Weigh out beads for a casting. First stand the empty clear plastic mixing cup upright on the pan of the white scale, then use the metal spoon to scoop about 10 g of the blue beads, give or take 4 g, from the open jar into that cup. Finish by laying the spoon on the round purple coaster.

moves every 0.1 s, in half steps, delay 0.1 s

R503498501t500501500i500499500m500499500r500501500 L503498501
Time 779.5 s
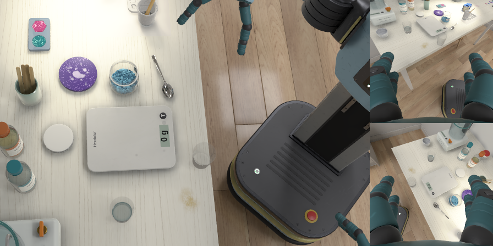C569 R538734386464569437409488539112t519434631i519566631m481566631r481434631e584744474 L599766284431550553555489583112t519566631i519434631m481434631r481566631e691786284

R495506498501502497500t500512500i500488500m500488500r500512500
R481518490503506497500
R460536482503512492500t500511500i500489500m500489500r500511500
R441552472504516490500t500504500i500493501m500493501r500507501
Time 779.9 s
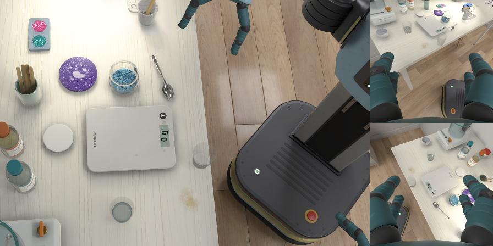C569 R537736385464570438409489541095t519445631i519556632m481556632r481444632e583744474 L599766284431550553555489583112t519566631i519434631m481434631r481566631e691785284

R433570458507522484500t500518501i500473501m500473501r500527501
R436582442508526484500t500507501i500490501m500490501r500510501
R450592425510530481500t500517499i500475498m500475498r500525498
R468594411510532483500t500491499i500513498m500513498r500487498
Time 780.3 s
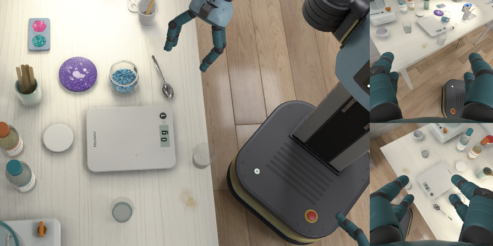C569 R526747378464575445414496550066t519457632i519539633m481539633r481461633e577737472 L599766284431550552555489583112t519566631i519434631m481434631r481566631e691785284

R490596405510534483500
R510596401508534484500t500487499
R526598403509534485500
R541598408509536485500
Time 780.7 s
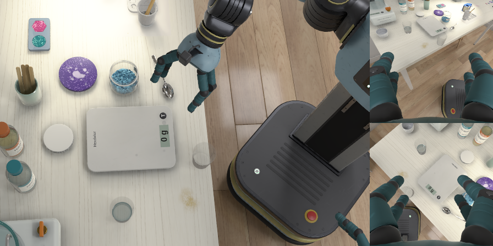C569 R524762364463582456424500565085t519449631i519550632m481550632r481450632e561732463 L599766284431550552555489583112t519566631i519434631m481434631r481566631e691786284

R553602418509536485500
R564604429509538485500
R574604444508538488500 L503500501
R579606461510538487500e446544392
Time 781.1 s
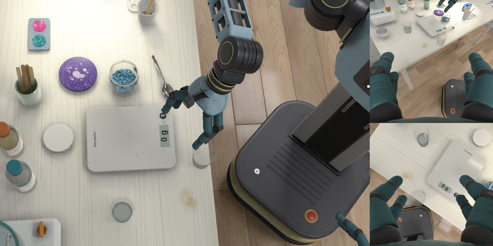C569 R531779351463587469438502579088t519448631i519552631m481552631r481448631e545735446 L599766284431550552555489583112t519566631i519434631m481434631r481566631e691786284

R580600479509536490500e461540408
R573590494509534490500
R560572504508528493500
R546554507506520493500
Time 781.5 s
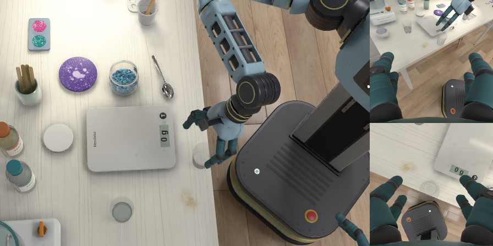C569 R543795347463591481455501589088t519448631i519552631m481552631r481448631e537742431 L599767284431550553555489583112t519566631i519434631m481434631r481566631e691786285

R531534507503512497500
hold
hold
hold
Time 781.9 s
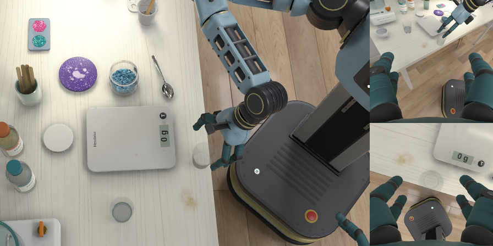C569 R548801348464592485462500592088t519448631i519552631m481552631r481448631e536745426 L599767284431550553555489583112t519566631i519434631m481434631r481566631e691785285

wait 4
R503498501500502500500
hold
hold
hold
R500516500t500505500i500496500m500496500r500504500
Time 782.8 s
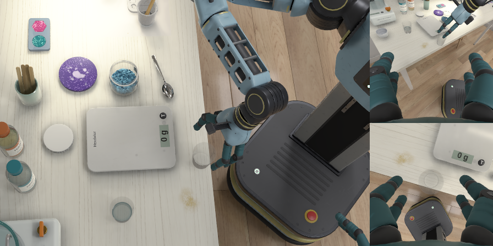C569 R548801348464592485463500593088t519448631i519552631m481552631r481448631e536746426 L599767284431550553555489583112t519566631i519434631m481434631r481566631e691785285

R497534497
R494554496t500505500i500495500m500496500r500505500
R492562497t500505500i500496500m500495500r500505500
R493562499t500505500i500495500r500505500
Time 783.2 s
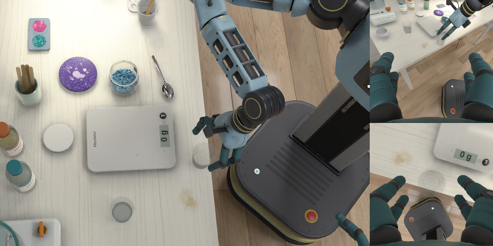C569 R547806348464592485463500593079t519453631i519548631m481548631r481452631e536747425 L599766284431550553555489583112t519566631i519434631m481434631r481566631e691785285

R495558498t500505500i500495500m500495500r500505500
R497550499t500505500i500495500m500495500r500505500
R497540499t500505500i500495500m500495500r500505500
R501526502t500505500i500495500m500495500r500505500
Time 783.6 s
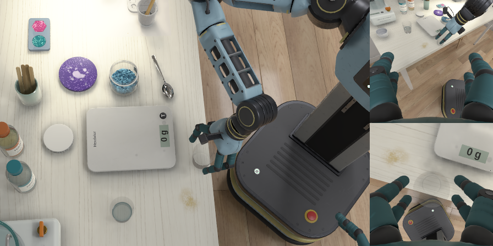C569 R546815347464592486463500593067t519459631i519543631m481543631r481458631e536750424 L599766284431550553555489583112t519566631i519434631m481434631r481566631e691785285

Rt500505500i500495500m500495500r500505500
Rt500505500i500495500m500495500r500505500
Rt500505500i500495500m500495500r500505500
Rt500505500i500495500m500495500r500505500
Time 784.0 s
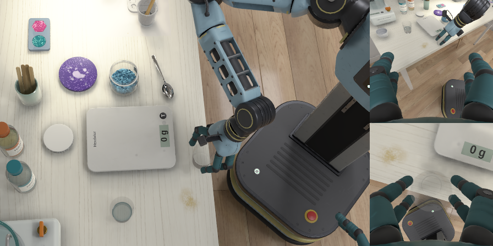C569 R546818347464592485463500593056t519465631i519537631m481537631r481463631e537751424 L599766284431550553555489583112t519566631i519434631m481434631r481566631e691785285

Rt500505500i500495500m500495500r500505500
Rt500505500i500495500m500495500r500505500
Rt500505500i500495500m500495500r500505500
Rt500505500i500495500m500495500r500505500
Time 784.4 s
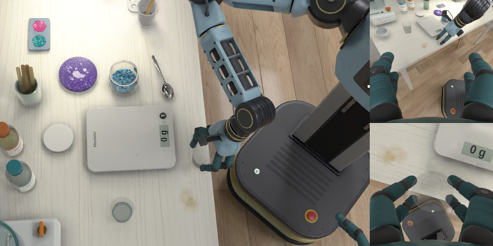C569 R546818347464592485463500593045t519471631i519532631m481532631r481468631e537751424 L599767284431550553555489583112t519566631i519434631m481434631r481566631e691785285

Rt500499500i500499500m500495500r500505500
Rt500499500m500495500r500505500
Rm500495500r500506500
Rm500499500r500506500
Rt500503499i500495499m500495499r500504499
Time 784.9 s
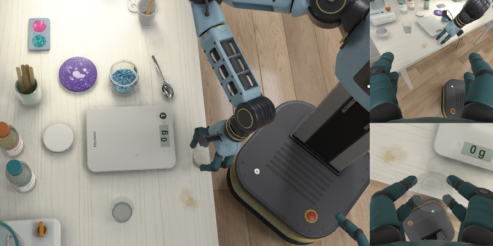C569 R546818347464592485463500593045t519471631i519531631m481527632r481474631e537751424 L599766284431550553555489583112t519566631i519434631m481434631r481566631e691785285

Rt500507499i500490498m500490498r500508498
Ri500488498m500488497r500510497
Rt500506499i500490498
Rt500505499i500492499m500491498
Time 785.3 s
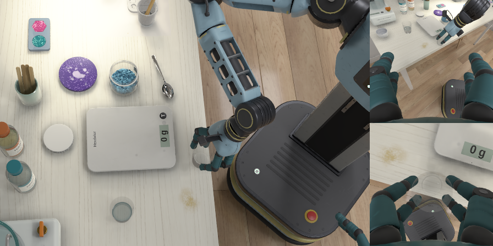C569 R546818347464592485463500593041t519472631i519529631m481526631r481475631e537751424 L599767284431550553555489583112t519566631i519434631m481434631r481566631e691785285

Rt500504499i500494499m500494498r500507498
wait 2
R496478501
R488454503
R467430509
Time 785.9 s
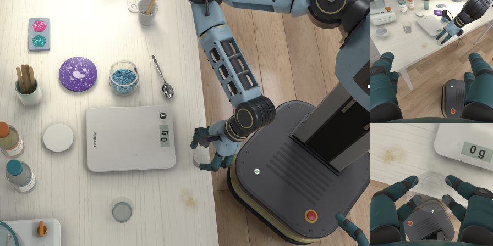C569 R546816347464592485463500593041t519473631i519530631m481526631r481475631e537750425 L599767284431550553555489583112t519566631i519434631m481434631r481566631e691786285

R443422514500498500500
R412436523i500493498m500492498r500508498
R386460529i500494499m500493499r500507499
R367480534500498500500r500507498
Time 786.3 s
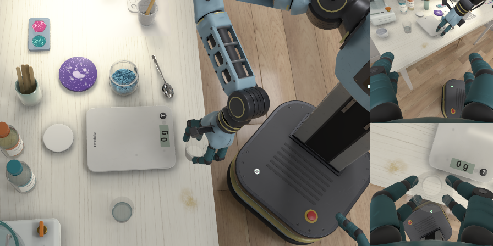C569 R538807349464592485462500592041t519473631i519530631m481526631r481475631e537746430 L599766284431549553555489583112t519566631i519434631m481434631r481566631e691786285

R360490537500496500500i500493499
R357492536i500492499m500491498r500508498
R360494537501496502500t500505499i500491498m500490498r500509498
R369504534i500490498
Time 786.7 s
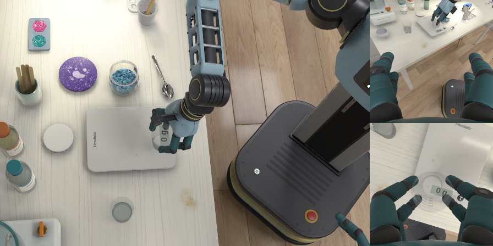C569 R517804354465592485460500592041t519473631i519530631m481526631r481476631e540741438 L599766284431549553555489583112t519566631i519434631m481434631r481566631e691786285

R385518531
R422534521r500510497
R460546512
R487546505
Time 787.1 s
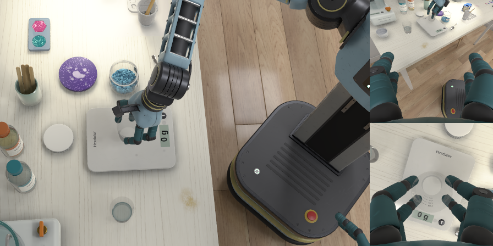C569 R498806359465592484459500591040t519473631i519529631m481526631r481476631e540741439 L599766284431550553555489583112t519566631i519434631m481434631r481566631e691786285

R499538503
hold
hold
hold
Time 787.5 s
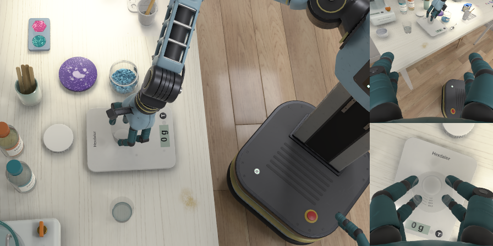C569 R495813360465592485460500591040t519473631i519529631m481526631r481476631e540743438 L599766284431550553555489583112t519566631i519434631m481434631r481566631e691786285

hold
R504500500
hold
R503500501500498500500t500503500i500493499m500493499r500507499
Rt500493502i500504502m500504502r500495502
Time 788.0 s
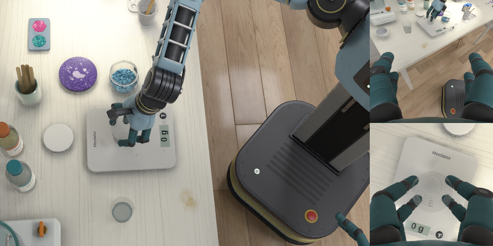C569 R496813359464592484459500591040t519473631i519529631m481526631r481476631e540743438 L599766284431550553555489583112t519566631i519434631m481434631r481566631e691785285

Rt500480504i500520504m500522504r500477504
Rt500469501i500529501m500532501r500467501
R502498499t500469498i500530498m500534498r500465498
Ri500522497m500524497
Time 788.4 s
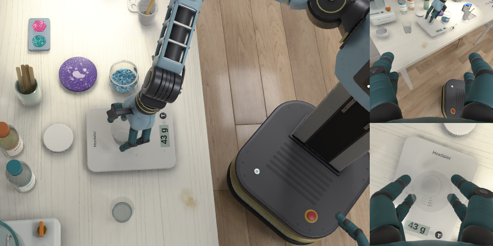C569 R496813360465592484459500591074t519454634i519544634m481542635r481459635e540743438 L599766284431550553555489583112t519566631i519434631m481434631r481566631e691786285

Rm500513497r500486497
hold
hold
R503476501t500512500i500488500m500489500r500512500
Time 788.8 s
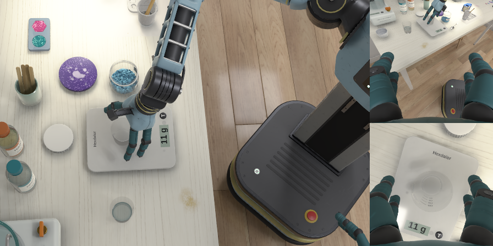C569 R496813359465592484459500591112t519435631i519566631m481565631r481435631e540743438 L599766284431550553555489583112t519566631i519434631m481434631r481566631e691785285

R505452502500502500500m500488500r500512500
R505418502t500511500m500489500r500511500
R507398506497504499500t500510499i500491499m500490499r500510499
R508408514492508490500t500511497i500490499m500490499r500511499
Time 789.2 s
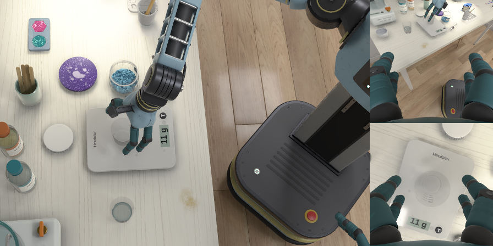C569 R496808360464592484459500591092t519446631i519555632m481555632r481445632e541742439 L599767284431550553555489583112t519566631i519434631m481434631r481566631e691786285

R509430522485512480500t500511493i500490497m500489495r500511495
R510460530479516470500t500515485i500489490m500488488r500512488
R511480537474520467500t500515483i500485484m500483482r500517482
R512494540471522466500t500512487i500485484m500485485r500514485
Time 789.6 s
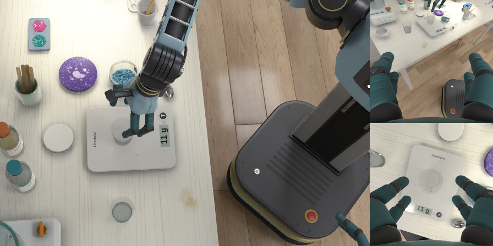C569 R497796362471594480465509593066t519461624i519543629m481542627r481458627e543738444 L599767284431549553555489583112t519566631i519434631m481434631r481566631e691786285

R514500546470526469500t500509491i500488487m500489488r500511488
R518504549469528472500t500509496i500491491m500491493r500509493e538482551
R519506553469530476500t500508498i500492495m500492496r500508496e546484555
R522508556469532478500i500492497m500495498r500505498
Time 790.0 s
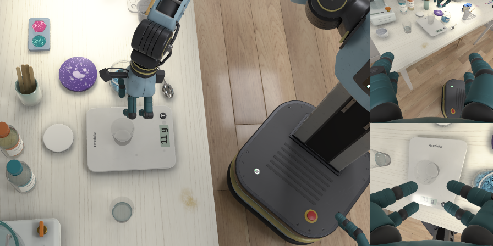C569 R499795369484593468480528594035t519476610i519527612m481526611r481474611e548734451 L599766284431550553555489583112t519566631i519434631m481434631r481566631e691786285

R524510559468532480500i500497499m500496499r500504499
R527510562468534480500i500498499m500499499r500501499
R527512562469536482500i500498500m500498500r500502500
R530514563472536483500
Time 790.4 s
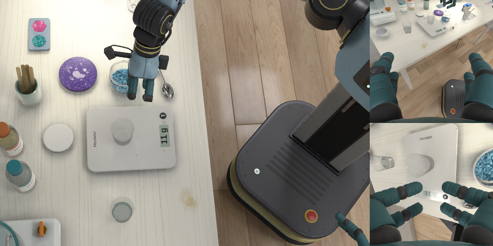C569 R503797377488588455501545589024t519481609i519522609m481521609r481479609e557732460 L599766284431550553555489583112t519566631i519434631m481434631r481566631e691786284

R533514565474538483500i500498500
R533516566474540484500m500499500r500501500
R535516566476540484500e574494539
R535518566481542484500
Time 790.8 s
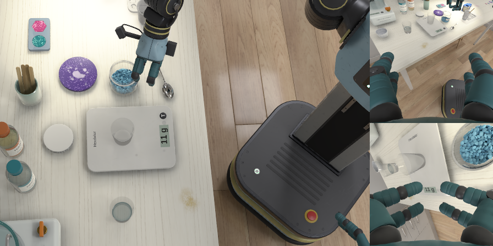C569 R507799387485582445523557579022t519481609i519519609m481519609r481480609e568728467 L599766284431550553555489583112t519566631i519434631m481434631r481566631e691786284

R535518566485544484500
R534518564491544482500
R533518560495544483500
R531516554501544482500
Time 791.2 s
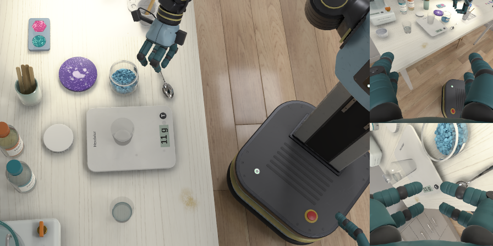C569 R512802398478578441545561565022t519481609i519519609m481519609r481481609e579727472 L599766284431550553555489583112t519566631i519434631m481434631r481566631e691785285

R528516549508544482500
R526514543514542481500
R523512536520540481500e484422470
R520510529525538481500e468418459
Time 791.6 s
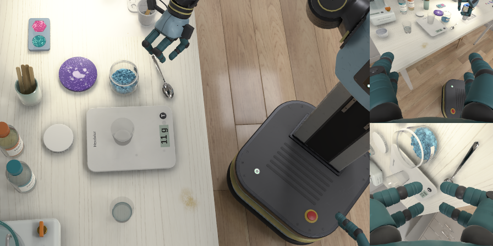C569 R516805406473582449565554552022t519481609i519519609m481519609r481481609e583719472 L599766284431550553555489583112t519566631i519434631m481434631r481566631e691785285

R517510521529536482500e457424453
R515508516532534483500
R511510511534532484500
R506520509534530484500
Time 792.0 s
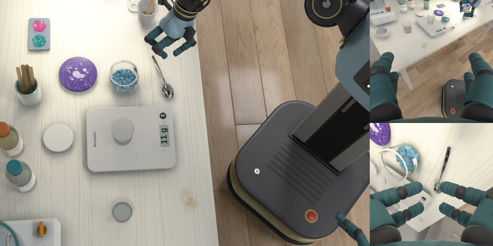C569 R519807411473591468580540545022t519481609i519519609m481519609r481481609e578707465 L599766284431550553555489583112t519566631i519434631m481434631r481566631e691786284

R502532506532528487500
R496548501522520491500
R491558499514512497500
R488566496
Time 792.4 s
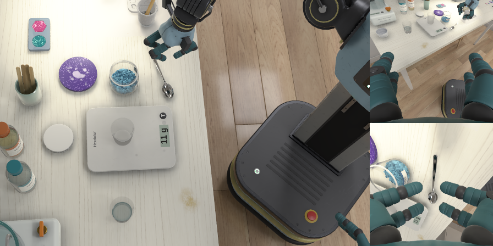C569 R519812412477597487589526538022t519481609i519519609m481519609r481481609e569706460 L599767284431550553555489583112t519566631i519434631m481434631r481566631e691786284

R488566496
R490560496
R492550497
R494532496500500500500
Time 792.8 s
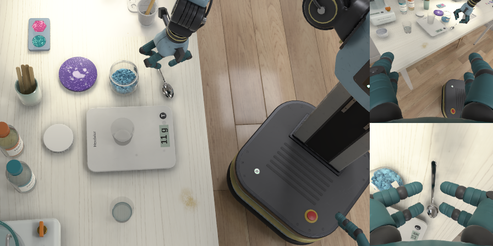C569 R517822412478597491590524536022t519481609i519519609m481519609r481481609e561713458 L599766284431550553555489583112t519566631i519434631m481434631r481566631e691786284

R499516498
hold
hold
hold
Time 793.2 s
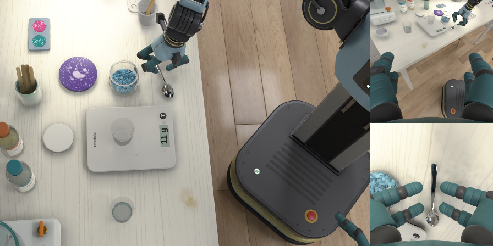C569 R516827411478597491590524536022t519481609i519519609m481519609r481481609e559716458 L599766284431550553555489583112t519566631i519434631m481434631r481566631e691786284

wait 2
R502502499503500497500
R504508499505498491500
R504512499506498487500
R504512499507496486500
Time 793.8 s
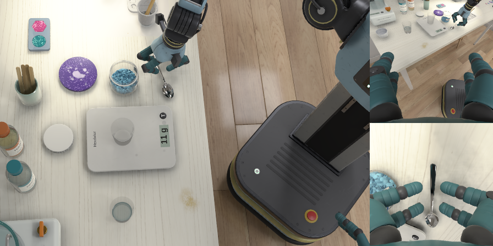C569 R516828411481598493591520537022t519481609i519519609m481519609r481481609e557717457 L599766284431550553555489583112t519566631i519434631m481434631r481566631e691786284

R504512499507496486500
R506512498507496486500
R506512498507496484500
R506512500507496484500
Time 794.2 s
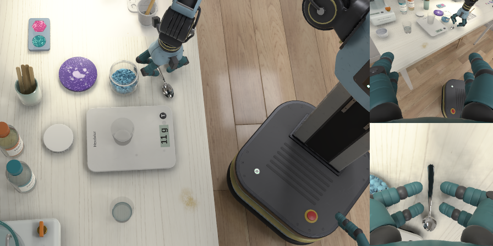C569 R517830411488599496591513540022t519481609i519519609m481519609r481481609e555720456 L599766284431550553555489583112t519566631i519434631m481434631r481566631e691786284

R507510501506498487500
R505510502504498490500
R504510500
R503512501
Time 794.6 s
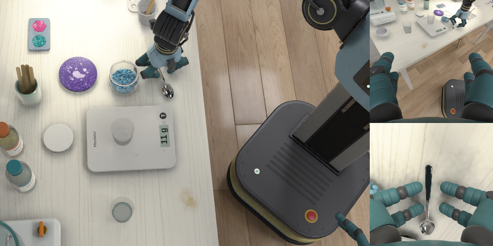C569 R518832411496600498591505541022t519481609i519519609m481519609r481481609e554723455 L599766284431550553555489583112t519566631i519434631m481434631r481566631e691786284

R502498499500500500500
hold
R500496500
Rm500501501
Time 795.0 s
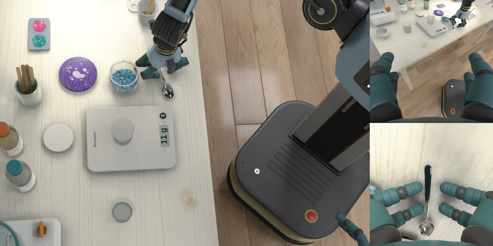C569 R518832411496600499591504541022t519481609i519519609m481519609r481481609e553723455 L599767284431550553555489583112t519566631i519434631m481434631r481566631e691786284

hold
hold
Rt500504500i500496500m500497500r500504500
Rt500505500i500495500m500495500r500505500
Rt500505500i500495500m500495500r500505500
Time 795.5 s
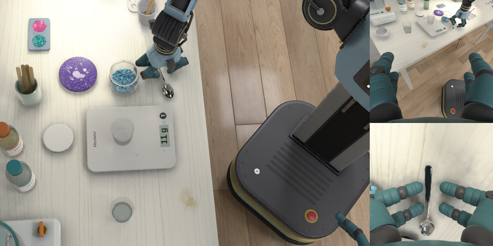C569 R518832411496600499591504541018t519483609i519518609m481518609r481482609e553723455 L599766284431550553555489583112t519566631i519434631m481434631r481566631e691786284

Rt500505500i500495500m500495500r500505500
Rt500505500i500495500m500495500r500505500
Rt500505500i500495500m500495500r500505500
Rt500505500i500495500m500495500r500505500
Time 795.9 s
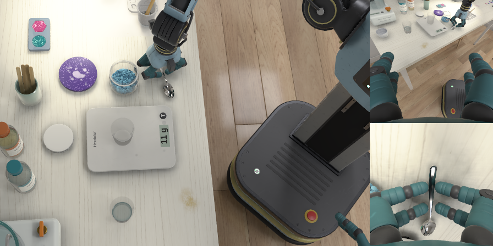C569 R518832411496600499591504541006t519489609i519512609m481512609r481488609e553723455 L599766284431550553555489583112t519566631i519434631m481434631r481566631e691786284

Rt500505500i500495500m500495500r500505500
R503500501t500504500i500497500m500500499r500500499
R502502499t500501498i500497497m500497497r500503497
R502504499t500501497i500495495m500495495r500505495
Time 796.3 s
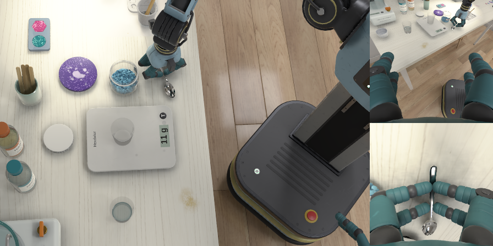C569 R518832411496600499591504541000t519494610i519509610m481510610r481490610e553723455 L599766284431550553555489583112t519566631i519434631m481434631r481566631e691786284

Rt500501498i500496496m500496497r500505497
R503502501i500496497
R503502501m500496498r500505497
R503504501t500502498i500495496m500495497r500506496
hold
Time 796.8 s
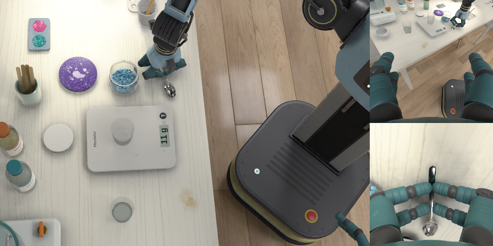C569 R518832411496600499591504541000t519493608i519509609m481509608r481491609e553723455 L599766284431550553555489583112t519566631i519434631m481434631r481566631e691786284

Rt500503498i500494495m500494496r500507495
hold
hold
R503492501
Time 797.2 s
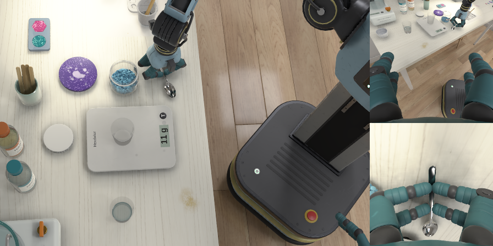C569 R518832411496600499591504541000t519493607i519509608m481508608r481491608e553723455 L599766284431550553555489583112t519566631i519434631m481434631r481566631e691786284

R503484501
R502474499
R502468499
R502468499m500496498r500504498
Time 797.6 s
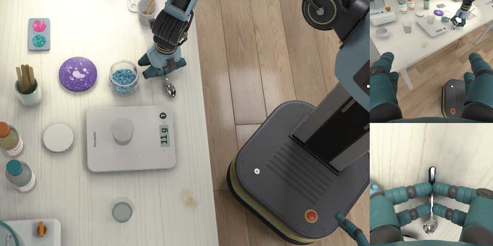C569 R518830411496600499591504541000t519493608i519508608m481507607r481493607e554722455 L599767284431550553555489583112t519566631i519434631m481434631r481566631e691786284

R501472502
R502480499
Ri500495497
Rt500501500i500497499m500499500r500501500
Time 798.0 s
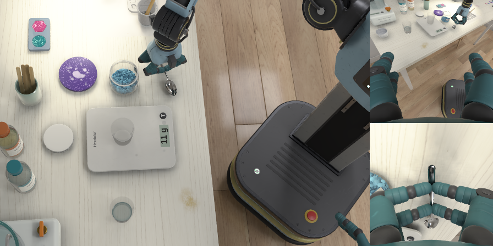C569 R518826411496600499591504541000t519493608i519508608m481507607r481494607e555720456 L599766284431550553555489583112t519566631i519434631m481434631r481566631e691786284

hold
R503498501
hold
hold
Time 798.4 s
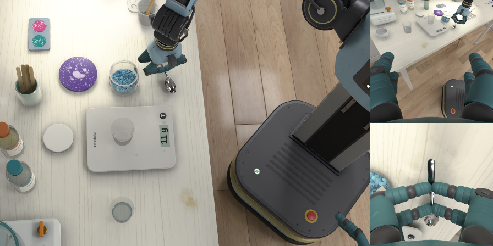C569 R518826411496600499591504541000t519493608i519508608m481507608r481494607e555719456 L599766284431550553555489583112t519566631i519434631m481434631r481566631e691786284

R505506502501500497500
R505516502502500495500
R508522503503500492500
R508524503
R508516503
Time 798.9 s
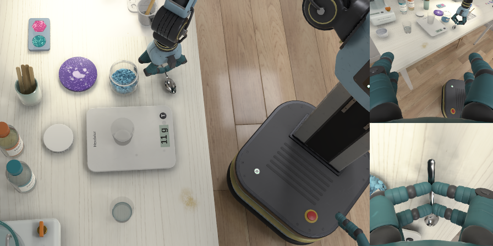C569 R518828411499600500591501541000t519493608i519508609m481507608r481494607e554722455 L599766284431550553555489583112t519566631i519434631m481434631r481566631e691786284

R505508502
hold
Rt500503498i500497498m500497498r500501499
Ri500497497
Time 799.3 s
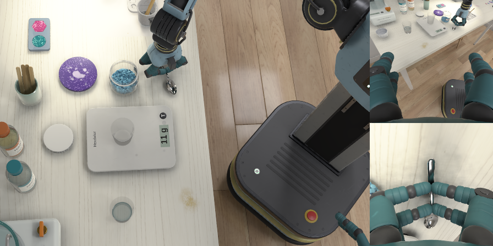C569 R519830411500600500591500541000t519493609i519507608m481507608r481494607e554722455 L599766284431550553555489583112t519566631i519434631m481434631r481566631e691786284

Rt500503497i500496497m500496497r500502498
Rt500501499i500498499m500498499r500501499
Rt500499501i500501501m500501500r500501500
Rt500497501i500503501m500502500r500498500
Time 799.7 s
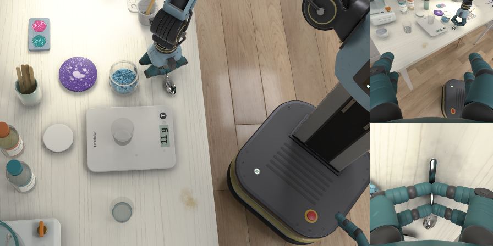C569 R519830411500600500591500541000t519494608i519506607m481507608r481494607e554722455 L599767284431550553555489583112t519566631i519434631m481434631r481566631e691786284

Rt500495501i500505500m500505500r500496500
Rt500491500i500509500m500508500r500491500
Rt500492500m500508501r500491501
Ri500506501r500493502
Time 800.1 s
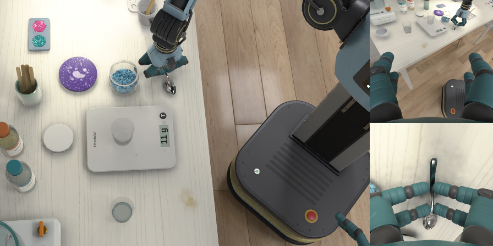C569 R519830411500600500591500541007t519488609i519511608m481511608r481490607e554722455 L599766284431550553555489583112t519566631i519434631m481434631r481566631e691786284

hold
hold
hold
R501500502499502498500
R500502506499506498500
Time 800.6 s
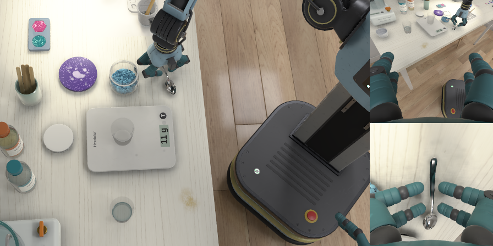C569 R519830411500600500591500541018t519483609i519517609m481517609r481484609e554722455 L599766284431550553555489583112t519566631i519434631m481434631r481566631e691786284

R497504510500510500500
R498506512500510500500
R498508512500510500500
R499510509500508500500
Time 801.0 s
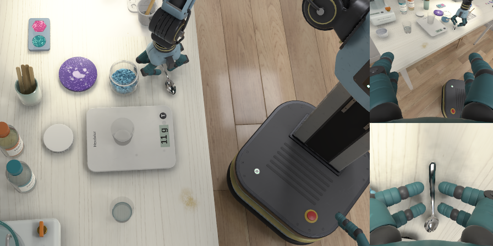C569 R518831413501600500593499537018t519483609i519517609m481517609r481484609e553722455 L599766284431550553555489583112t519566631i519434631m481434631r481566631e691786284

R500512506
R501512502
R503512501
R503498501
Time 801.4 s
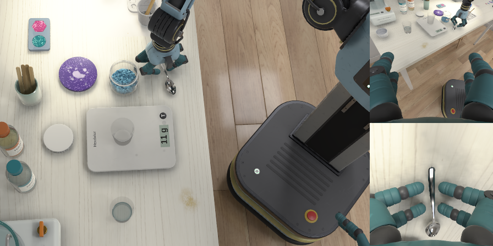C569 R518832414500600500594500535017t519483608i519517609m481517609r481484609e553723455 L599766284431550553555489583112t519566631i519434631m481434631r481566631e691786284

Rr500499501
Rt500500501
hold
Rt500499501r500499501
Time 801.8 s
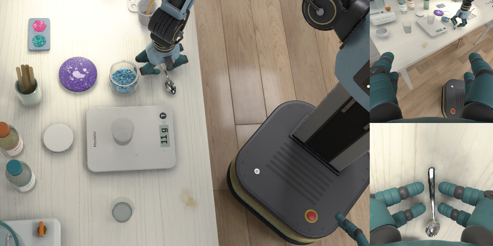C569 R518832414501600500594499535017t519483609i519517609m481517609r481483609e553723455 L599767284431550553555489583112t519566631i519434631m481434631r481566631e691786284

Rr500499501
Rt500505500i500495500m500495500r500505500
R502502499
Rt500505500i500495500r500505500
Rt500505500i500495500m500495500r500505500
R503504501t500505500i500495500m500495500r500505500
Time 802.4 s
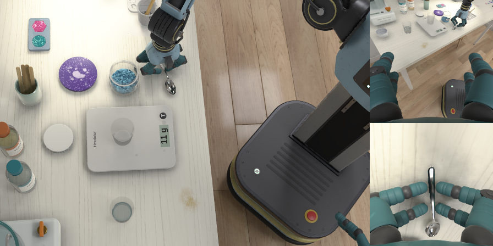C569 R518832414501600500594499535009t519488609i519513609m481513609r481488609e553723455 L599766284431550553555489583112t519566631i519434631m481434631r481566631e691786284

Ri500495500r500505500
Ri500495500m500501500r500499500
Ri500499499m500498499r500502499
Rt500502498i500497497m500496497r500504497
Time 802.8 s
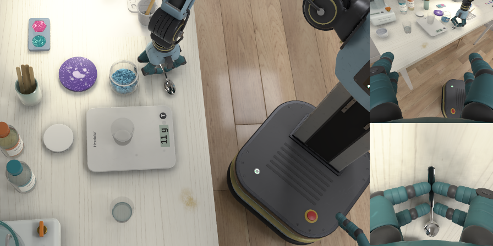C569 R518832414500600500594500535000t519492609i519509609m481510609r481491609e553723455 L599766284431549553555489583112t519566631i519434631m481434631r481566631e691786284

hold
R503502501t500501499
R503502501i500498499r500503498
hold
R503504501
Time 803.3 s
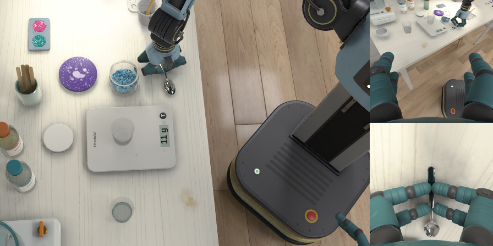C569 R518832414500600500594500535000t519492607i519508608m481509608r481491608e553723455 L599766284431550553555489583112t519566631i519434631m481434631r481566631e691786284

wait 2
R503494501
R503484501
R503476501
R502470499r500504497
R502468499t500502499i500497499m500495497r500505497
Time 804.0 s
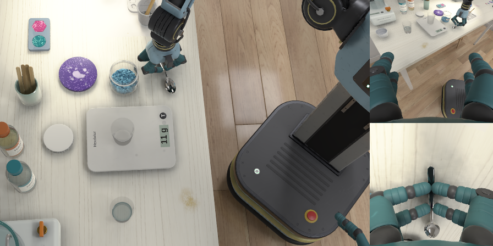C569 R518830414501600500594499534000t519492608i519508608m481509608r481491608e554722455 L599766284431550553555489583112t519566631i519434631m481434631r481566631e691786284

R502470499
Rt500503499i500496498m500494496r500506496
R503488501t500503498i500495497
hold
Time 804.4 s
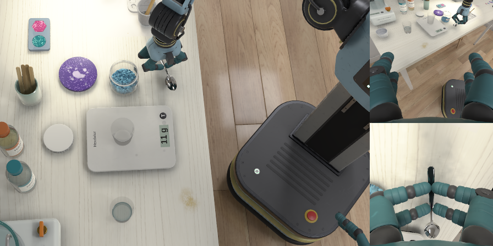C569 R518826414501600500594499535000t519492608i519508608m481509608r481491608e555720456 L599766284431550553555489583112t519566631i519434631m481434631r481566631e691786284

Rm500494496
hold
R502498499
hold
hold
R502498499
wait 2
R502476499
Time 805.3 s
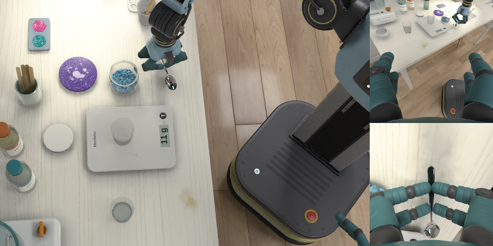C569 R518826414501600500594499535000t519492608i519508608m481509608r481491608e555719456 L599766284431550553555489583112t519566631i519434631m481434631r481566631e691786284

R504452500500502500500
R505426502497510499500
R510414504494520496500
R512422508489532494500
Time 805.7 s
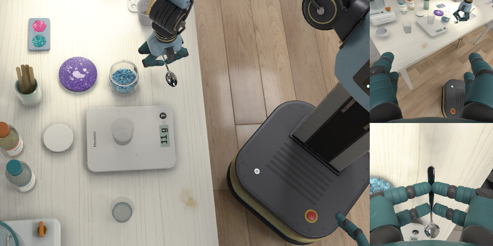C569 R518819414501600500595500532000t519492608i519508608m481509608r481491608e558716457 L599766284431550553555489583112t519566631i519434631m481434631r481566631e691786284

R515438509485540491500
R515454511483546490500
R517464510483548490500
R515466509485548489500
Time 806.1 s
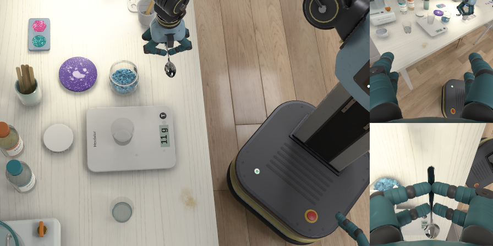C569 R520809415504600492599497511000t519492608i519508608m481509608r481491608e565710459 L599766284431550553555489583112t519566631i519434631m481434631r481566631e691786284

R514466507487550488500
R511466506487550488500e529492512
R510466503488550487500e529494514
R507464501488548487500e526494511
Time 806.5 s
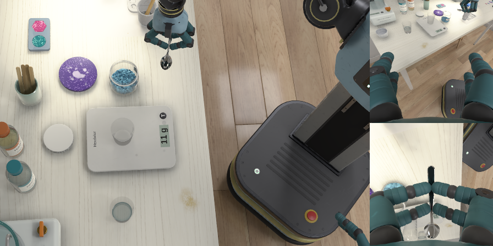C569 R522804416506598483598491485000t519492608i519508608m481509608r481491608e570707461 L599766284431550553555489583112t519566631i519434631m481434631r481566631e691786284

R504464499490548485500
R500462496491548484500
R498462490493550483500
R493462488495550483500
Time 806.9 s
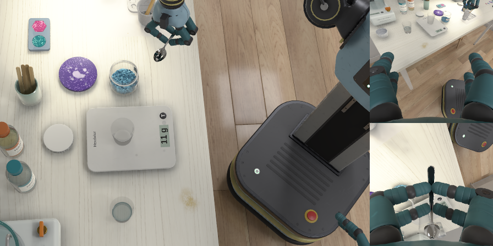C569 R522798415508597476590482460000t519492608i519508608m481509608r481491608e574705463 L599766284431550553555489583112t519566631i519434631m481434631r481566631e691786284

R490462485495550483500
R485462478497548482500
R481464473500546478500
R474464467502546478500
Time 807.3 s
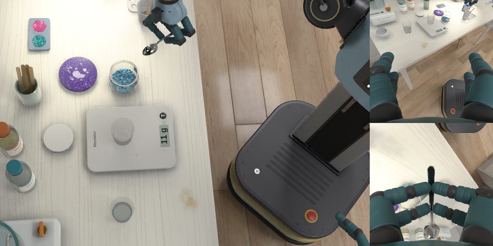C569 R520792413510595471573473438000t519492608i519508608m481509608r481491608e574704462 L599766284431550553555489583112t519566631i519434631m481434631r481566631e691786284

R471464464503546475500
R466466460505546476500
R464468459507544475500
R460472456508542473500
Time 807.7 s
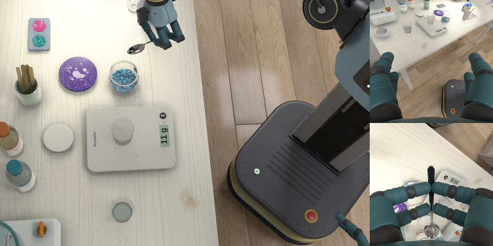C569 R515787407516594470551466421000t519492608i519508608m481509608r481491608e568703459 L599766284431550553555489583112t519566631i519434631m481434631r481566631e691786284

R460474456508542473500e443528471
R460478456508544473500e443534471
R460480456508544473500
R462484459508544473500
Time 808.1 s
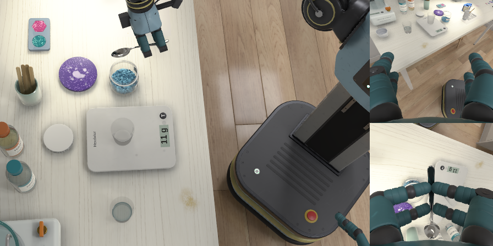C569 R509783400523593471526465410000t519492608i519508608m481509608r481491608e560707454 L599767284431550553555489583112t519566631i519434631m481434631r481566631e691786284

R465486460508542471500
R468490463506542472500
R471492466504542473500
R475494471501544471500
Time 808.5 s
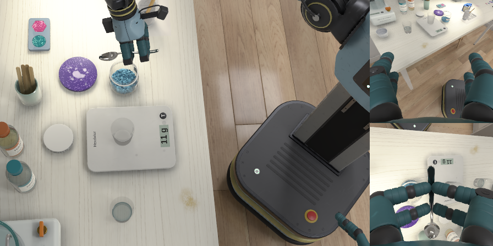C569 R503781393531590469499467405000t519492608i519508608m481509608r481491608e551713449 L599766284431550552555489583112t519566631i519434631m481434631r481566631e691786284

R477496475500544472500
R480496478497544471500
R484498481497542471500
R487500484494542470500
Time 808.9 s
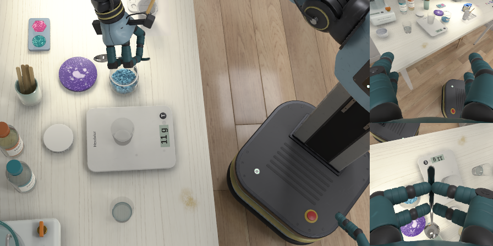C569 R499780389537584461471470409000t519492608i519508608m481509608r481491608e546720446 L599766284431550553555489583112t519566631i519434631m481434631r481566631e691786284

R490500487492542471500
R494500490490542470500
R496502491490542470500
R498502494488540470500
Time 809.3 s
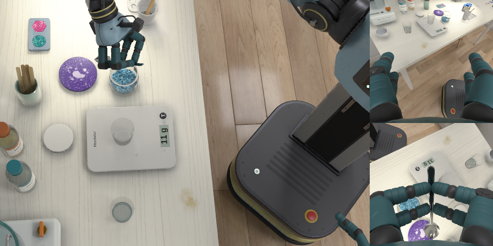C569 R497781387540576449447474419000t519492608i519508608m481509608r481491608e545725445 L599766284431550553555489583112t519566631i519434631m481434631r481566631e691786284

R500504496485540469500
R501502497485538469500
R504504499483538468500
R507504501481536469500
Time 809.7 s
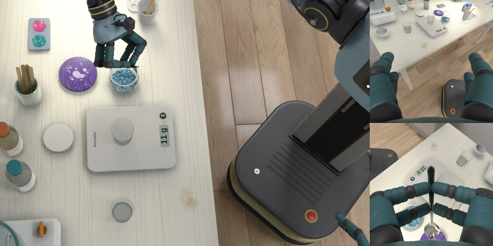C569 R496781385539563433425481437000t519492608i519508608m481509608r481491608e545728446 L599766284431550553555489583112t519566631i519434631m481434631r481566631e691786284

R508504503481536469500
R509504505479536470500
R510506504478536468500
R509508505478536468500
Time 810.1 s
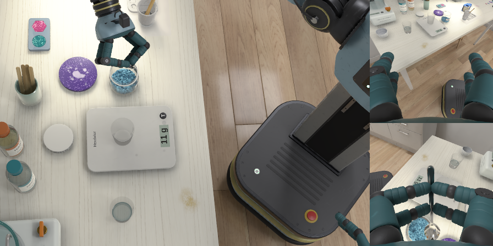C569 R497782385535551421413488453000t519493607i519507608m481509608r481491608e546726448 L599766284431550553555489583112t519566631i519434631m481434631r481566631e691786284

R509512507479532470500i500497497
R506522509482524477500i500497497
R504528511486514486500
R503524507491506493500
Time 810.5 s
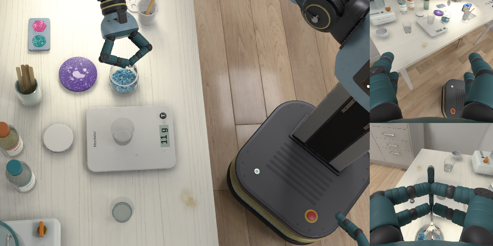C569 R498784386528536411405498469000t519494607i519506607m481509608r481491608e547725449 L599766284431550553555489583112t519566631i519434631m481434631r481566631e691786284

hold
hold
hold
hold
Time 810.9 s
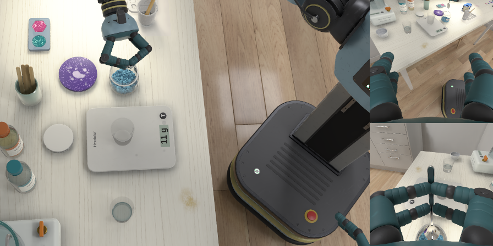C569 R498786387528533410404499470000t519494607i519506607m481509608r481491608e547728449 L599766284431550553555489583112t519566631i519434631m481434631r481566631e691786284

R503498501
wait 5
R505498502
hold
hold
hold
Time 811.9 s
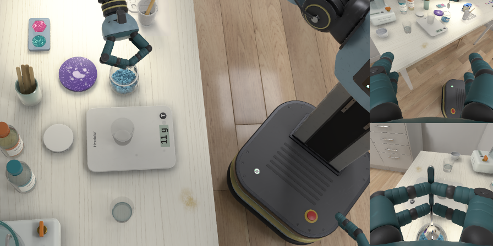C569 R498786387528533410404499470000t519494607i519506607m481509608r481491608e547728449 L599766284431550553555489583112t519566631i519434631m481434631r481566631e691786284

hold
R503520501496500500500
R501542504493500499500
R500566504488500498500
R499574507486500497500
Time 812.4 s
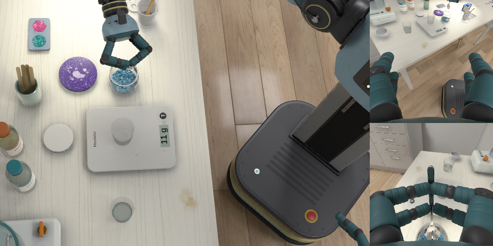C569 R498790387528531409405499470000t519494607i519506607m481509608r481491608e546734449 L599766284431550553555489583112t519566631i519434631m481434631r481566631e691786284

R499570507
R500560506
R502548506
R502538506
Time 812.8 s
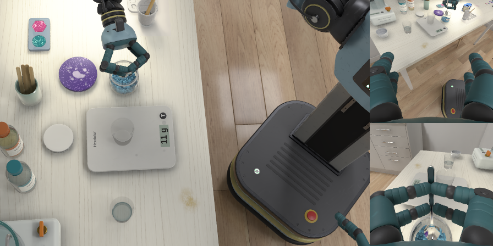C569 R497800388528525408405498470000t519494607i519506607m481509608r481491608e546744447 L599766284431550553555489583112t519566631i519434631m481434631r481566631e691786284

R501526504
hold
hold
hold
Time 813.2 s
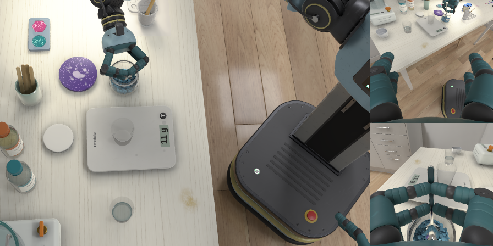C569 R497805389528525407405498470000t519494607i519506607m481509608r481491608e546750446 L599766284431550553555489583112t519566631i519434631m481434631r481566631e691786284

hold
hold
hold
Ri500497498
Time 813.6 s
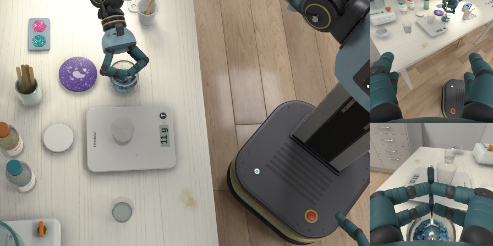C569 R497805389528526408405498470000t519494607i519506607m481509608r481491608e546750446 L599766284431550553555489583112t519566631i519434631m481434631r481566631e691786284

Rt500498504i500502505m500498503r500502503
Rt500482520i500519520m500516519r500484519
Rt499460525i500543525m500540524r500459524
Rt500450518i500555518m500553518r500447518
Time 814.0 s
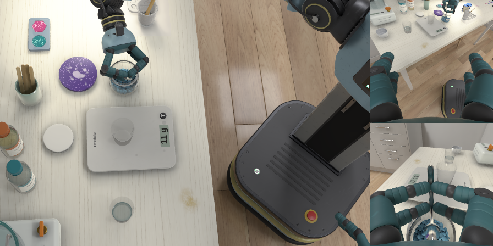C569 R497805389528526408404498470004t518489614i519509613m481511614r481489614e546750446 L599766284431550553555489583112t519566631i519434631m481434631r481566631e691786284

Rt501458505i500542507m500541507r500459507
hold
Ri500512498m500512498r500488498
Ri500506499m500506499
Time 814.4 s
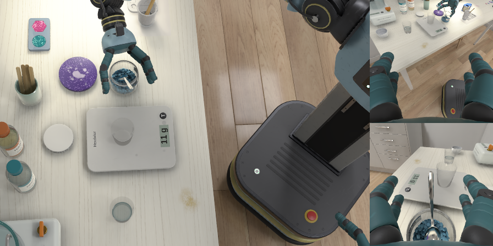C569 R497805389528526408404498470109t518436631i519561632m481561632r481439632e546750446 L599766284431550553555489583112t519566631i519434631m481434631r481566631e691786284

Rt500499500r500496499
Rt500499500
hold
hold
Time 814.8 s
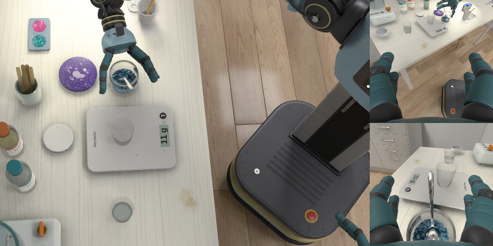C569 R497805389528526408404498470112t519434631i519566631m481566631r481434631e546750446 L599766284431550553555489583112t519566631i519434631m481434631r481566631e691786284

hold
hold
hold
hold
hold
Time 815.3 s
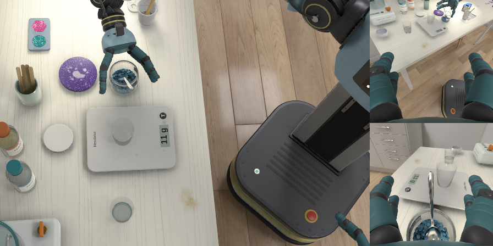C569 R497805389528526408404498470112t519434631i519566631m481566631r481434631e546750446 L599766284431550553555489583112t519566631i519434631m481434631r481566631e691786284

hold
R504492500506506509500t500510500i500490500m500491500r500510500
R507488501512514514500t500512500i500488500m500488500r500512500
R511484500522522521500t500511500i500488500m500489500r500512500
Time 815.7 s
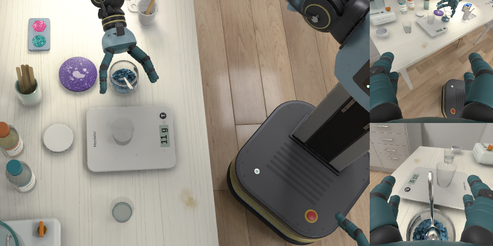C569 R497805389526527407404497472106t519439631i519562632m481562632r481438631e546749446 L599767284431550553555489583112t519566631i519434631m481434631r481566631e691786284

R515484500527526524500t500511500i500489500m500490500r500511500
R516484502530528527500t500512500i500489500m500490500r500511500
R515484505530530527500t500511500i500489500m500490500r500511500
R515486505530530527500t500511500i500489500m500490500r500511500
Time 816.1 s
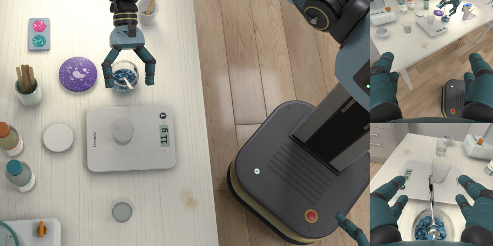C569 R498803388509542410402487484078t519454631i519548631m481549632r481452631e547729449 L599767284431550553555489583112t519566631i519434631m481434631r481566631e691786284

R515486505526532528500t500511500i500489500m500490500r500511500
R517488504522534528500t500511500i500489500m500490500r500511500
R517490504514536529500t500512500i500489500m500489500r500511500
R517496504508538529500t500512500i500488500m500489500r500512500
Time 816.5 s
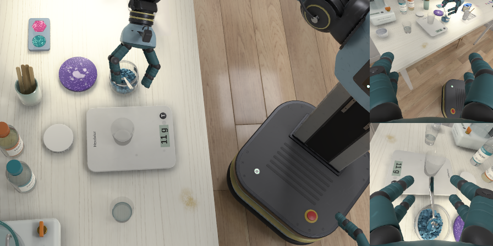C569 R499802389486553417404473499052t519467631i519536631m481538632r481464631e552713449 L599767284431550553555489583112t519566631i519434631m481434631r481566631e691786284

R516498502499538530500t500511500i500488500m500488500r500512500
R515502500495538530500t500506500i500492500m500487500r500507500
R516504498490538530500t500504499i500494499m500494499r500506499
R517506493490538528500i500498499m500497499r500502499
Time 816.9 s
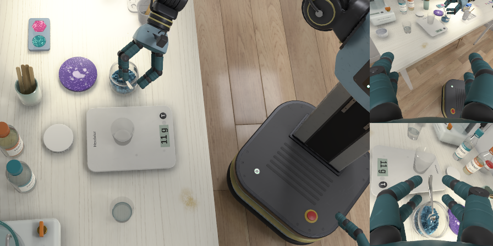C569 R500801390460549422412457519029t519479631i519524632m481524632r481476632e559712456 L599766284431550553555489583112t519566631i519434631m481434631r481566631e691786284

R517508493488538529500t500505499i500493498m500495498r500507498
R514508492490538530500t500500501i500498500m500497500r500503500
R510508494490538530500t500502500i500495499m500494499r500505499
R507508495491540532500t500498501i500501501m500499501r500499501
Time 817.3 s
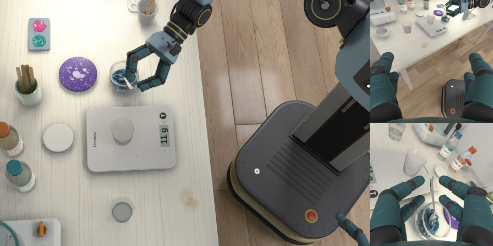C569 R502802388438535430425447539022t519482631i519519630m481520631r481481630e564720463 L599766284431550553555489583112t519566631i519434631m481434631r481566631e691786284

R505508496491540532500
R505508496491542532500t500498500
R504508494490540530500m500501500r500499500
R503508492490538530500
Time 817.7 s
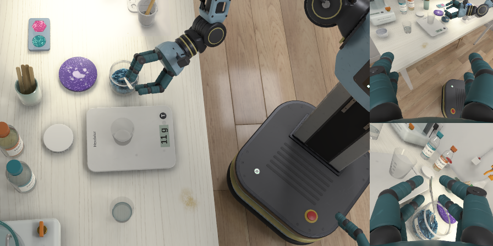C569 R502803388420520444445438556024t519480631i519520631m481520631r481480631e558727461 L599766284431550553555489583112t519566631i519434631m481434631r481566631e691786284

R499508492492534527500
R492504490493526520500
R485502489
hold
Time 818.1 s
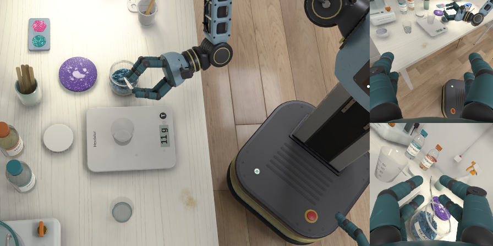C569 R501804387410507458464435567024t519480631i519520631m481520631r481480631e551737454 L599767284431550553555489583112t519566631i519434631m481434631r481566631e691786284

hold
R499498498
hold
hold
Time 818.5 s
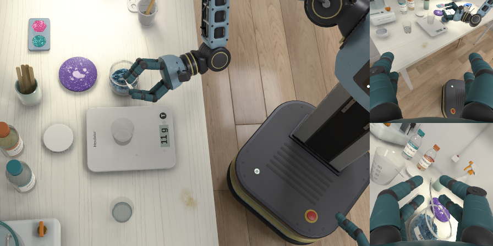C569 R500804386409505460466435568024t519480631i519520631m481520631r481480631e549739453 L599766284431550553555489583112t519566631i519434631m481434631r481566631e691786284

hold
hold
hold
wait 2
R500498500501500502500t500505500i500495500m500495500r500504500
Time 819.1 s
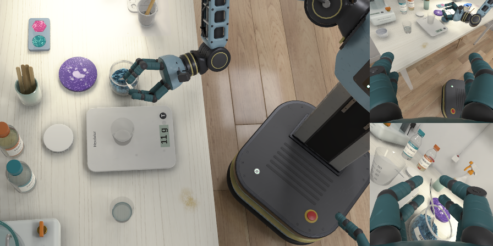C569 R500804386409505459466435568024t519480631i519520631m481520631r481480631e549739453 L599766284431550553555489583112t519566631i519434631m481434631r481566631e691786284

R500500500
Rt500505500i500495500m500495500r500504500
Rt500505500i500495500m500495500r500504500
Rt500505500i500495500m500495500r500504500
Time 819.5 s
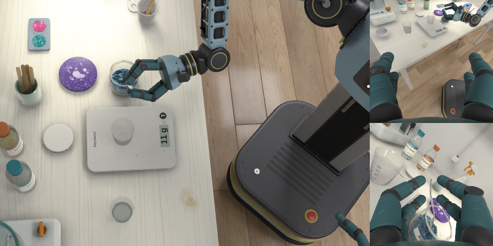C569 R499804386409505459466435568014t519485631i519515631m481515631r481483631e549739452 L599766284431550553555489583112t519566631i519434631m481434631r481566631e691786284

Rt500505500i500495500m500495500r500504500
R503498501t500505500i500495500m500495500r500504500
Rt500505500i500495500m500495500r500504500
Rt500505500i500495500m500495500r500504500
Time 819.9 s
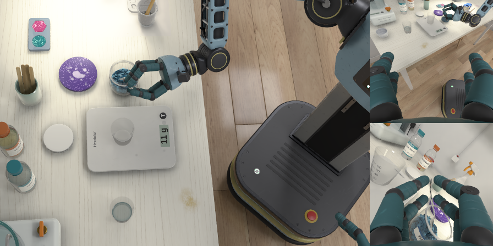C569 R499804386409505459466435568004t519490631i519511631m481510631r481487631e549739452 L599766284431550553555489583112t519566631i519434631m481434631r481566631e691786284

Rt500501500i500495500m500499500r500504500
Ri500499499r500504500
Rt500500499i500500499m500500499r500504500
Rt500503499i500496499m500497499r500501500
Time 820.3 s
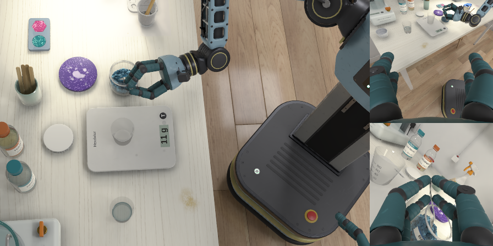C569 R499804386409505459466435568000t519492632i519508632m481509632r481492631e549739453 L599766284431550553555489583112t519566631i519434631m481434631r481566631e691786284

Rt500511495i500483492m500484493r500512494
Rt500518491i500473484m500473485r500522486
Rt500521488i500468479m500469480r500528481
hold
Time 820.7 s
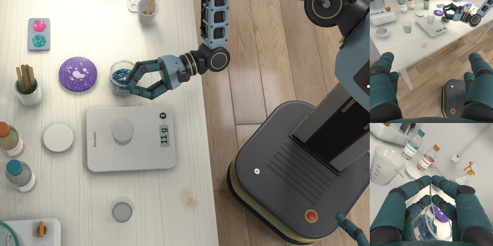C569 R499804386409505459466435568000t519493631i519506631m481507631r481494630e549739453 L599766284431550553555489583112t519566631i519434631m481434631r481566631e691786284

hold
Ri500470480
hold
hold
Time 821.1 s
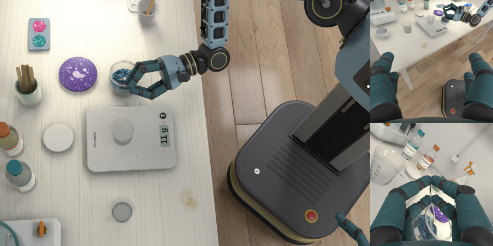C569 R499804386409505459466435568000t519494631i519506631m481507631r481494630e549739453 L599766284431550553555489583112t519566631i519434631m481434631r481566631e691786284

hold
hold
hold
hold
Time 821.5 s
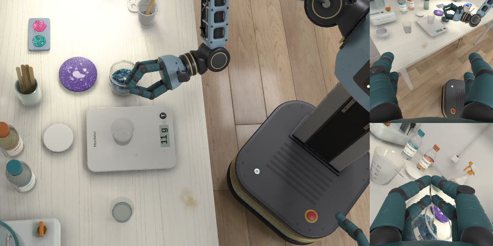C569 R499804386409505459466435568000t519494631i519506631m481507631r481494630e549739453 L599766284431550553555489583112t519566631i519434631m481434631r481566631e691786284

hold
hold
hold
hold
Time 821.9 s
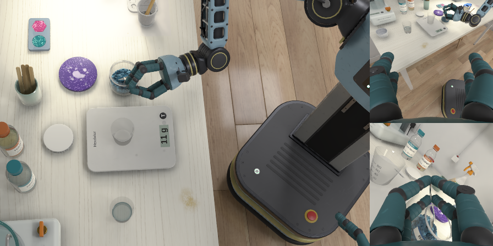C569 R499804386409505459466435568000t519494631i519506631m481507631r481494630e549739453 L599766284431550553555489583112t519566631i519434631m481434631r481566631e691786284

hold
hold
hold
hold
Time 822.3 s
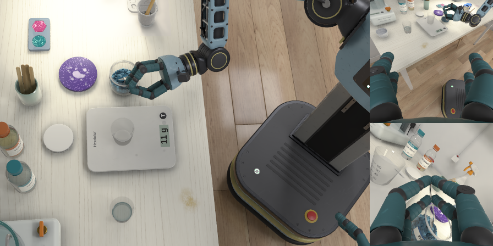C569 R499804386409505459466435568000t519494631i519506631m481507631r481494630e549739453 L599766284431550553555489583112t519566631i519434631m481434631r481566631e691786284

hold
hold
hold
hold
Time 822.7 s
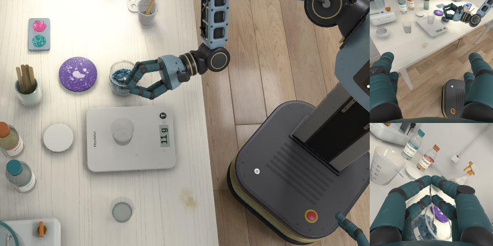C569 R499804386409505459466435568000t519494631i519506631m481507631r481494630e549739453 L599766284431550553555489583112t519566631i519434631m481434631r481566631e691786284

hold
hold
hold
hold
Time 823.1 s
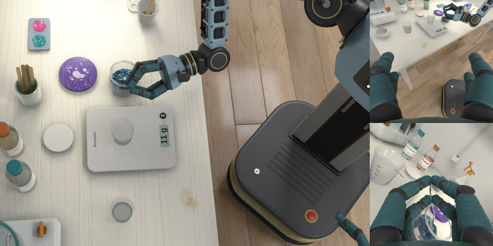C569 R499804386409505459466435568000t519494631i519506631m481507631r481494630e549739453 L599766284431550553555489583112t519566631i519434631m481434631r481566631e691786284

hold
hold
hold
hold
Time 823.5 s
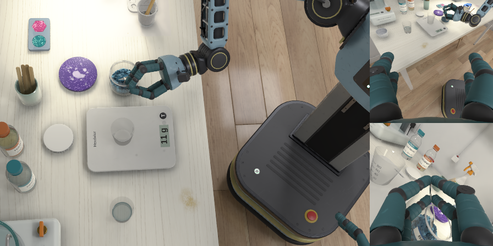C569 R499804386409505459466435568000t519494631i519506631m481507631r481494630e549739453 L599766284431550553555489583112t519566631i519434631m481434631r481566631e691786284

hold
hold
hold
hold
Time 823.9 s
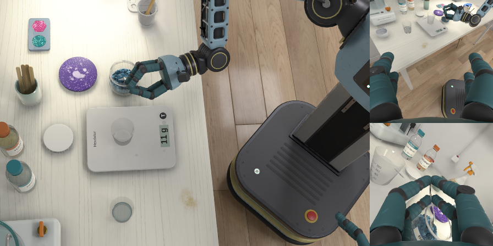C569 R499804386409505459466435568000t519494631i519506631m481507631r481494630e549739453 L599766284431550553555489583112t519566631i519434631m481434631r481566631e691786284

hold
hold
hold
hold
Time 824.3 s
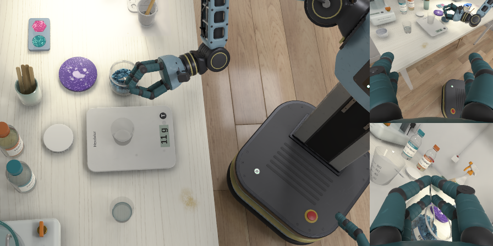C569 R499804386409505459466435568000t519494631i519506631m481507631r481494630e549739453 L599766284431550553555489583112t519566631i519434631m481434631r481566631e691786284

hold
hold
hold
hold
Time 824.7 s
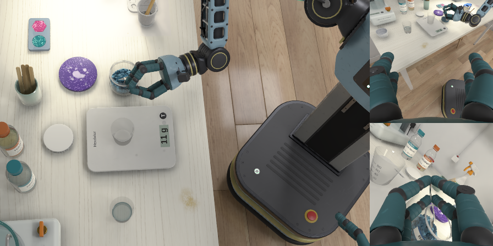C569 R499804386409505459466435568000t519494631i519506631m481507631r481494630e549739453 L599766284431550553555489583112t519566631i519434631m481434631r481566631e691786284

hold
hold
hold
hold
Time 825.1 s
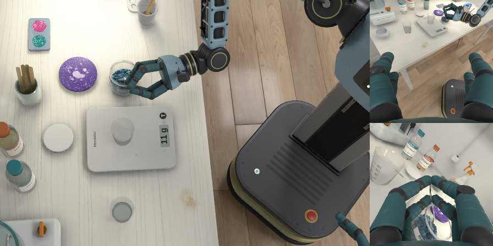C569 R499804386409505459466435568000t519494631i519506631m481507631r481494630e549739453 L599766284431550553555489583112t519566631i519434631m481434631r481566631e691786284

hold
hold
hold
hold
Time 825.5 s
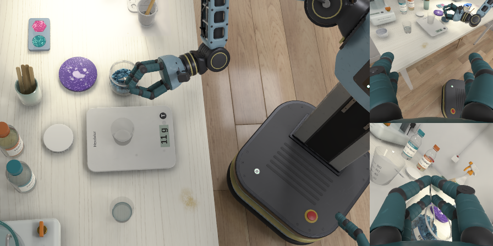C569 R499804386409505459466435568000t519494631i519506631m481507631r481494630e549739453 L599766284431550553555489583112t519566631i519434631m481434631r481566631e691786284

hold
hold
hold
hold
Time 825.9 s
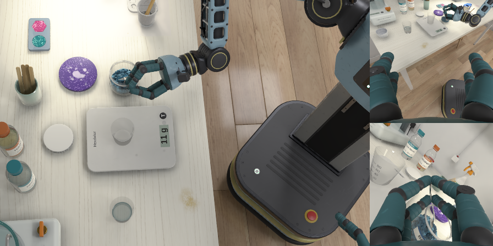C569 R499804386409505459466435568000t519494631i519506631m481507631r481494630e549739453 L599766284431550553555489583112t519566631i519434631m481434631r481566631e691786284

hold
hold
hold
hold
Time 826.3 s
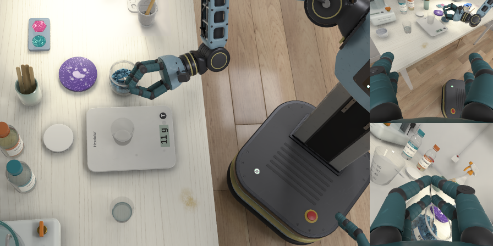C569 R499804386409505459466435568000t519494631i519506631m481507631r481494630e549739453 L599766284431550553555489583112t519566631i519434631m481434631r481566631e691786284

hold
Rt499519489i501470480m501470480r501528481
hold
hold
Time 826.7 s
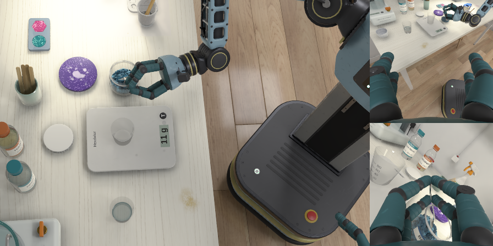C569 R499804386409505459466435568000t519494631i519506631m481507631r481494630e549739453 L599766284431550553555489583112t519566631i519434631m481434631r481566631e691786284

hold
hold
hold
hold
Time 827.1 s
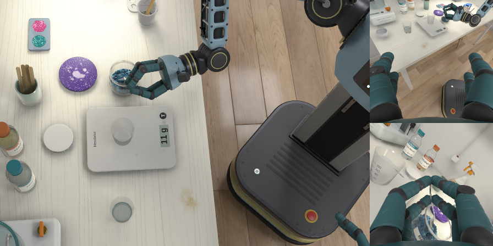C569 R499804386409505459466435568000t518494630i519506631m481507631r481494630e549739453 L599766284431550553555489583112t519566631i519434631m481434631r481566631e691786284

hold
hold
hold
hold
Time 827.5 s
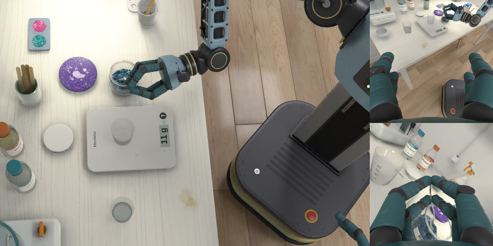C569 R499804386409505459466435568000t518494630i519506631m481507631r481494630e549739453 L599766284431550553555489583112t519566631i519434631m481434631r481566631e691786284

hold
hold
hold
hold
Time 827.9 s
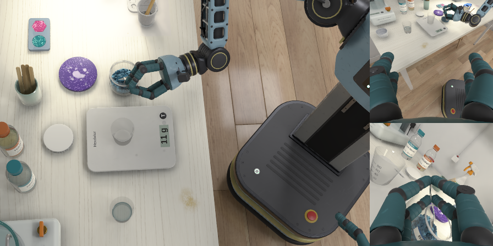C569 R499804386409505459466435568000t518494630i519506631m481507631r481494630e549739453 L599766284431550553555489583112t519566631i519434631m481434631r481566631e691786284

hold
hold
hold
hold
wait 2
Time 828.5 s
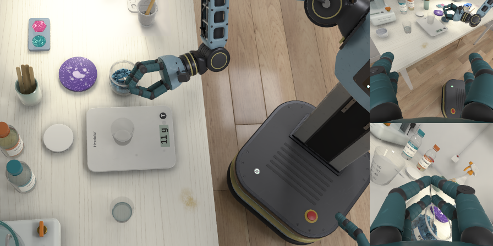C569 R499804386409505459466435568000t518494630i519506631m481507631r481494630e549739453 L599766284431550553555489583112t519566631i519434631m481434631r481566631e691786284

hold
R501488502487500494500
R501476502475502491500
R501466504462504487500
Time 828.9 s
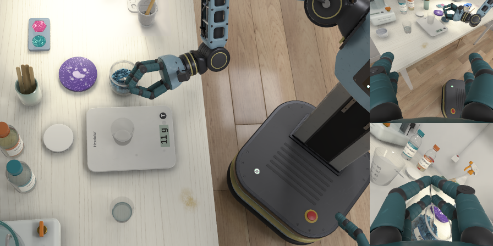C569 R499804386409505459466437570000t518494630i519506631m481507631r481494630e549739453 L599767284431550553555489583112t519566631i519434631m481434631r481566631e691786284

R502466506456506488500
R501474508454510488500
R500484511455510490500
R499500513460510492500
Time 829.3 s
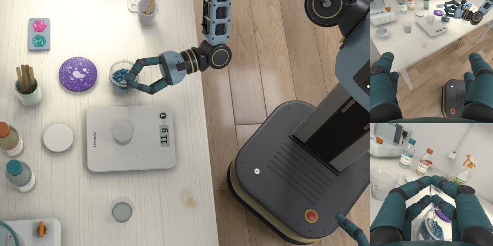C569 R499799387408502462465457583000t518494630i519506631m481507631r481494630e551737454 L599766284431550553555489583112t519566631i519434631m481434631r481566631e691786284

R497510514472508494500
R498516512491506499500
R500516504513504506500t500519490m500470479
R504516499528502510500
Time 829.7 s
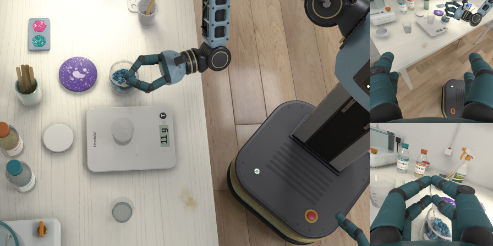C569 R498800389406500466467470590000t518494631i519506631m481507631r481494630e550738453 L599766284431550553555489583112t519566631i519434631m481434631r481566631e691786284

R505516496538500513500
R504518494540500514500
R506520493543500515500
R506516493541500516500
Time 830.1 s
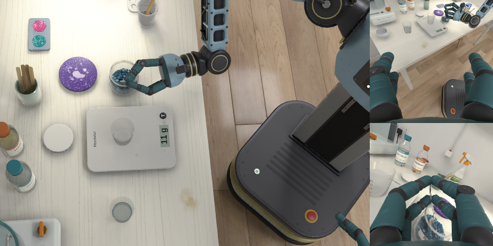C569 R499803388406500466470451582000t519494631i519506631m481506631r481494630e548741451 L599766284431550553555489583112t519566631i519434631m481434631r481566631e691786284

R506514493540500514500
R505510491538500513500
R506506489535500512500
R508504484533500513500
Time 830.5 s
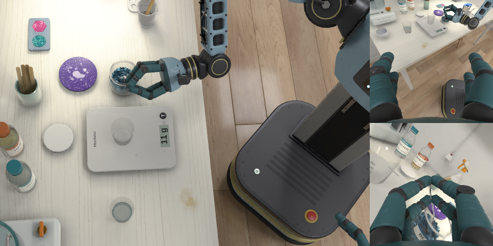C569 R499806387406500466476430568000t519494631i519506631m481506631r481494630e547743449 L599766284431550553555489583112t519566631i519434631m481434631r481566631e691786284

R508502482533500513500
R509500479538500513500
R510502477540500514500
R512502476543500515500
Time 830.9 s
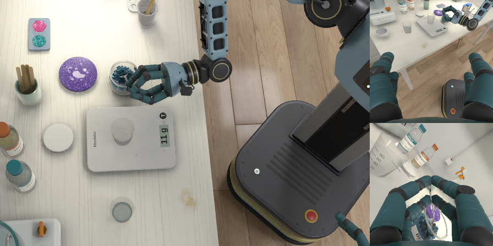C569 R500806384406500466480419555000t519494631i519506631m481506631r481494630e546745448 L599766284431550553555489583112t519566631i519434631m481434631r481566631e691786284

R512506476545500516500
R510508477548500517500
R509510479548500517500
R508510484548500517500
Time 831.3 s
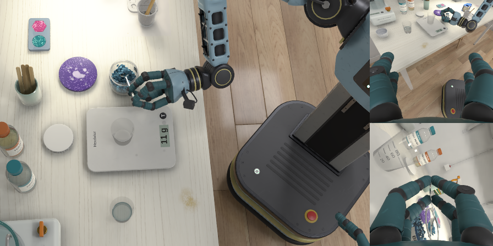C569 R502808380406500466489405530000t519494631i519506631m481506631r481494630e545748445 L599766284431550553555489583112t519566631i519434631m481434631r481566631e691786284

R507510486550500517500e490510480
R507510491551500518500
R503506492548500517500
R503502497541500516500
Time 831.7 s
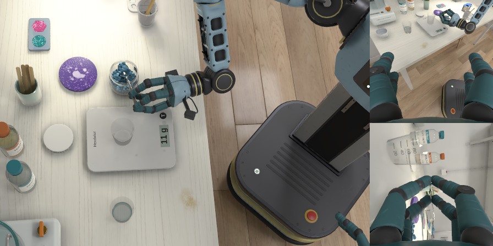C569 R502809378406500466498400506000t519494631i519506631m481506631r481494630e544749443 L599766284431550553555489583112t519566631i519434631m481434631r481566631e691786284

R504498499533500513500
hold
Rt499518490r501528480
R502498499504500500500
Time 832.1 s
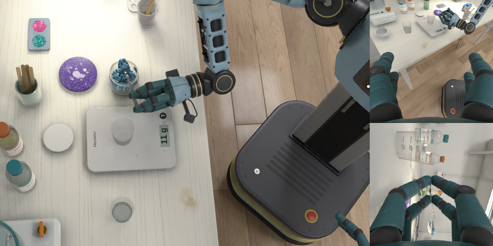C569 R503810378406500466504401489000t519494631i519506631m481506631r481494630e543749442 L599766284431550553555489583112t519566631i519434631m481434631r481566631e691786284

hold
hold
hold
hold
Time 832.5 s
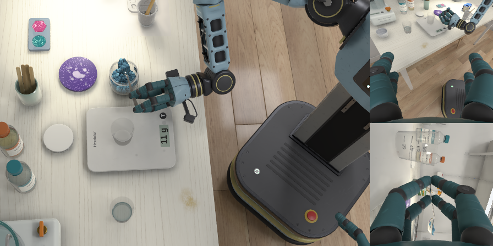C569 R503810377406500466504401488000t518494631i519506631m481506631r481494630e543749442 L599766284431550553555489583112t519566631i519434631m481434631r481566631e691786284

R511498489504494499500
R521496477509486496500
R533494454515476494500
R543492435518468491500
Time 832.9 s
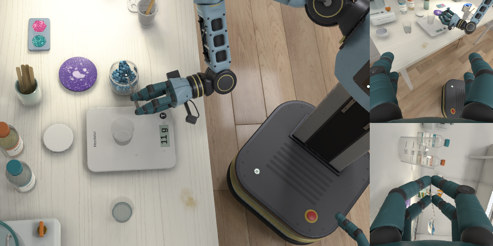C569 R504810375407502463503401485000t518494631i519506631m481506631r481494630e543749442 L599767284431550553555489583112t519566631i519434631m481434631r481566631e691786284

R545490413514464492500
R540488397509464496500
R532488386502470499500
R521488381499476498500
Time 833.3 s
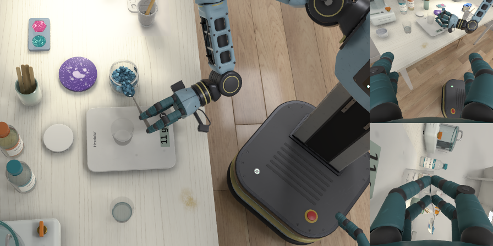C569 R511808362416509447503402479000t518494631i519506631m481506631r481494630e543748442 L599766284431550553555489583112t519566631i519434631m481434631r481566631e691786284

R512486381493484494500
R505482390487490490500
R502474419475496482500e485512457
R498468453468498474500e492496480
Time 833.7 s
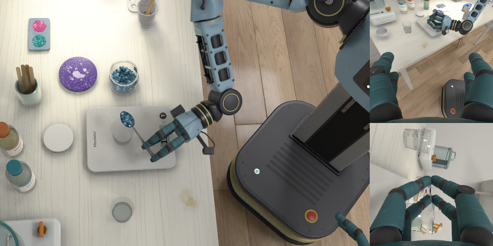C569 R512807343421509440502401483000t518494631i519506631m481506631r481494630e540753434 L599767284431550553555489583112t519566631i519434631m481434631r481566631e691786284

R500464483462498470500
R499462498459498469500
R498462505458500470500
R495464509457500468500
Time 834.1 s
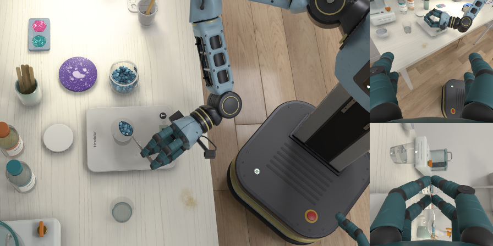C569 R512801339423509437486401503000t518494631i519506631m481506631r481494630e539751433 L599766284431550553555489583112t519566631i519434631m481434631r481566631e691786284

R492464512459500467500
R491466515459500467500
R488466518459500469500
R489466520458500470500
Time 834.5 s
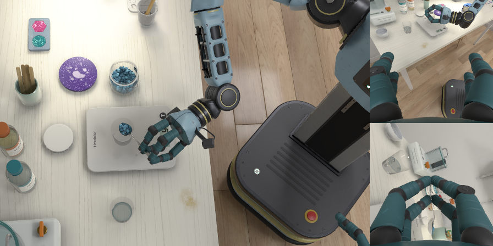C569 R511796341424509436468409525000t518494631i519506631m481506631r481494630e541748438 L599767284431550553555489583112t519566631i519434631m481434631r481566631e691786284

R486468523458500470500
R484470524457500468500
R481472527457500468500
R480474530457500468500
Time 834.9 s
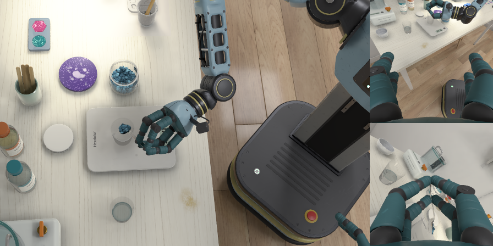C569 R508791344425507434453424545000t518494631i519506631m481506631r481494630e543745443 L599766284431549553555489583112t519566631i519434631m481434631r481566631e691786284

R478476531459500469500
R479478532459500469500
R477480533459500469500
R476482536458500470500
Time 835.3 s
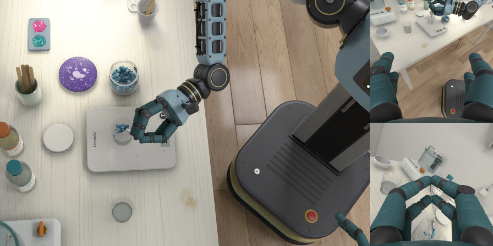C569 R504788349427505432441445560000t518494631i519506631m481506631r481494630e546741448 L599766284431550553555489583112t519566631i519434631m481434631r481566631e691786284

R476480536458500470500
R476474536463500472500
R485448538475500480500
R493426548487502490500e552460554
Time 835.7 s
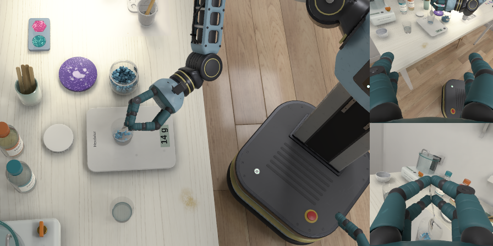C569 R500784354427502431434470569000t518494631i519506631m481506631r481494630e549738452 L599767284431550553555489583112t519566631i519434631m481434631r481566631e691786284

R504432578497506499500e575454569
R508456611504508505500e589448570
R511480634507508506500
R510494643507508508500
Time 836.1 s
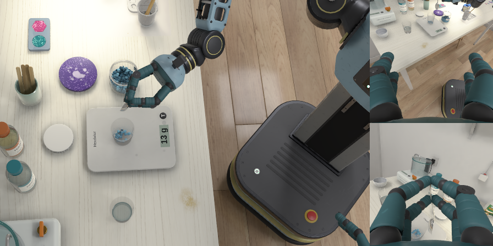C569 R500775367425502433436473571000t518494631i519506631m481506631r481494630e559731462 L599767284431549553555489583112t519566631i519434631m481434631r481566631e691786284

R509504630507506508500
R507514609507506508500
R505526571507504506500
R503532535506502504500
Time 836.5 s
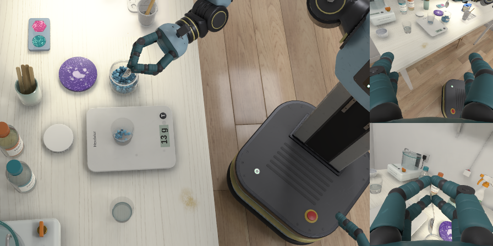C569 R501776387423502436439467572000t518494631i519506631m481506631r481494630e573722469 L599766284431550553555489583112t519566631i519434631m481434631r481566631e691786284

R503526512
R501516502
hold
hold
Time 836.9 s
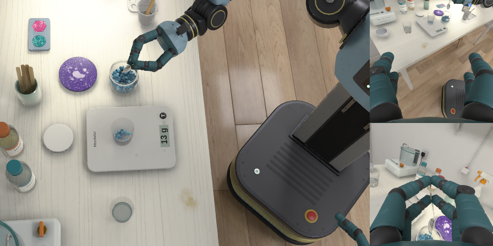C569 R501780390423502437440465572000t518494631i519506631m481506631r481494630e572722469 L599767284431550553555489583112t519566631i519434631m481434631r481566631e691786284

hold
R503498501
R503512501499500498500
R499534503496500495500
R497558503493502494500
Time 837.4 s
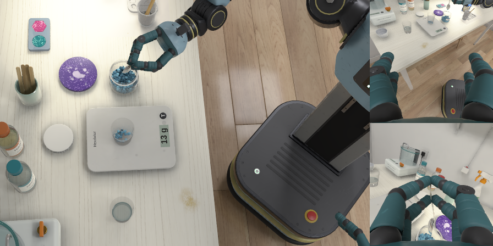C569 R501781390423503437440466572000t518494631i519506631m481506631r481494630e572723468 L599766284431550553555489583112t519566631i519434631m481434631r481566631e691786284

R494576502491502493500
R496580501491500493500t500518491
R498576501491500495500
R501564502
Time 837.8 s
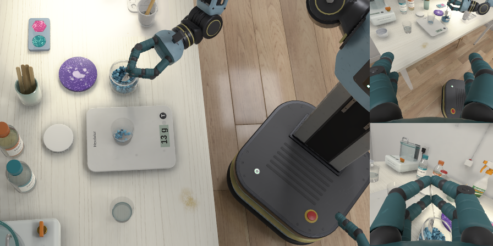C569 R500792390423502437439472574000t518494631i519506631m481506631r481494630e564728465 L599767284431550553555489583112t519566631i519434631m481434631r481566631e691786284

R503548501500500500500
R503534501508500503500
R504522500517500510500
R506516498526502516500
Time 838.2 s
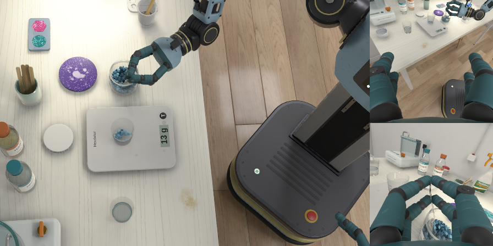C569 R499800390423502437439471574000t519493631i519506631m481507631r481494630e558733461 L599766284431550553555489583112t519566631i519434631m481434631r481566631e691786284

R506514498532502520500
R507516495537500522500
R506518493538500525500
R508516493538500525500
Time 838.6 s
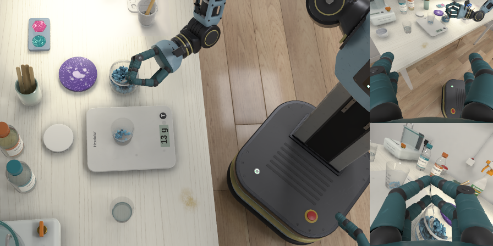C569 R500803390422505438443453567000t519494631i519506631m481506631r481494630e556734460 L599767284431550553555489583112t519566631i519434631m481434631r481566631e691786284

R506512493536500524500
R508510493533500523500
R509508490531500522500
R510506487530500520500
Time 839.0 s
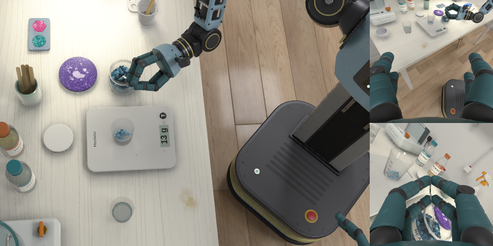C569 R501805389421506439451433556000t519494631i519506631m481506631r481494630e555735458 L599766284431550553555489583112t519566631i519434631m481434631r481566631e691786284

R511504485530500520500
R514500481532500520500
R516500481535500523500
R518500480538500524500
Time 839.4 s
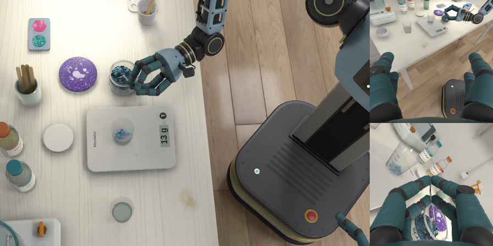C569 R502806386420507440459420544000t519494631i519506631m481506631r481494630e553736457 L599767284431550553555489583112t519566631i519434631m481434631r481566631e691786284

R519504482539500527500
R520506481542498528500
R519510484542498528500
R518510486544500528500
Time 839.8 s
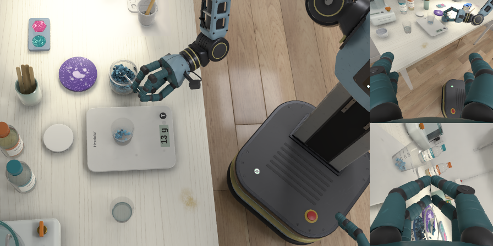C569 R505807383419508441472407525000t519494631i519506631m481506631r481494630e552737456 L599767284431550553555489583112t519566631i519434631m481434631r481566631e691786284

R514510488544500528500
R511508489544500528500
R508506493544500530500i500471481m500470480r500529480
R507504495539500527500
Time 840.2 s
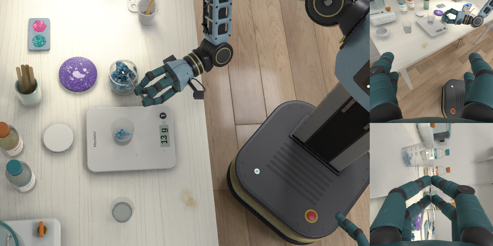C569 R507809381418510444489401499000t519494631i519506631m481506631r481494630e550739453 L599766284431550553555489583112t519566631i519434631m481434631r481566631e691786284

R506500498533500523500
R504498499524500516500
hold
hold
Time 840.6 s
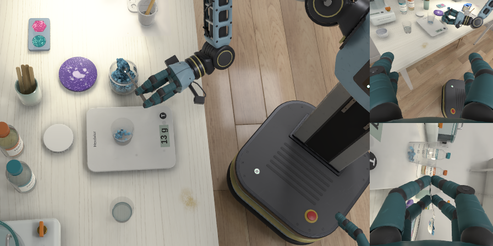C569 R507809381417509445499401484000t519494631i519506631m481506631r481494630e549740453 L599766284431550553555489583112t519566631i519434631m481434631r481566631e691786284

hold
hold
hold
hold
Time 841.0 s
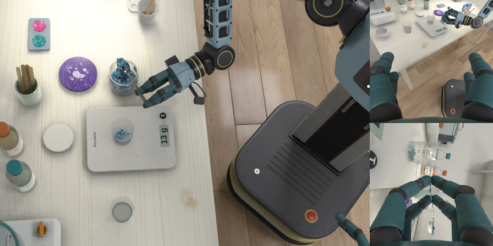C569 R507809381417510445500401483000t519494631i519506631m481506631r481494630e549740453 L599766284431550553555489583112t519566631i519434631m481434631r481566631e691786284

R507496484506500504500
R512494465509500507500
R516490438513500510500
R518488417513500510500
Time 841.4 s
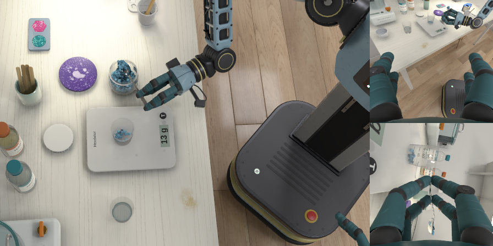C569 R508809376417509446503402479000t519494631i519506631m481506631r481494630e548742451 L599766284431550553555489583112t519566631i519434631m481434631r481566631e691786284

R518488400
R515490393506498504500e462536433
R511492388503498501500
R508492387499498498500
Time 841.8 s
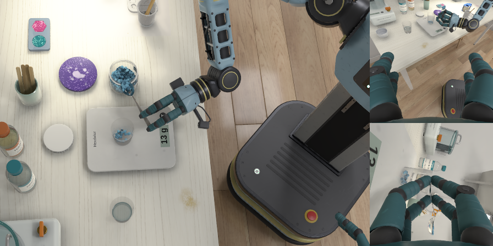C569 R510808362416509446506403476000t519494631i519506631m481506631r481494630e544746444 L599767284431550553555489583112t519566631i519434631m481434631r481566631e691786284

R506494386493500494500
R504492388487500490500
R502486409477500486500
R501478433470500480500
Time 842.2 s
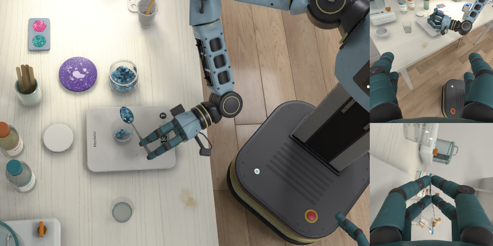C569 R510807344417509446503402479000t519494631i519506631m481506631r481494630e539752431 L599766284431550553555489583112t519566631i519434631m481434631r481566631e691786284

R502472462464498476500
R500466485461498473500
R500464500458500472500
R498462505456500472500
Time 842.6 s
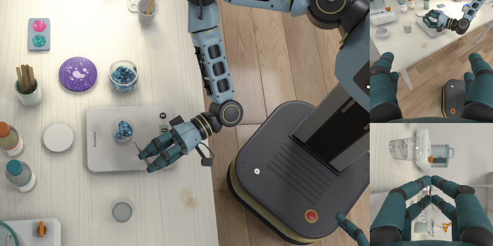C569 R510803338418509443490401498000t519494631i519506631m481506631r481494630e538753428 L599766284431550553555489583112t519566631i519434631m481434631r481566631e691786284

R496464510456500472500
R494466513456500472500
R492466516458500472500
R492468516459500473500
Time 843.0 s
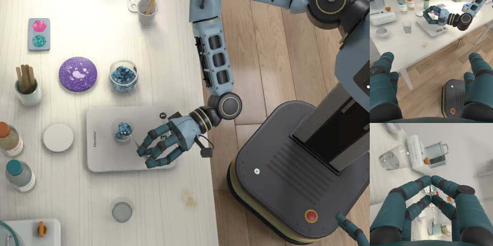C569 R510797339419509441474406521000t519494631i519506631m481506631r481494630e539750433 L599767284431550553555489583112t519566631i519434631m481434631r481566631e691786284

R489468520457500474500
R489470522457500474500
R486470525456500472500
R484472526458500472500
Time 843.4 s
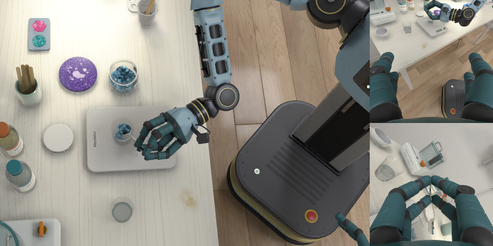C569 R508793342421507440460418542000t519494631i519506631m481506631r481494630e541747438 L599767284431549553555489583112t519566631i519434631m481434631r481566631e691786284

R483474528458500472500
R482476529458500472500
R480478532457500474500
R479480534457500474500
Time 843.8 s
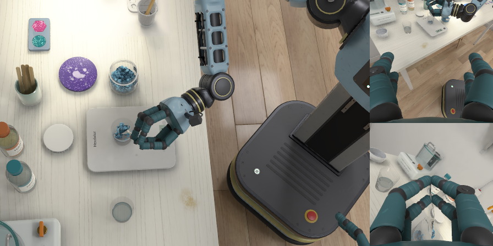C569 R505789346422506438449437559000t519494631i519506631m481506631r481494630e543744444 L599766284431549553555489583112t519566631i519434631m481434631r481566631e691786284

R480482536457500474500
R478482537459500473500
R479476534462500475500
R483464533468502479500
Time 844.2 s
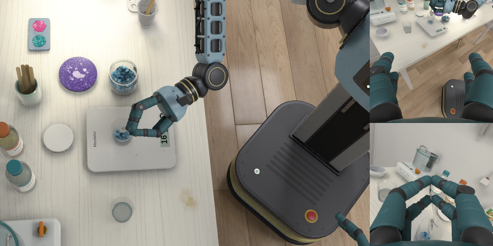C569 R501786352422503437441461570000t519494631i519506631m481506631r481494630e546741449 L599766284431550553555489583112t519566631i519434631m481434631r481566631e691786284

R489444541478506487500
R495432556490512496500e548470554
R498442585500520500500
R500462612505526502500
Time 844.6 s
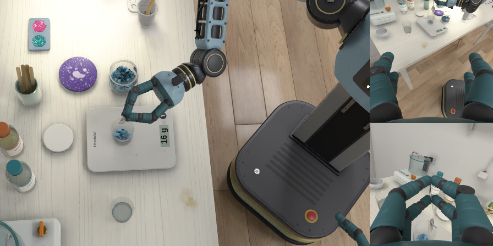C569 R499778359420502439441474576000t519494631i519506631m481506631r481494630e551736455 L599767284431550553555489583112t519566631i519434631m481434631r481566631e691786284

R500482629509530505500
R499494632509532505500
R502506616509528505500e552470533
R501514594509524505500e537484522
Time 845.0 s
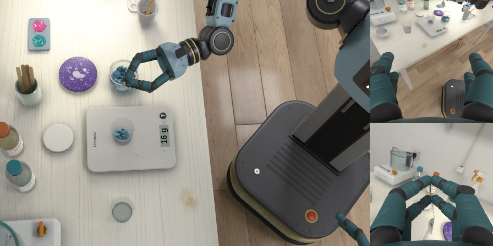C569 R498775379412503453454470583000t519494631i519506631m481506631r481494630e562730464 L599766284431550553555489583112t519566631i519434631m481434631r481566631e690786284

R503526561
R505532533506510504500
R504526511
hold
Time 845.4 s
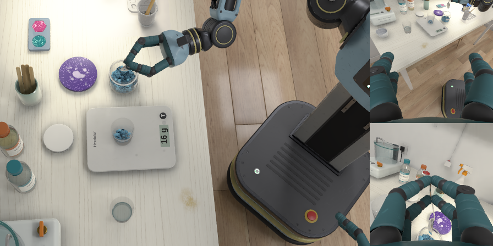C569 R498779389408502460462466586000t519494631i519506631m481506631r481494630e567728467 L599766284431550553555489583112t519566631i519434631m481434631r481566631e691786284

hold
hold
R503498501
hold
R501510502497500499500
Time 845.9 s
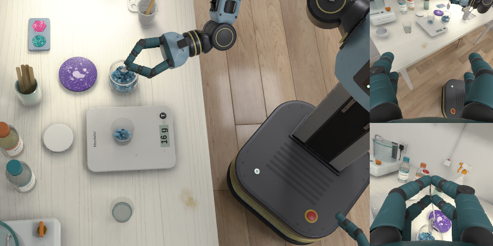C569 R498780389408502461463465586000t519494631i519506631m481506631r481494630e565729466 L599766284431550553555489583112t519566631i519434631m481434631r481566631e691786284

R504534505494500496500
R506558509491500495500
R507576508489500494500
R506580509490500496500
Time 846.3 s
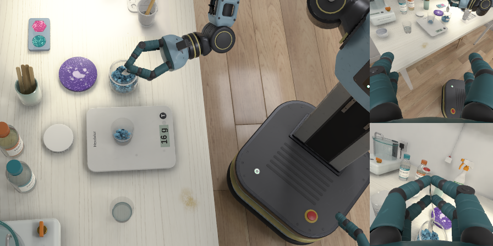C569 R499786389408503461462468587000t519494631i519506631m481506631r481494630e563730465 L599766284431550553555489583112t519566631i519434631m481434631r481566631e691786284

R505576507490500497500
R504564505
R503548501
R504534500507500501500
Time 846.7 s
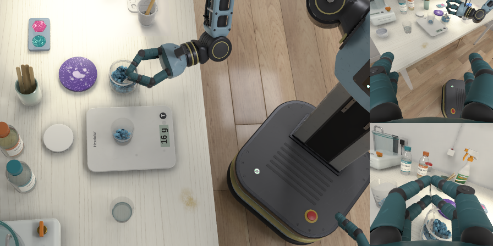C569 R499797390408502460461473588000t519494631i519506631m481506631r481494630e555735459 L599766284431550553555489583112t519566631i519434631m481434631r481566631e691786284

R504522499519500505500
R506516498531500507500
R505514496537500511500
R504516494541500511500
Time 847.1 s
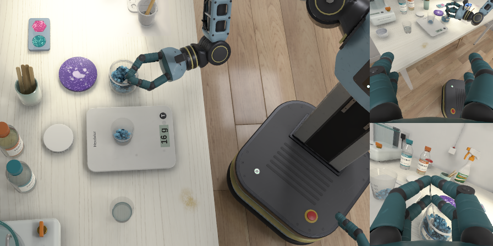C569 R499802390408503461462464585000t519494631i519506631m481506631r481494630e553738456 L599766284431550553555489583112t519566631i519434631m481434631r481566631e691786284

R503518492544500512500
R505516491542500513500
R505514491540500514500
R505510491538500513500
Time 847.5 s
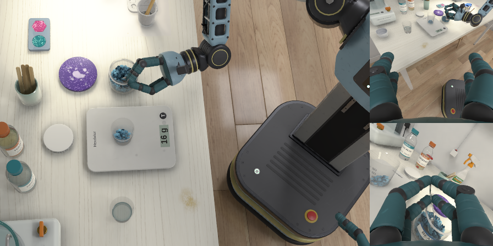C569 R500805389408506462466443574000t519494631i519506631m481506631r481494630e551739454 L599767284431550553555489583112t519566631i519434631m481434631r481566631e691786284

R506508489537500511500
R506504487535500512500
R508502484535500512500
R509500479535500512500
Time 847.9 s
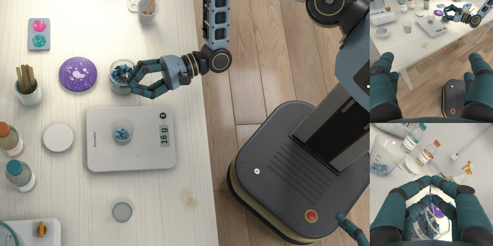C569 R500806387407507463471425559000t519494631i519506631m481506631r481494630e549741452 L599766284431550553555489583112t519566631i519434631m481434631r481566631e691786284

R510500477539500512500
R509502475542500513500
R507504475545500514500
R505506474547498515500
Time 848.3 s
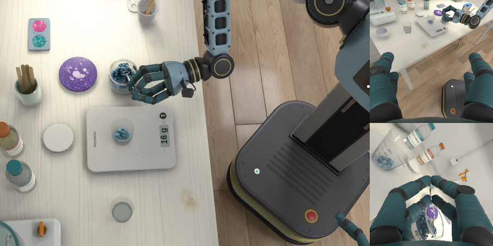C569 R501806383407508465476413544000t519494631i519506631m481507631r481494630e548742451 L599766284431550553555489583112t519566631i519434631m481434631r481566631e691786284

R504508477549498515500
R504510479550498517500
R504510483550500517500
R506508487550500517500
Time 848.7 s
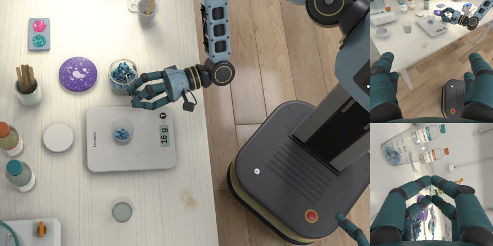C569 R502808380406509466483403519000t519494631i519506631m481506631r481494630e546744448 L599766284431550553555489583112t519566631i519434631m481434631r481566631e691786284

R505508491550500517500
R504504494545500514500
R503500497538500513500
R502498499527500508500
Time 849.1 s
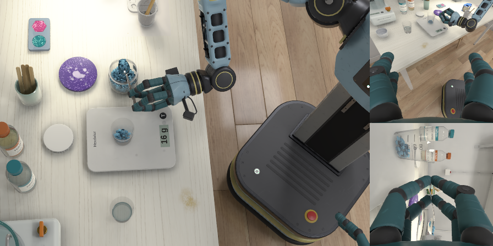C569 R502809378405510469492401493000t519494631i519506631m481506631r481494630e544746445 L599766284431550553555489583112t519566631i519434631m481434631r481566631e691786284

hold
hold
hold
Rr500529479
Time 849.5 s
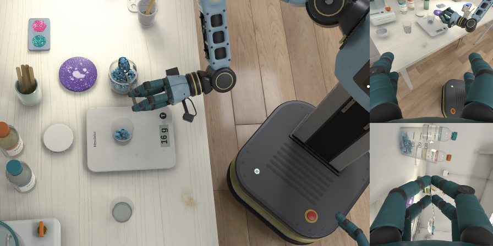C569 R502809378405510470495401484000t519494631i519506631m481506631r481494630e544747444 L599766284431550553555489583112t519566631i519434631m481434631r481566631e691786284

hold
hold
R513498490505494502500
R525498477509488505500
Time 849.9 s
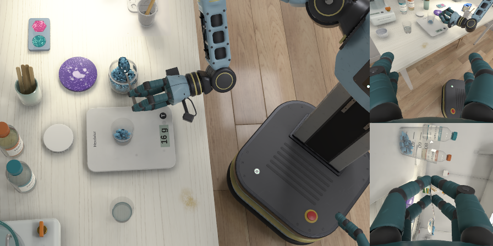C569 R502809378405510469495402483000t519494631i519506631m481506631r481494630e544747444 L599766284431550553555489583112t519566631i519434631m481434631r481566631e691786284

R540498456514480507500e491508482
R548498437515474509500e486508476
R547494418513470506500
R541494404508470503500
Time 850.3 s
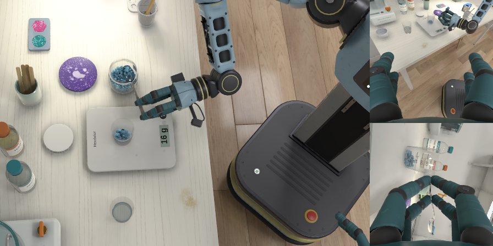C569 R508809371408509461501403477000t519494631i519506631m481506631r481494630e543748442 L599766284431550553555489583112t519566631i519434631m481434631r481566631e691786284

R529492396503474501500
R518490389497478499500
R506488386492484497500
R497486387488490492500
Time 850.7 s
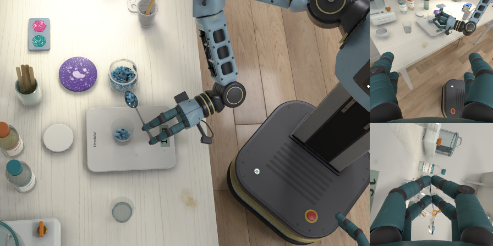C569 R512808354415509449504403476000t519494631i519506631m481506631r481494630e540750436 L599767284431550553555489583112t519566631i519434631m481434631r481566631e691786284

R494480405480494487500e482510440
R494474427473496481500
R496468458464498476500
R497464482459500473500
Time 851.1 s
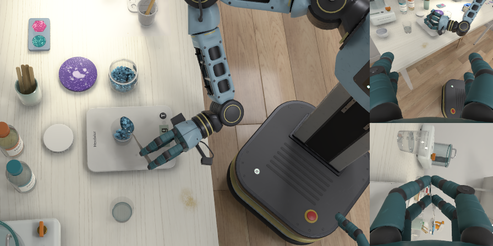C569 R511805339417509445498401487000t519494631i519506631m481506631r481494630e537753426 L599767284431550553555489583112t519566631i519434631m481434631r481566631e691786284

R497462497458500472500
R497462503456500472500
R497464508456500472500
R494464513456500472500
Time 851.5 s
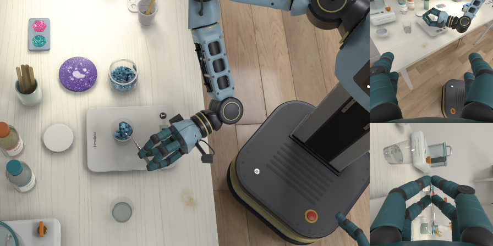C569 R510800338418509443482402510000t519494631i519506631m481506631r481494630e538751429 L599766284431550553555489583112t519566631i519434631m481434631r481566631e691786284

R492466516456500472500
R490466519456500472500
R489468520456500472500
R489470522456498472500
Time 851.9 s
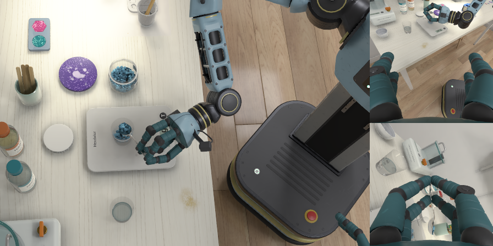C569 R509795340420508441467411532000t519494631i519506631m481506631r481494630e539748434 L599766284431549553555489583112t519566631i519434631m481434631r481566631e691786284

R486470525456500472500
R485472528456500472500
R483474528456500472500
R482474529456500472500
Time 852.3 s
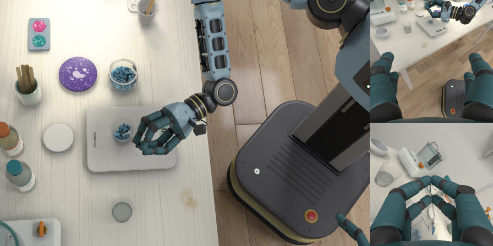C569 R506790344421507439454427551000t519494631i519506631m481506631r481494630e542745441 L599766284431549553555489583112t519566631i519434631m481434631r481566631e691786284

R480478532458500472500
R479480534458500472500
R478482537457500474500
R478482537457500474500
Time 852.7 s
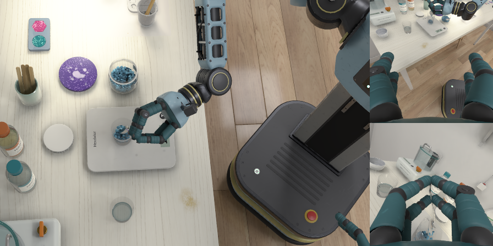C569 R503787349422505438444449566000t519494631i519506631m481506631r481494630e545742446 L599766284431549553555489583112t519566631i519434631m481434631r481566631e691786284

R479474534462500476500
R483462533468500479500
R492444544e543470554
R500432565491498495500e567462570
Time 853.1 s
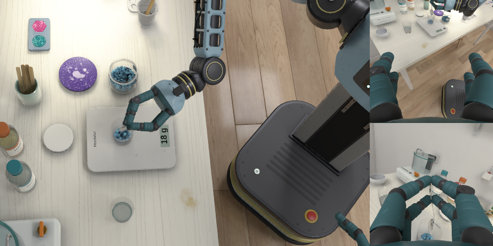C569 R499783354422502437439471574000t519494631i519506631m481506631r481494630e548739451 L599767284431550553555489583112t519566631i519434631m481434631r481566631e691786284

R506444595501498502500e589454581
R507464620504496505500e607452582
R508486637507496506500e610448570
R509496639507496506500e607448556
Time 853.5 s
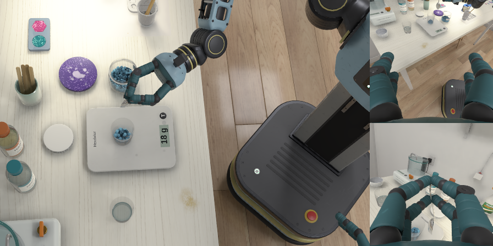C569 R500775369423502436438472573000t519494631i519506631m481507631r481494630e560732463 L599766284431549553555489583112t519566631i519434631m481434631r481566631e691786284

R508506626509496507500e589456539
R508516605
R506526569507498506500
R503532535
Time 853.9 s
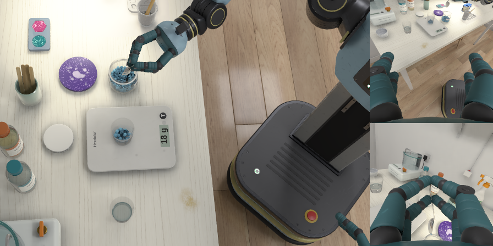C569 R501776388424502435438468571000t519494631i519506631m481507631r481494630e576725471 L599766284431549553555489583112t519566631i519434631m481434631r481566631e691786284

R503526512503500503500
hold
hold
hold
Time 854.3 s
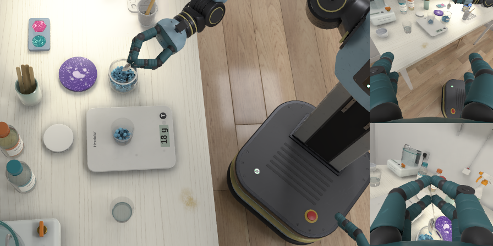C569 R501780391425502434438465570000t519494631i519506631m481507631r481494630e575725471 L599767284431550553555489583112t519566631i519434631m481434631r481566631e691786284

hold
hold
R497522499499500496500
R496548500495498493500
R492572501493498492500
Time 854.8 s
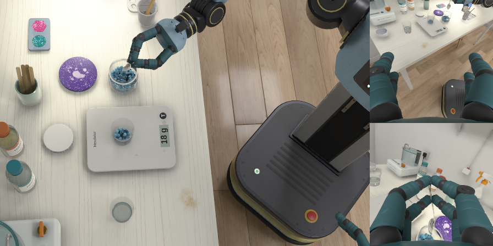C569 R501780391424503435438466570000t519494631i519506631m481507631r481494630e575725470 L599766284431550553555489583112t519566631i519434631m481434631r481566631e691786284

R492582501491500493500
R494580500491500495500
R498570501494500496500
R501554502
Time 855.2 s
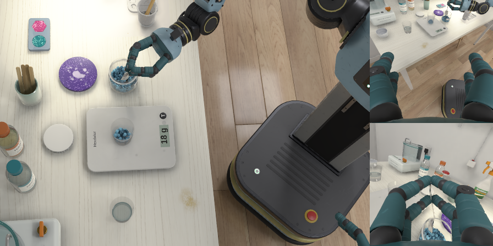C569 R499792391425502434436472571000t519494631i519506631m481507631r481494630e566730466 L599766284431550553555489583112t519566631i519434631m481434631r481566631e691786284

R503540501503500501500
R504526499512502508500
R503518497521502515500
R505516496529502518500
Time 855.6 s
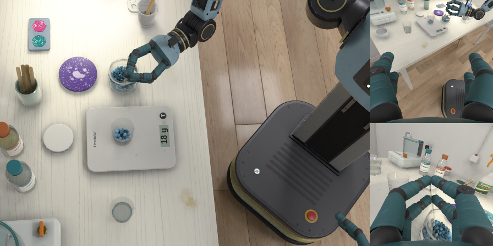C569 R499800391425502434436471571000t519494631i519506631m481507631r481494630e560734463 L599766284431550553555489583112t519566631i519434631m481434631r481566631e691786284

R505516496533500523500
R508518493536500524500
R508518493536500526500
R508516493536500526500
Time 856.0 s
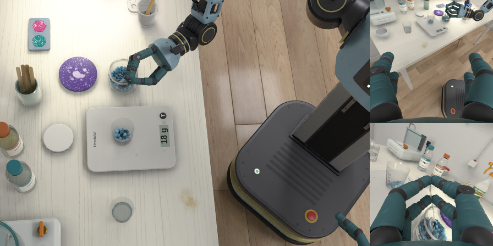C569 R499803390425504435441452565000t519494631i519506631m481507631r481494630e558735461 L599767284431550553555489583112t519566631i519434631m481434631r481566631e691786284

R508512493534500525500
R508508493532500521500
R509506490530500520500
R512502487528500521500
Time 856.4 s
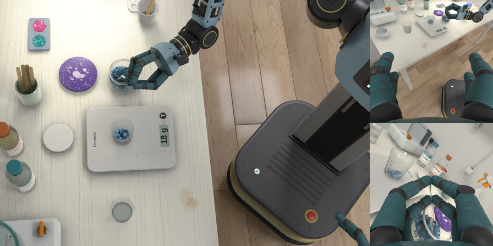C569 R500806389424506436449433554000t519494631i519506631m481506631r481494630e556736460 L599766284431550553555489583112t519566631i519434631m481434631r481566631e691786284

R513500484528500521500
R516500481531498522500
R518500480536500524500
R520504481539500527500
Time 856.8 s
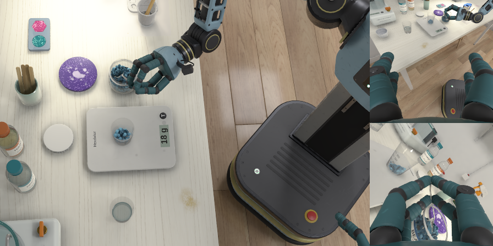C569 R502806387423507437457420543000t519494631i519506631m481507631r481494630e555736459 L599766284431550553555489583112t519566631i519434631m481434631r481566631e691786284

R521506483541500531500
R522508485541498531500
R521510487542498530500
R519508488542500530500
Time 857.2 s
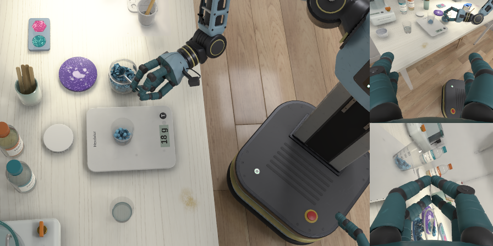C569 R504807384422509438471407524000t519494631i519506631m481506631r481494630e554737457 L599766284431550553555489583112t519566631i519434631m481434631r481566631e691786284

R515508490542500530500
R510508492542500530500
R507508495540500529500
R505504496536500526500
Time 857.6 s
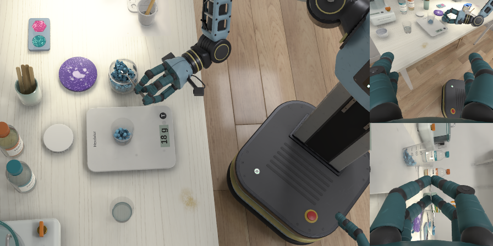C569 R507809382420509440487401501000t519494631i519506631m481507631r481494630e552739455 L599766284431550553555489583112t519566631i519434631m481434631r481566631e691786284

R504498499528500521500
R502496499518500512500
R503496501509500507500
hold
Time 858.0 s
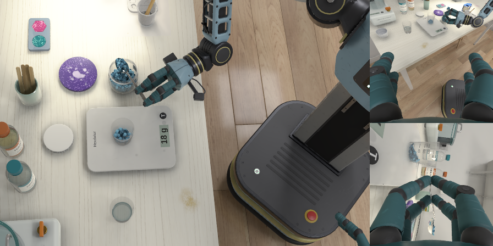C569 R507809382419510442500401484000t519494631i519506631m481507631r481494630e551739454 L599766284431550553555489583112t519566631i519434631m481434631r481566631e691786284

hold
hold
hold
hold
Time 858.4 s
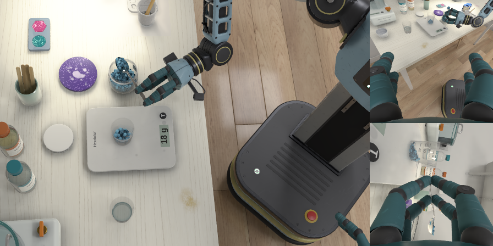C569 R507809382419510442501402483000t519494631i519506631m481507631r481494630e551739454 L599766284431550553555489583112t519566631i519434631m481434631r481566631e691786284

hold
R508498488503492503500
R516498474507486508500
R524498452511476511500
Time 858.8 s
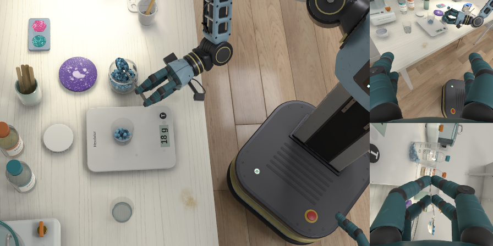C569 R507809381420510441502402482000t519494631i519506631m481507631r481494630e551739454 L599766284431550553555489583112t519566631i519434631m481434631r481566631e691786284

R527496433512470513500
R530494414510468509500
R529492402504470505500
R528490394500476500500
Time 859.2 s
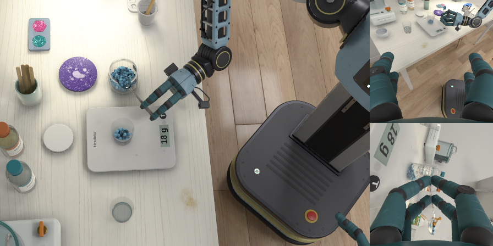C569 R512809370429509430510403477000t519494631i519506631m481507631r481494630e549741452 L599766284431550553555489583112t519566631i519434631m481434631r481566631e691786284

R526490388497480497500
R521488388492488490500
R519484391488492486500
R514476417481496475500
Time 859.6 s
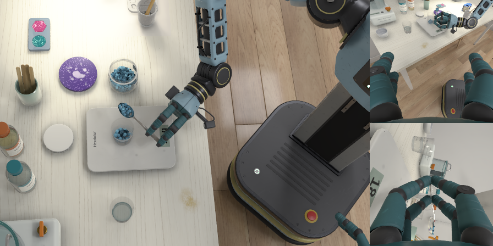C569 R515808353437508423510402481000t519494631i519506631m481507631r481494630e545745446 L599766284431550553555489583112t519566631i519434631m481434631r481566631e691786284

R509468447476498469500
R505464476472498462500
R501462493469500461500
R499462503469500461500
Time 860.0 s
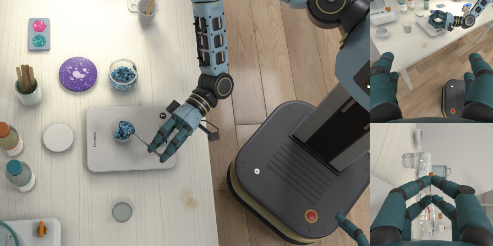C569 R516803344439509421493400493000t519494631i519506631m481506631r481494630e543746442 L599767284431550553555489583112t519566631i519434631m481434631r481566631e691786284

R496462506467500461500
R492464507466498460500
R489466511466500460500
R486466512468500459500
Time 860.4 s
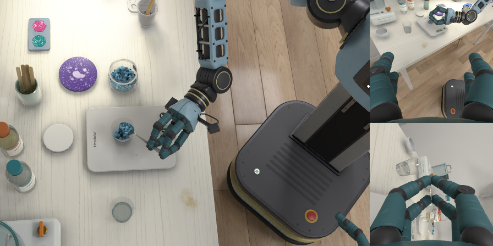C569 R515798344441509420471405511000t519494631i519506631m481506631r481494630e545743446 L599767284431550553555489583112t519566631i519434631m481434631r481566631e691786284

R486468514469500461500
R483470516469500461500
R480472519467500461500
R478472520467500461500
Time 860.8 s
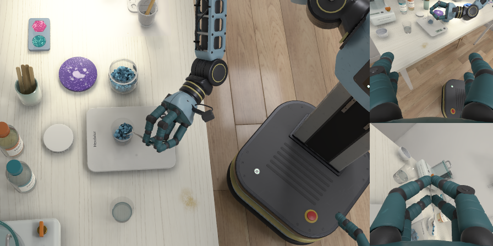C569 R513793346443508418451417526000t519494631i519506631m481507631r481494630e547740450 L599766284431550553555489583112t519566631i519434631m481434631r481566631e691786284

R477472522467500461500
R474474521467500461500
R473476524468500459500
R471480525468500459500
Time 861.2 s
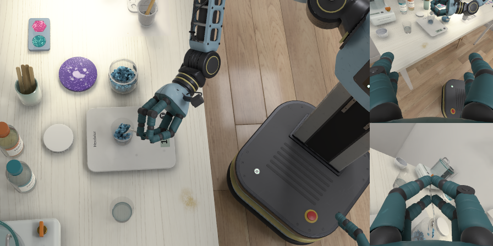C569 R509789350444505417435435540000t519494631i519506631m481507631r481494630e550738453 L599766284431550553555489583112t519566631i519434631m481434631r481566631e691786284

R470482527468500459500
R468484528469500461500
R469486525470500463500
R474488521475500469500e508500510
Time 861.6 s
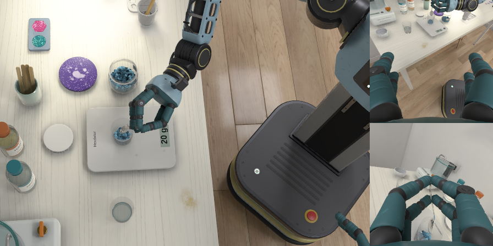C569 R504786354446504416423459548000t519494631i519506631m481507631r481494630e552736456 L599766284431550553555489583112t519566631i519434631m481434631r481566631e691786284

R481492516479500476500e506502509
R489494511
hold
hold
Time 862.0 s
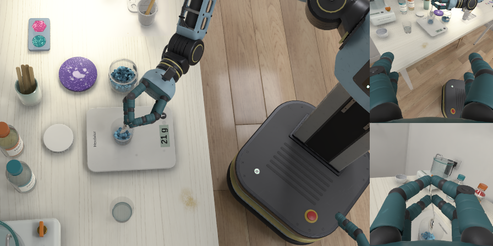C569 R500785356446502416418475552000t519494631i519506631m481507631r481494630e554736457 L599766284431550553555489583112t519566631i519434631m481434631r481566631e691786284

hold
hold
R504476500
R501456504502500499500
R489444520511500496500
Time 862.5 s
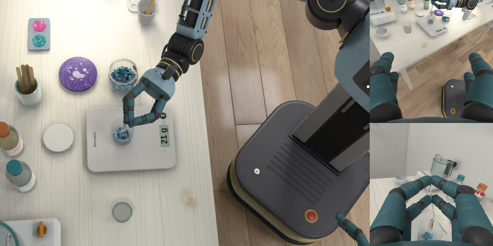C569 R500784356446502416418475552000t519494631i519506631m481507631r481494630e554736458 L599767284431550553555489583112t519566631i519434631m481434631r481566631e691786284

R474448536523500493500
R456468552535500490500
R447492560543500489500
R441512563547502489500e520486513
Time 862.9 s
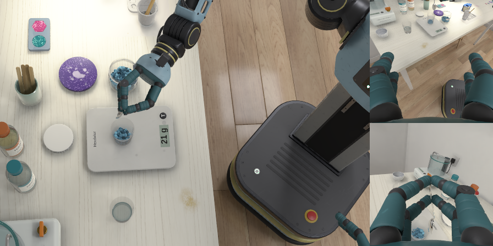C569 R495777363447517417417471548000t519494631i519506631m481507631r481494630e562731464 L599766284431550553555489583112t519566631i519434631m481434631r481566631e691786284

R440524559549506489500t499518490i501471482m501470479r501529479e509496505
R439532551549508489500e498514501 Le501500502
R441538546549512489500e486520493
R444542538547514489500e477522486
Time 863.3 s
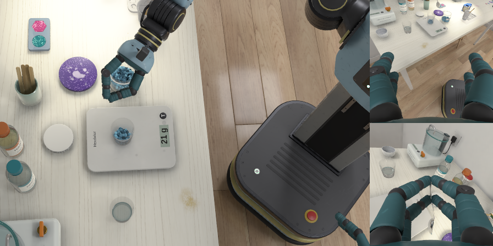C569 R486782370446539425416465542000t518494631i519506631m481507631r481494630e563730464 L599767284431550553555489583112t519566631i519434631m481434631r481566631e691786284

R445546535548516491500
R446546533548518491500
R451548528548518491500
R454548525547516489500
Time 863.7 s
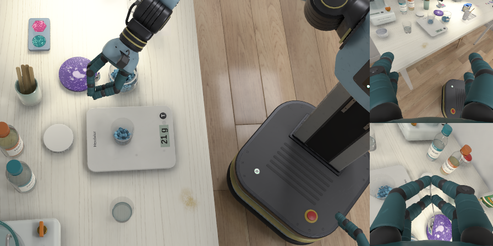C569 R477790376444559442417459539000t518494631i519506631m481507631r481494630e559733462 L599766284431550553555489583112t519566631i519434631m481434631r481566631e691786284

R457546522547516489500
R460546523547516489500
R461544522548516491500
R463542526549516489500
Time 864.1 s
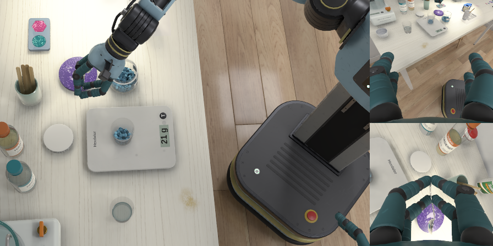C569 R469798380444575464418455535000t518494631i519506631m481507631r481494630e551735455 L599766284431550553555489583112t519566631i519434631m481434631r481566631e691786284

R466538527549516489500
R467534531549514489500
R470534534548514491500
R474542532545512493500
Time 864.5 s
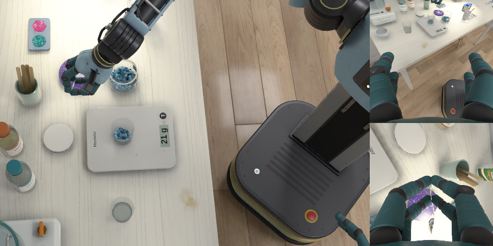C569 R463805386447585493417451528000t518494631i519506631m481507631r481494630e543739444 L599767284431550553555489583112t519566631i519434631m481434631r481566631e691786284

R479550528538510493500
R488564518526506496500
R496570510
R503566503
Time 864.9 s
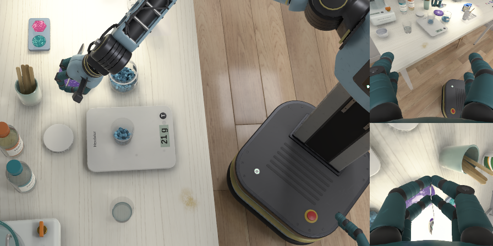C569 R460813390450586509417449524000t518494631i519506631m481507631r481494630e540742437 L599767284431550553555489583112t519566631i519434631m481434631r481566631e691786284

R504552500i501470480
R504538500
R504528499
hold
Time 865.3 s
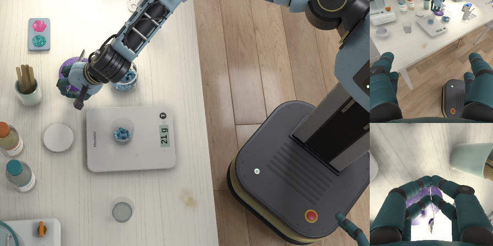C569 R460822390450586511417449523000t518494631i519506631m481507631r481494630e539745434 L599766284431550553555489583112t519566631i519434631m481434631r481566631e691786284

R502508499
hold
hold
hold
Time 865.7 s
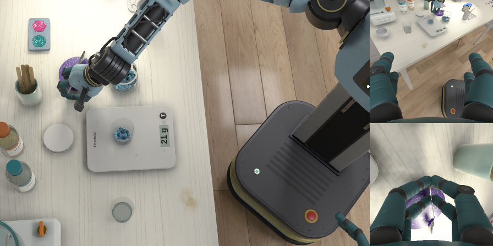C569 R460824390450586511417449523000t518494631i519506631m481507631r481494630e538746433 L599766284431550553555489583112t519566631i519434631m481434631r481566631e691786284

R501496502t500514494i500477487m500476486r500522486
Rt500505498i500492496m500491496r500508496
R499494503t500499500i500501500m500501500r500499500
R496494501499500498500t500497500i500503500m500503500r500497500
R494492502499500492500t500495500i500505500m500505500r500496500
R494494502498500484500t500486499i500515499m500514499r500485500
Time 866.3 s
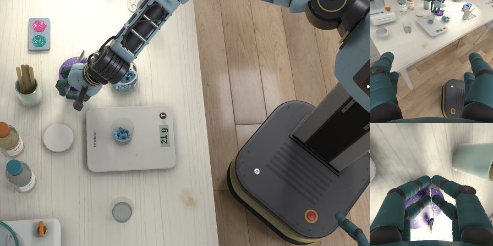C569 R459823391450586510417449523002t518491631i519509632m481509631r481491630e538745433 L599766284431550553555489583112t519566631i519434631m481434631r481566631e691786284

R494494502495500476500t500488500m500512500
R494494500492500471500t500492500i500509500r500491501
R494496500493500466500i500503500m500503500r500495501
R496498500492500464500r500496501
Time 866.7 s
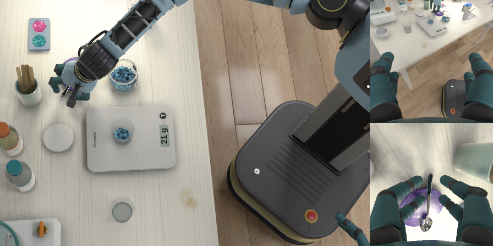C569 R458823391462592508411461524026t518479631i519521631m481521631r481481630e537746430 L599766284431550553555489583112t519566631i519434631m481434631r481566631e691786284

R498500501493500466500r500497501
R502500499493500473500r500498501
R504498499494500481500
hold
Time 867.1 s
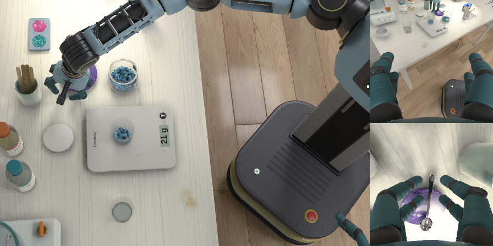C569 R458823391479598505406479525026t518479631i519521631m481521631r481478631e535748422 L599767284431550553555489583112t519566631i519434631m481434631r481566631e691786284

hold
Rr500501500
hold
hold
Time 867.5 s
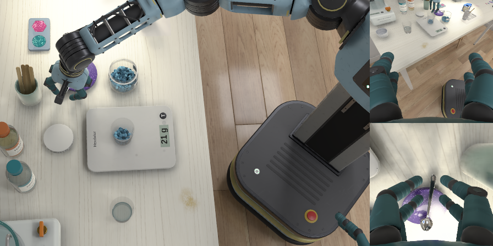C569 R458823391482598504405482525026t518479631i519521631m481521631r481478631e535748420 L599766284431550553555489583112t519566631i519434631m481434631r481566631e691786284

R504482500503500507500t500488500i500512500m500512500r500489500e500484515
R506464500504500516500t500476500i500524500m500524500r500477500
R515436500505500524500t500466500i500534500m500534500r500466500
R522416502504500526500t500466499i500536499m500536499r500464499
R531396502504500526500t500477499i500525499m500526499
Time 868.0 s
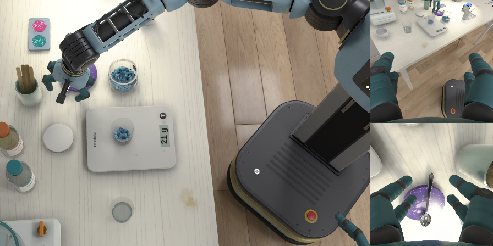C569 R458819391476597506406475525068t518457632i519541632m481540632r481460632e536745425 L599767284431550553555489583112t519566631i519434631m481434631r481566631e691786284

R538386504505500524500
R547382505504500520500
R557384507503500514500
R568390509502500510500
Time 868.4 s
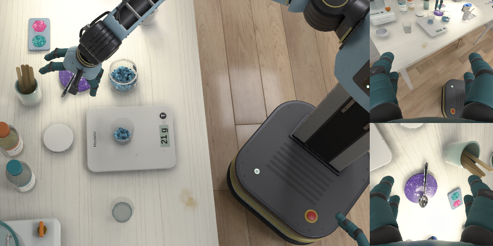C569 R463802391463592508411462524112t518434631i519565631m481566631r481435631e540739438 L599766284431550553555489583112t519566631i519434631m481434631r481566631e691786284

R577396510502502506500
R582404510
R577414510
R564432509502500499500
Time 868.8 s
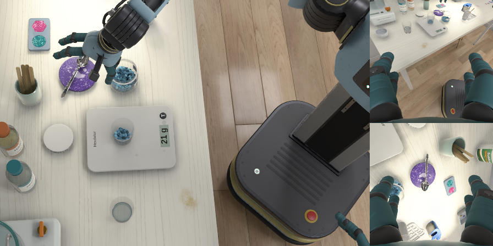C569 R474785392458590508413457524112t518434631i519566631m481567631r481434631e545736448 L599766284431550553555489583112t519566631i519434631m481434631r481566631e691786284

R548448507502500499500
R529468503
R516484502
hold
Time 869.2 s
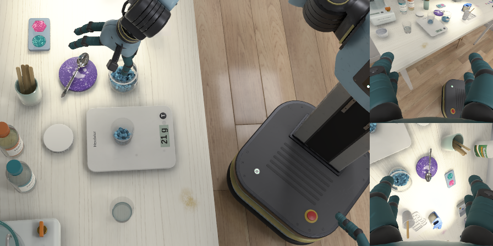C569 R482776394457590509413456524112t518434631i519566631m481567631r481434631e549735452 L599766284431550553555489583112t519566631i519434631m481434631r481566631e691786284

hold
hold
hold
hold
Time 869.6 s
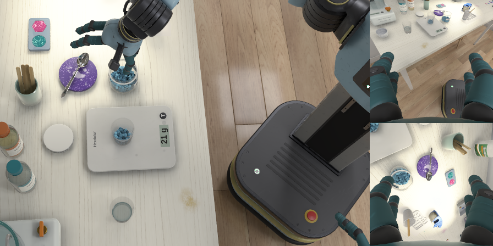C569 R483776394458590509413457524112t518434631i519566631m481567631r481434631e549735452 L599766284431550553555489583112t519566631i519434631m481434631r481566631e691786284

hold
hold
hold
hold
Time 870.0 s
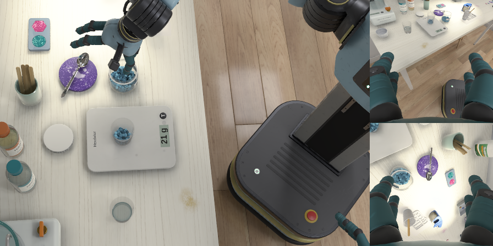C569 R483776394458590509413457524112t518434631i519566631m481567631r481434631e549735452 L599766284431550553555489583112t519566631i519434631m481434631r481566631e691786284

done
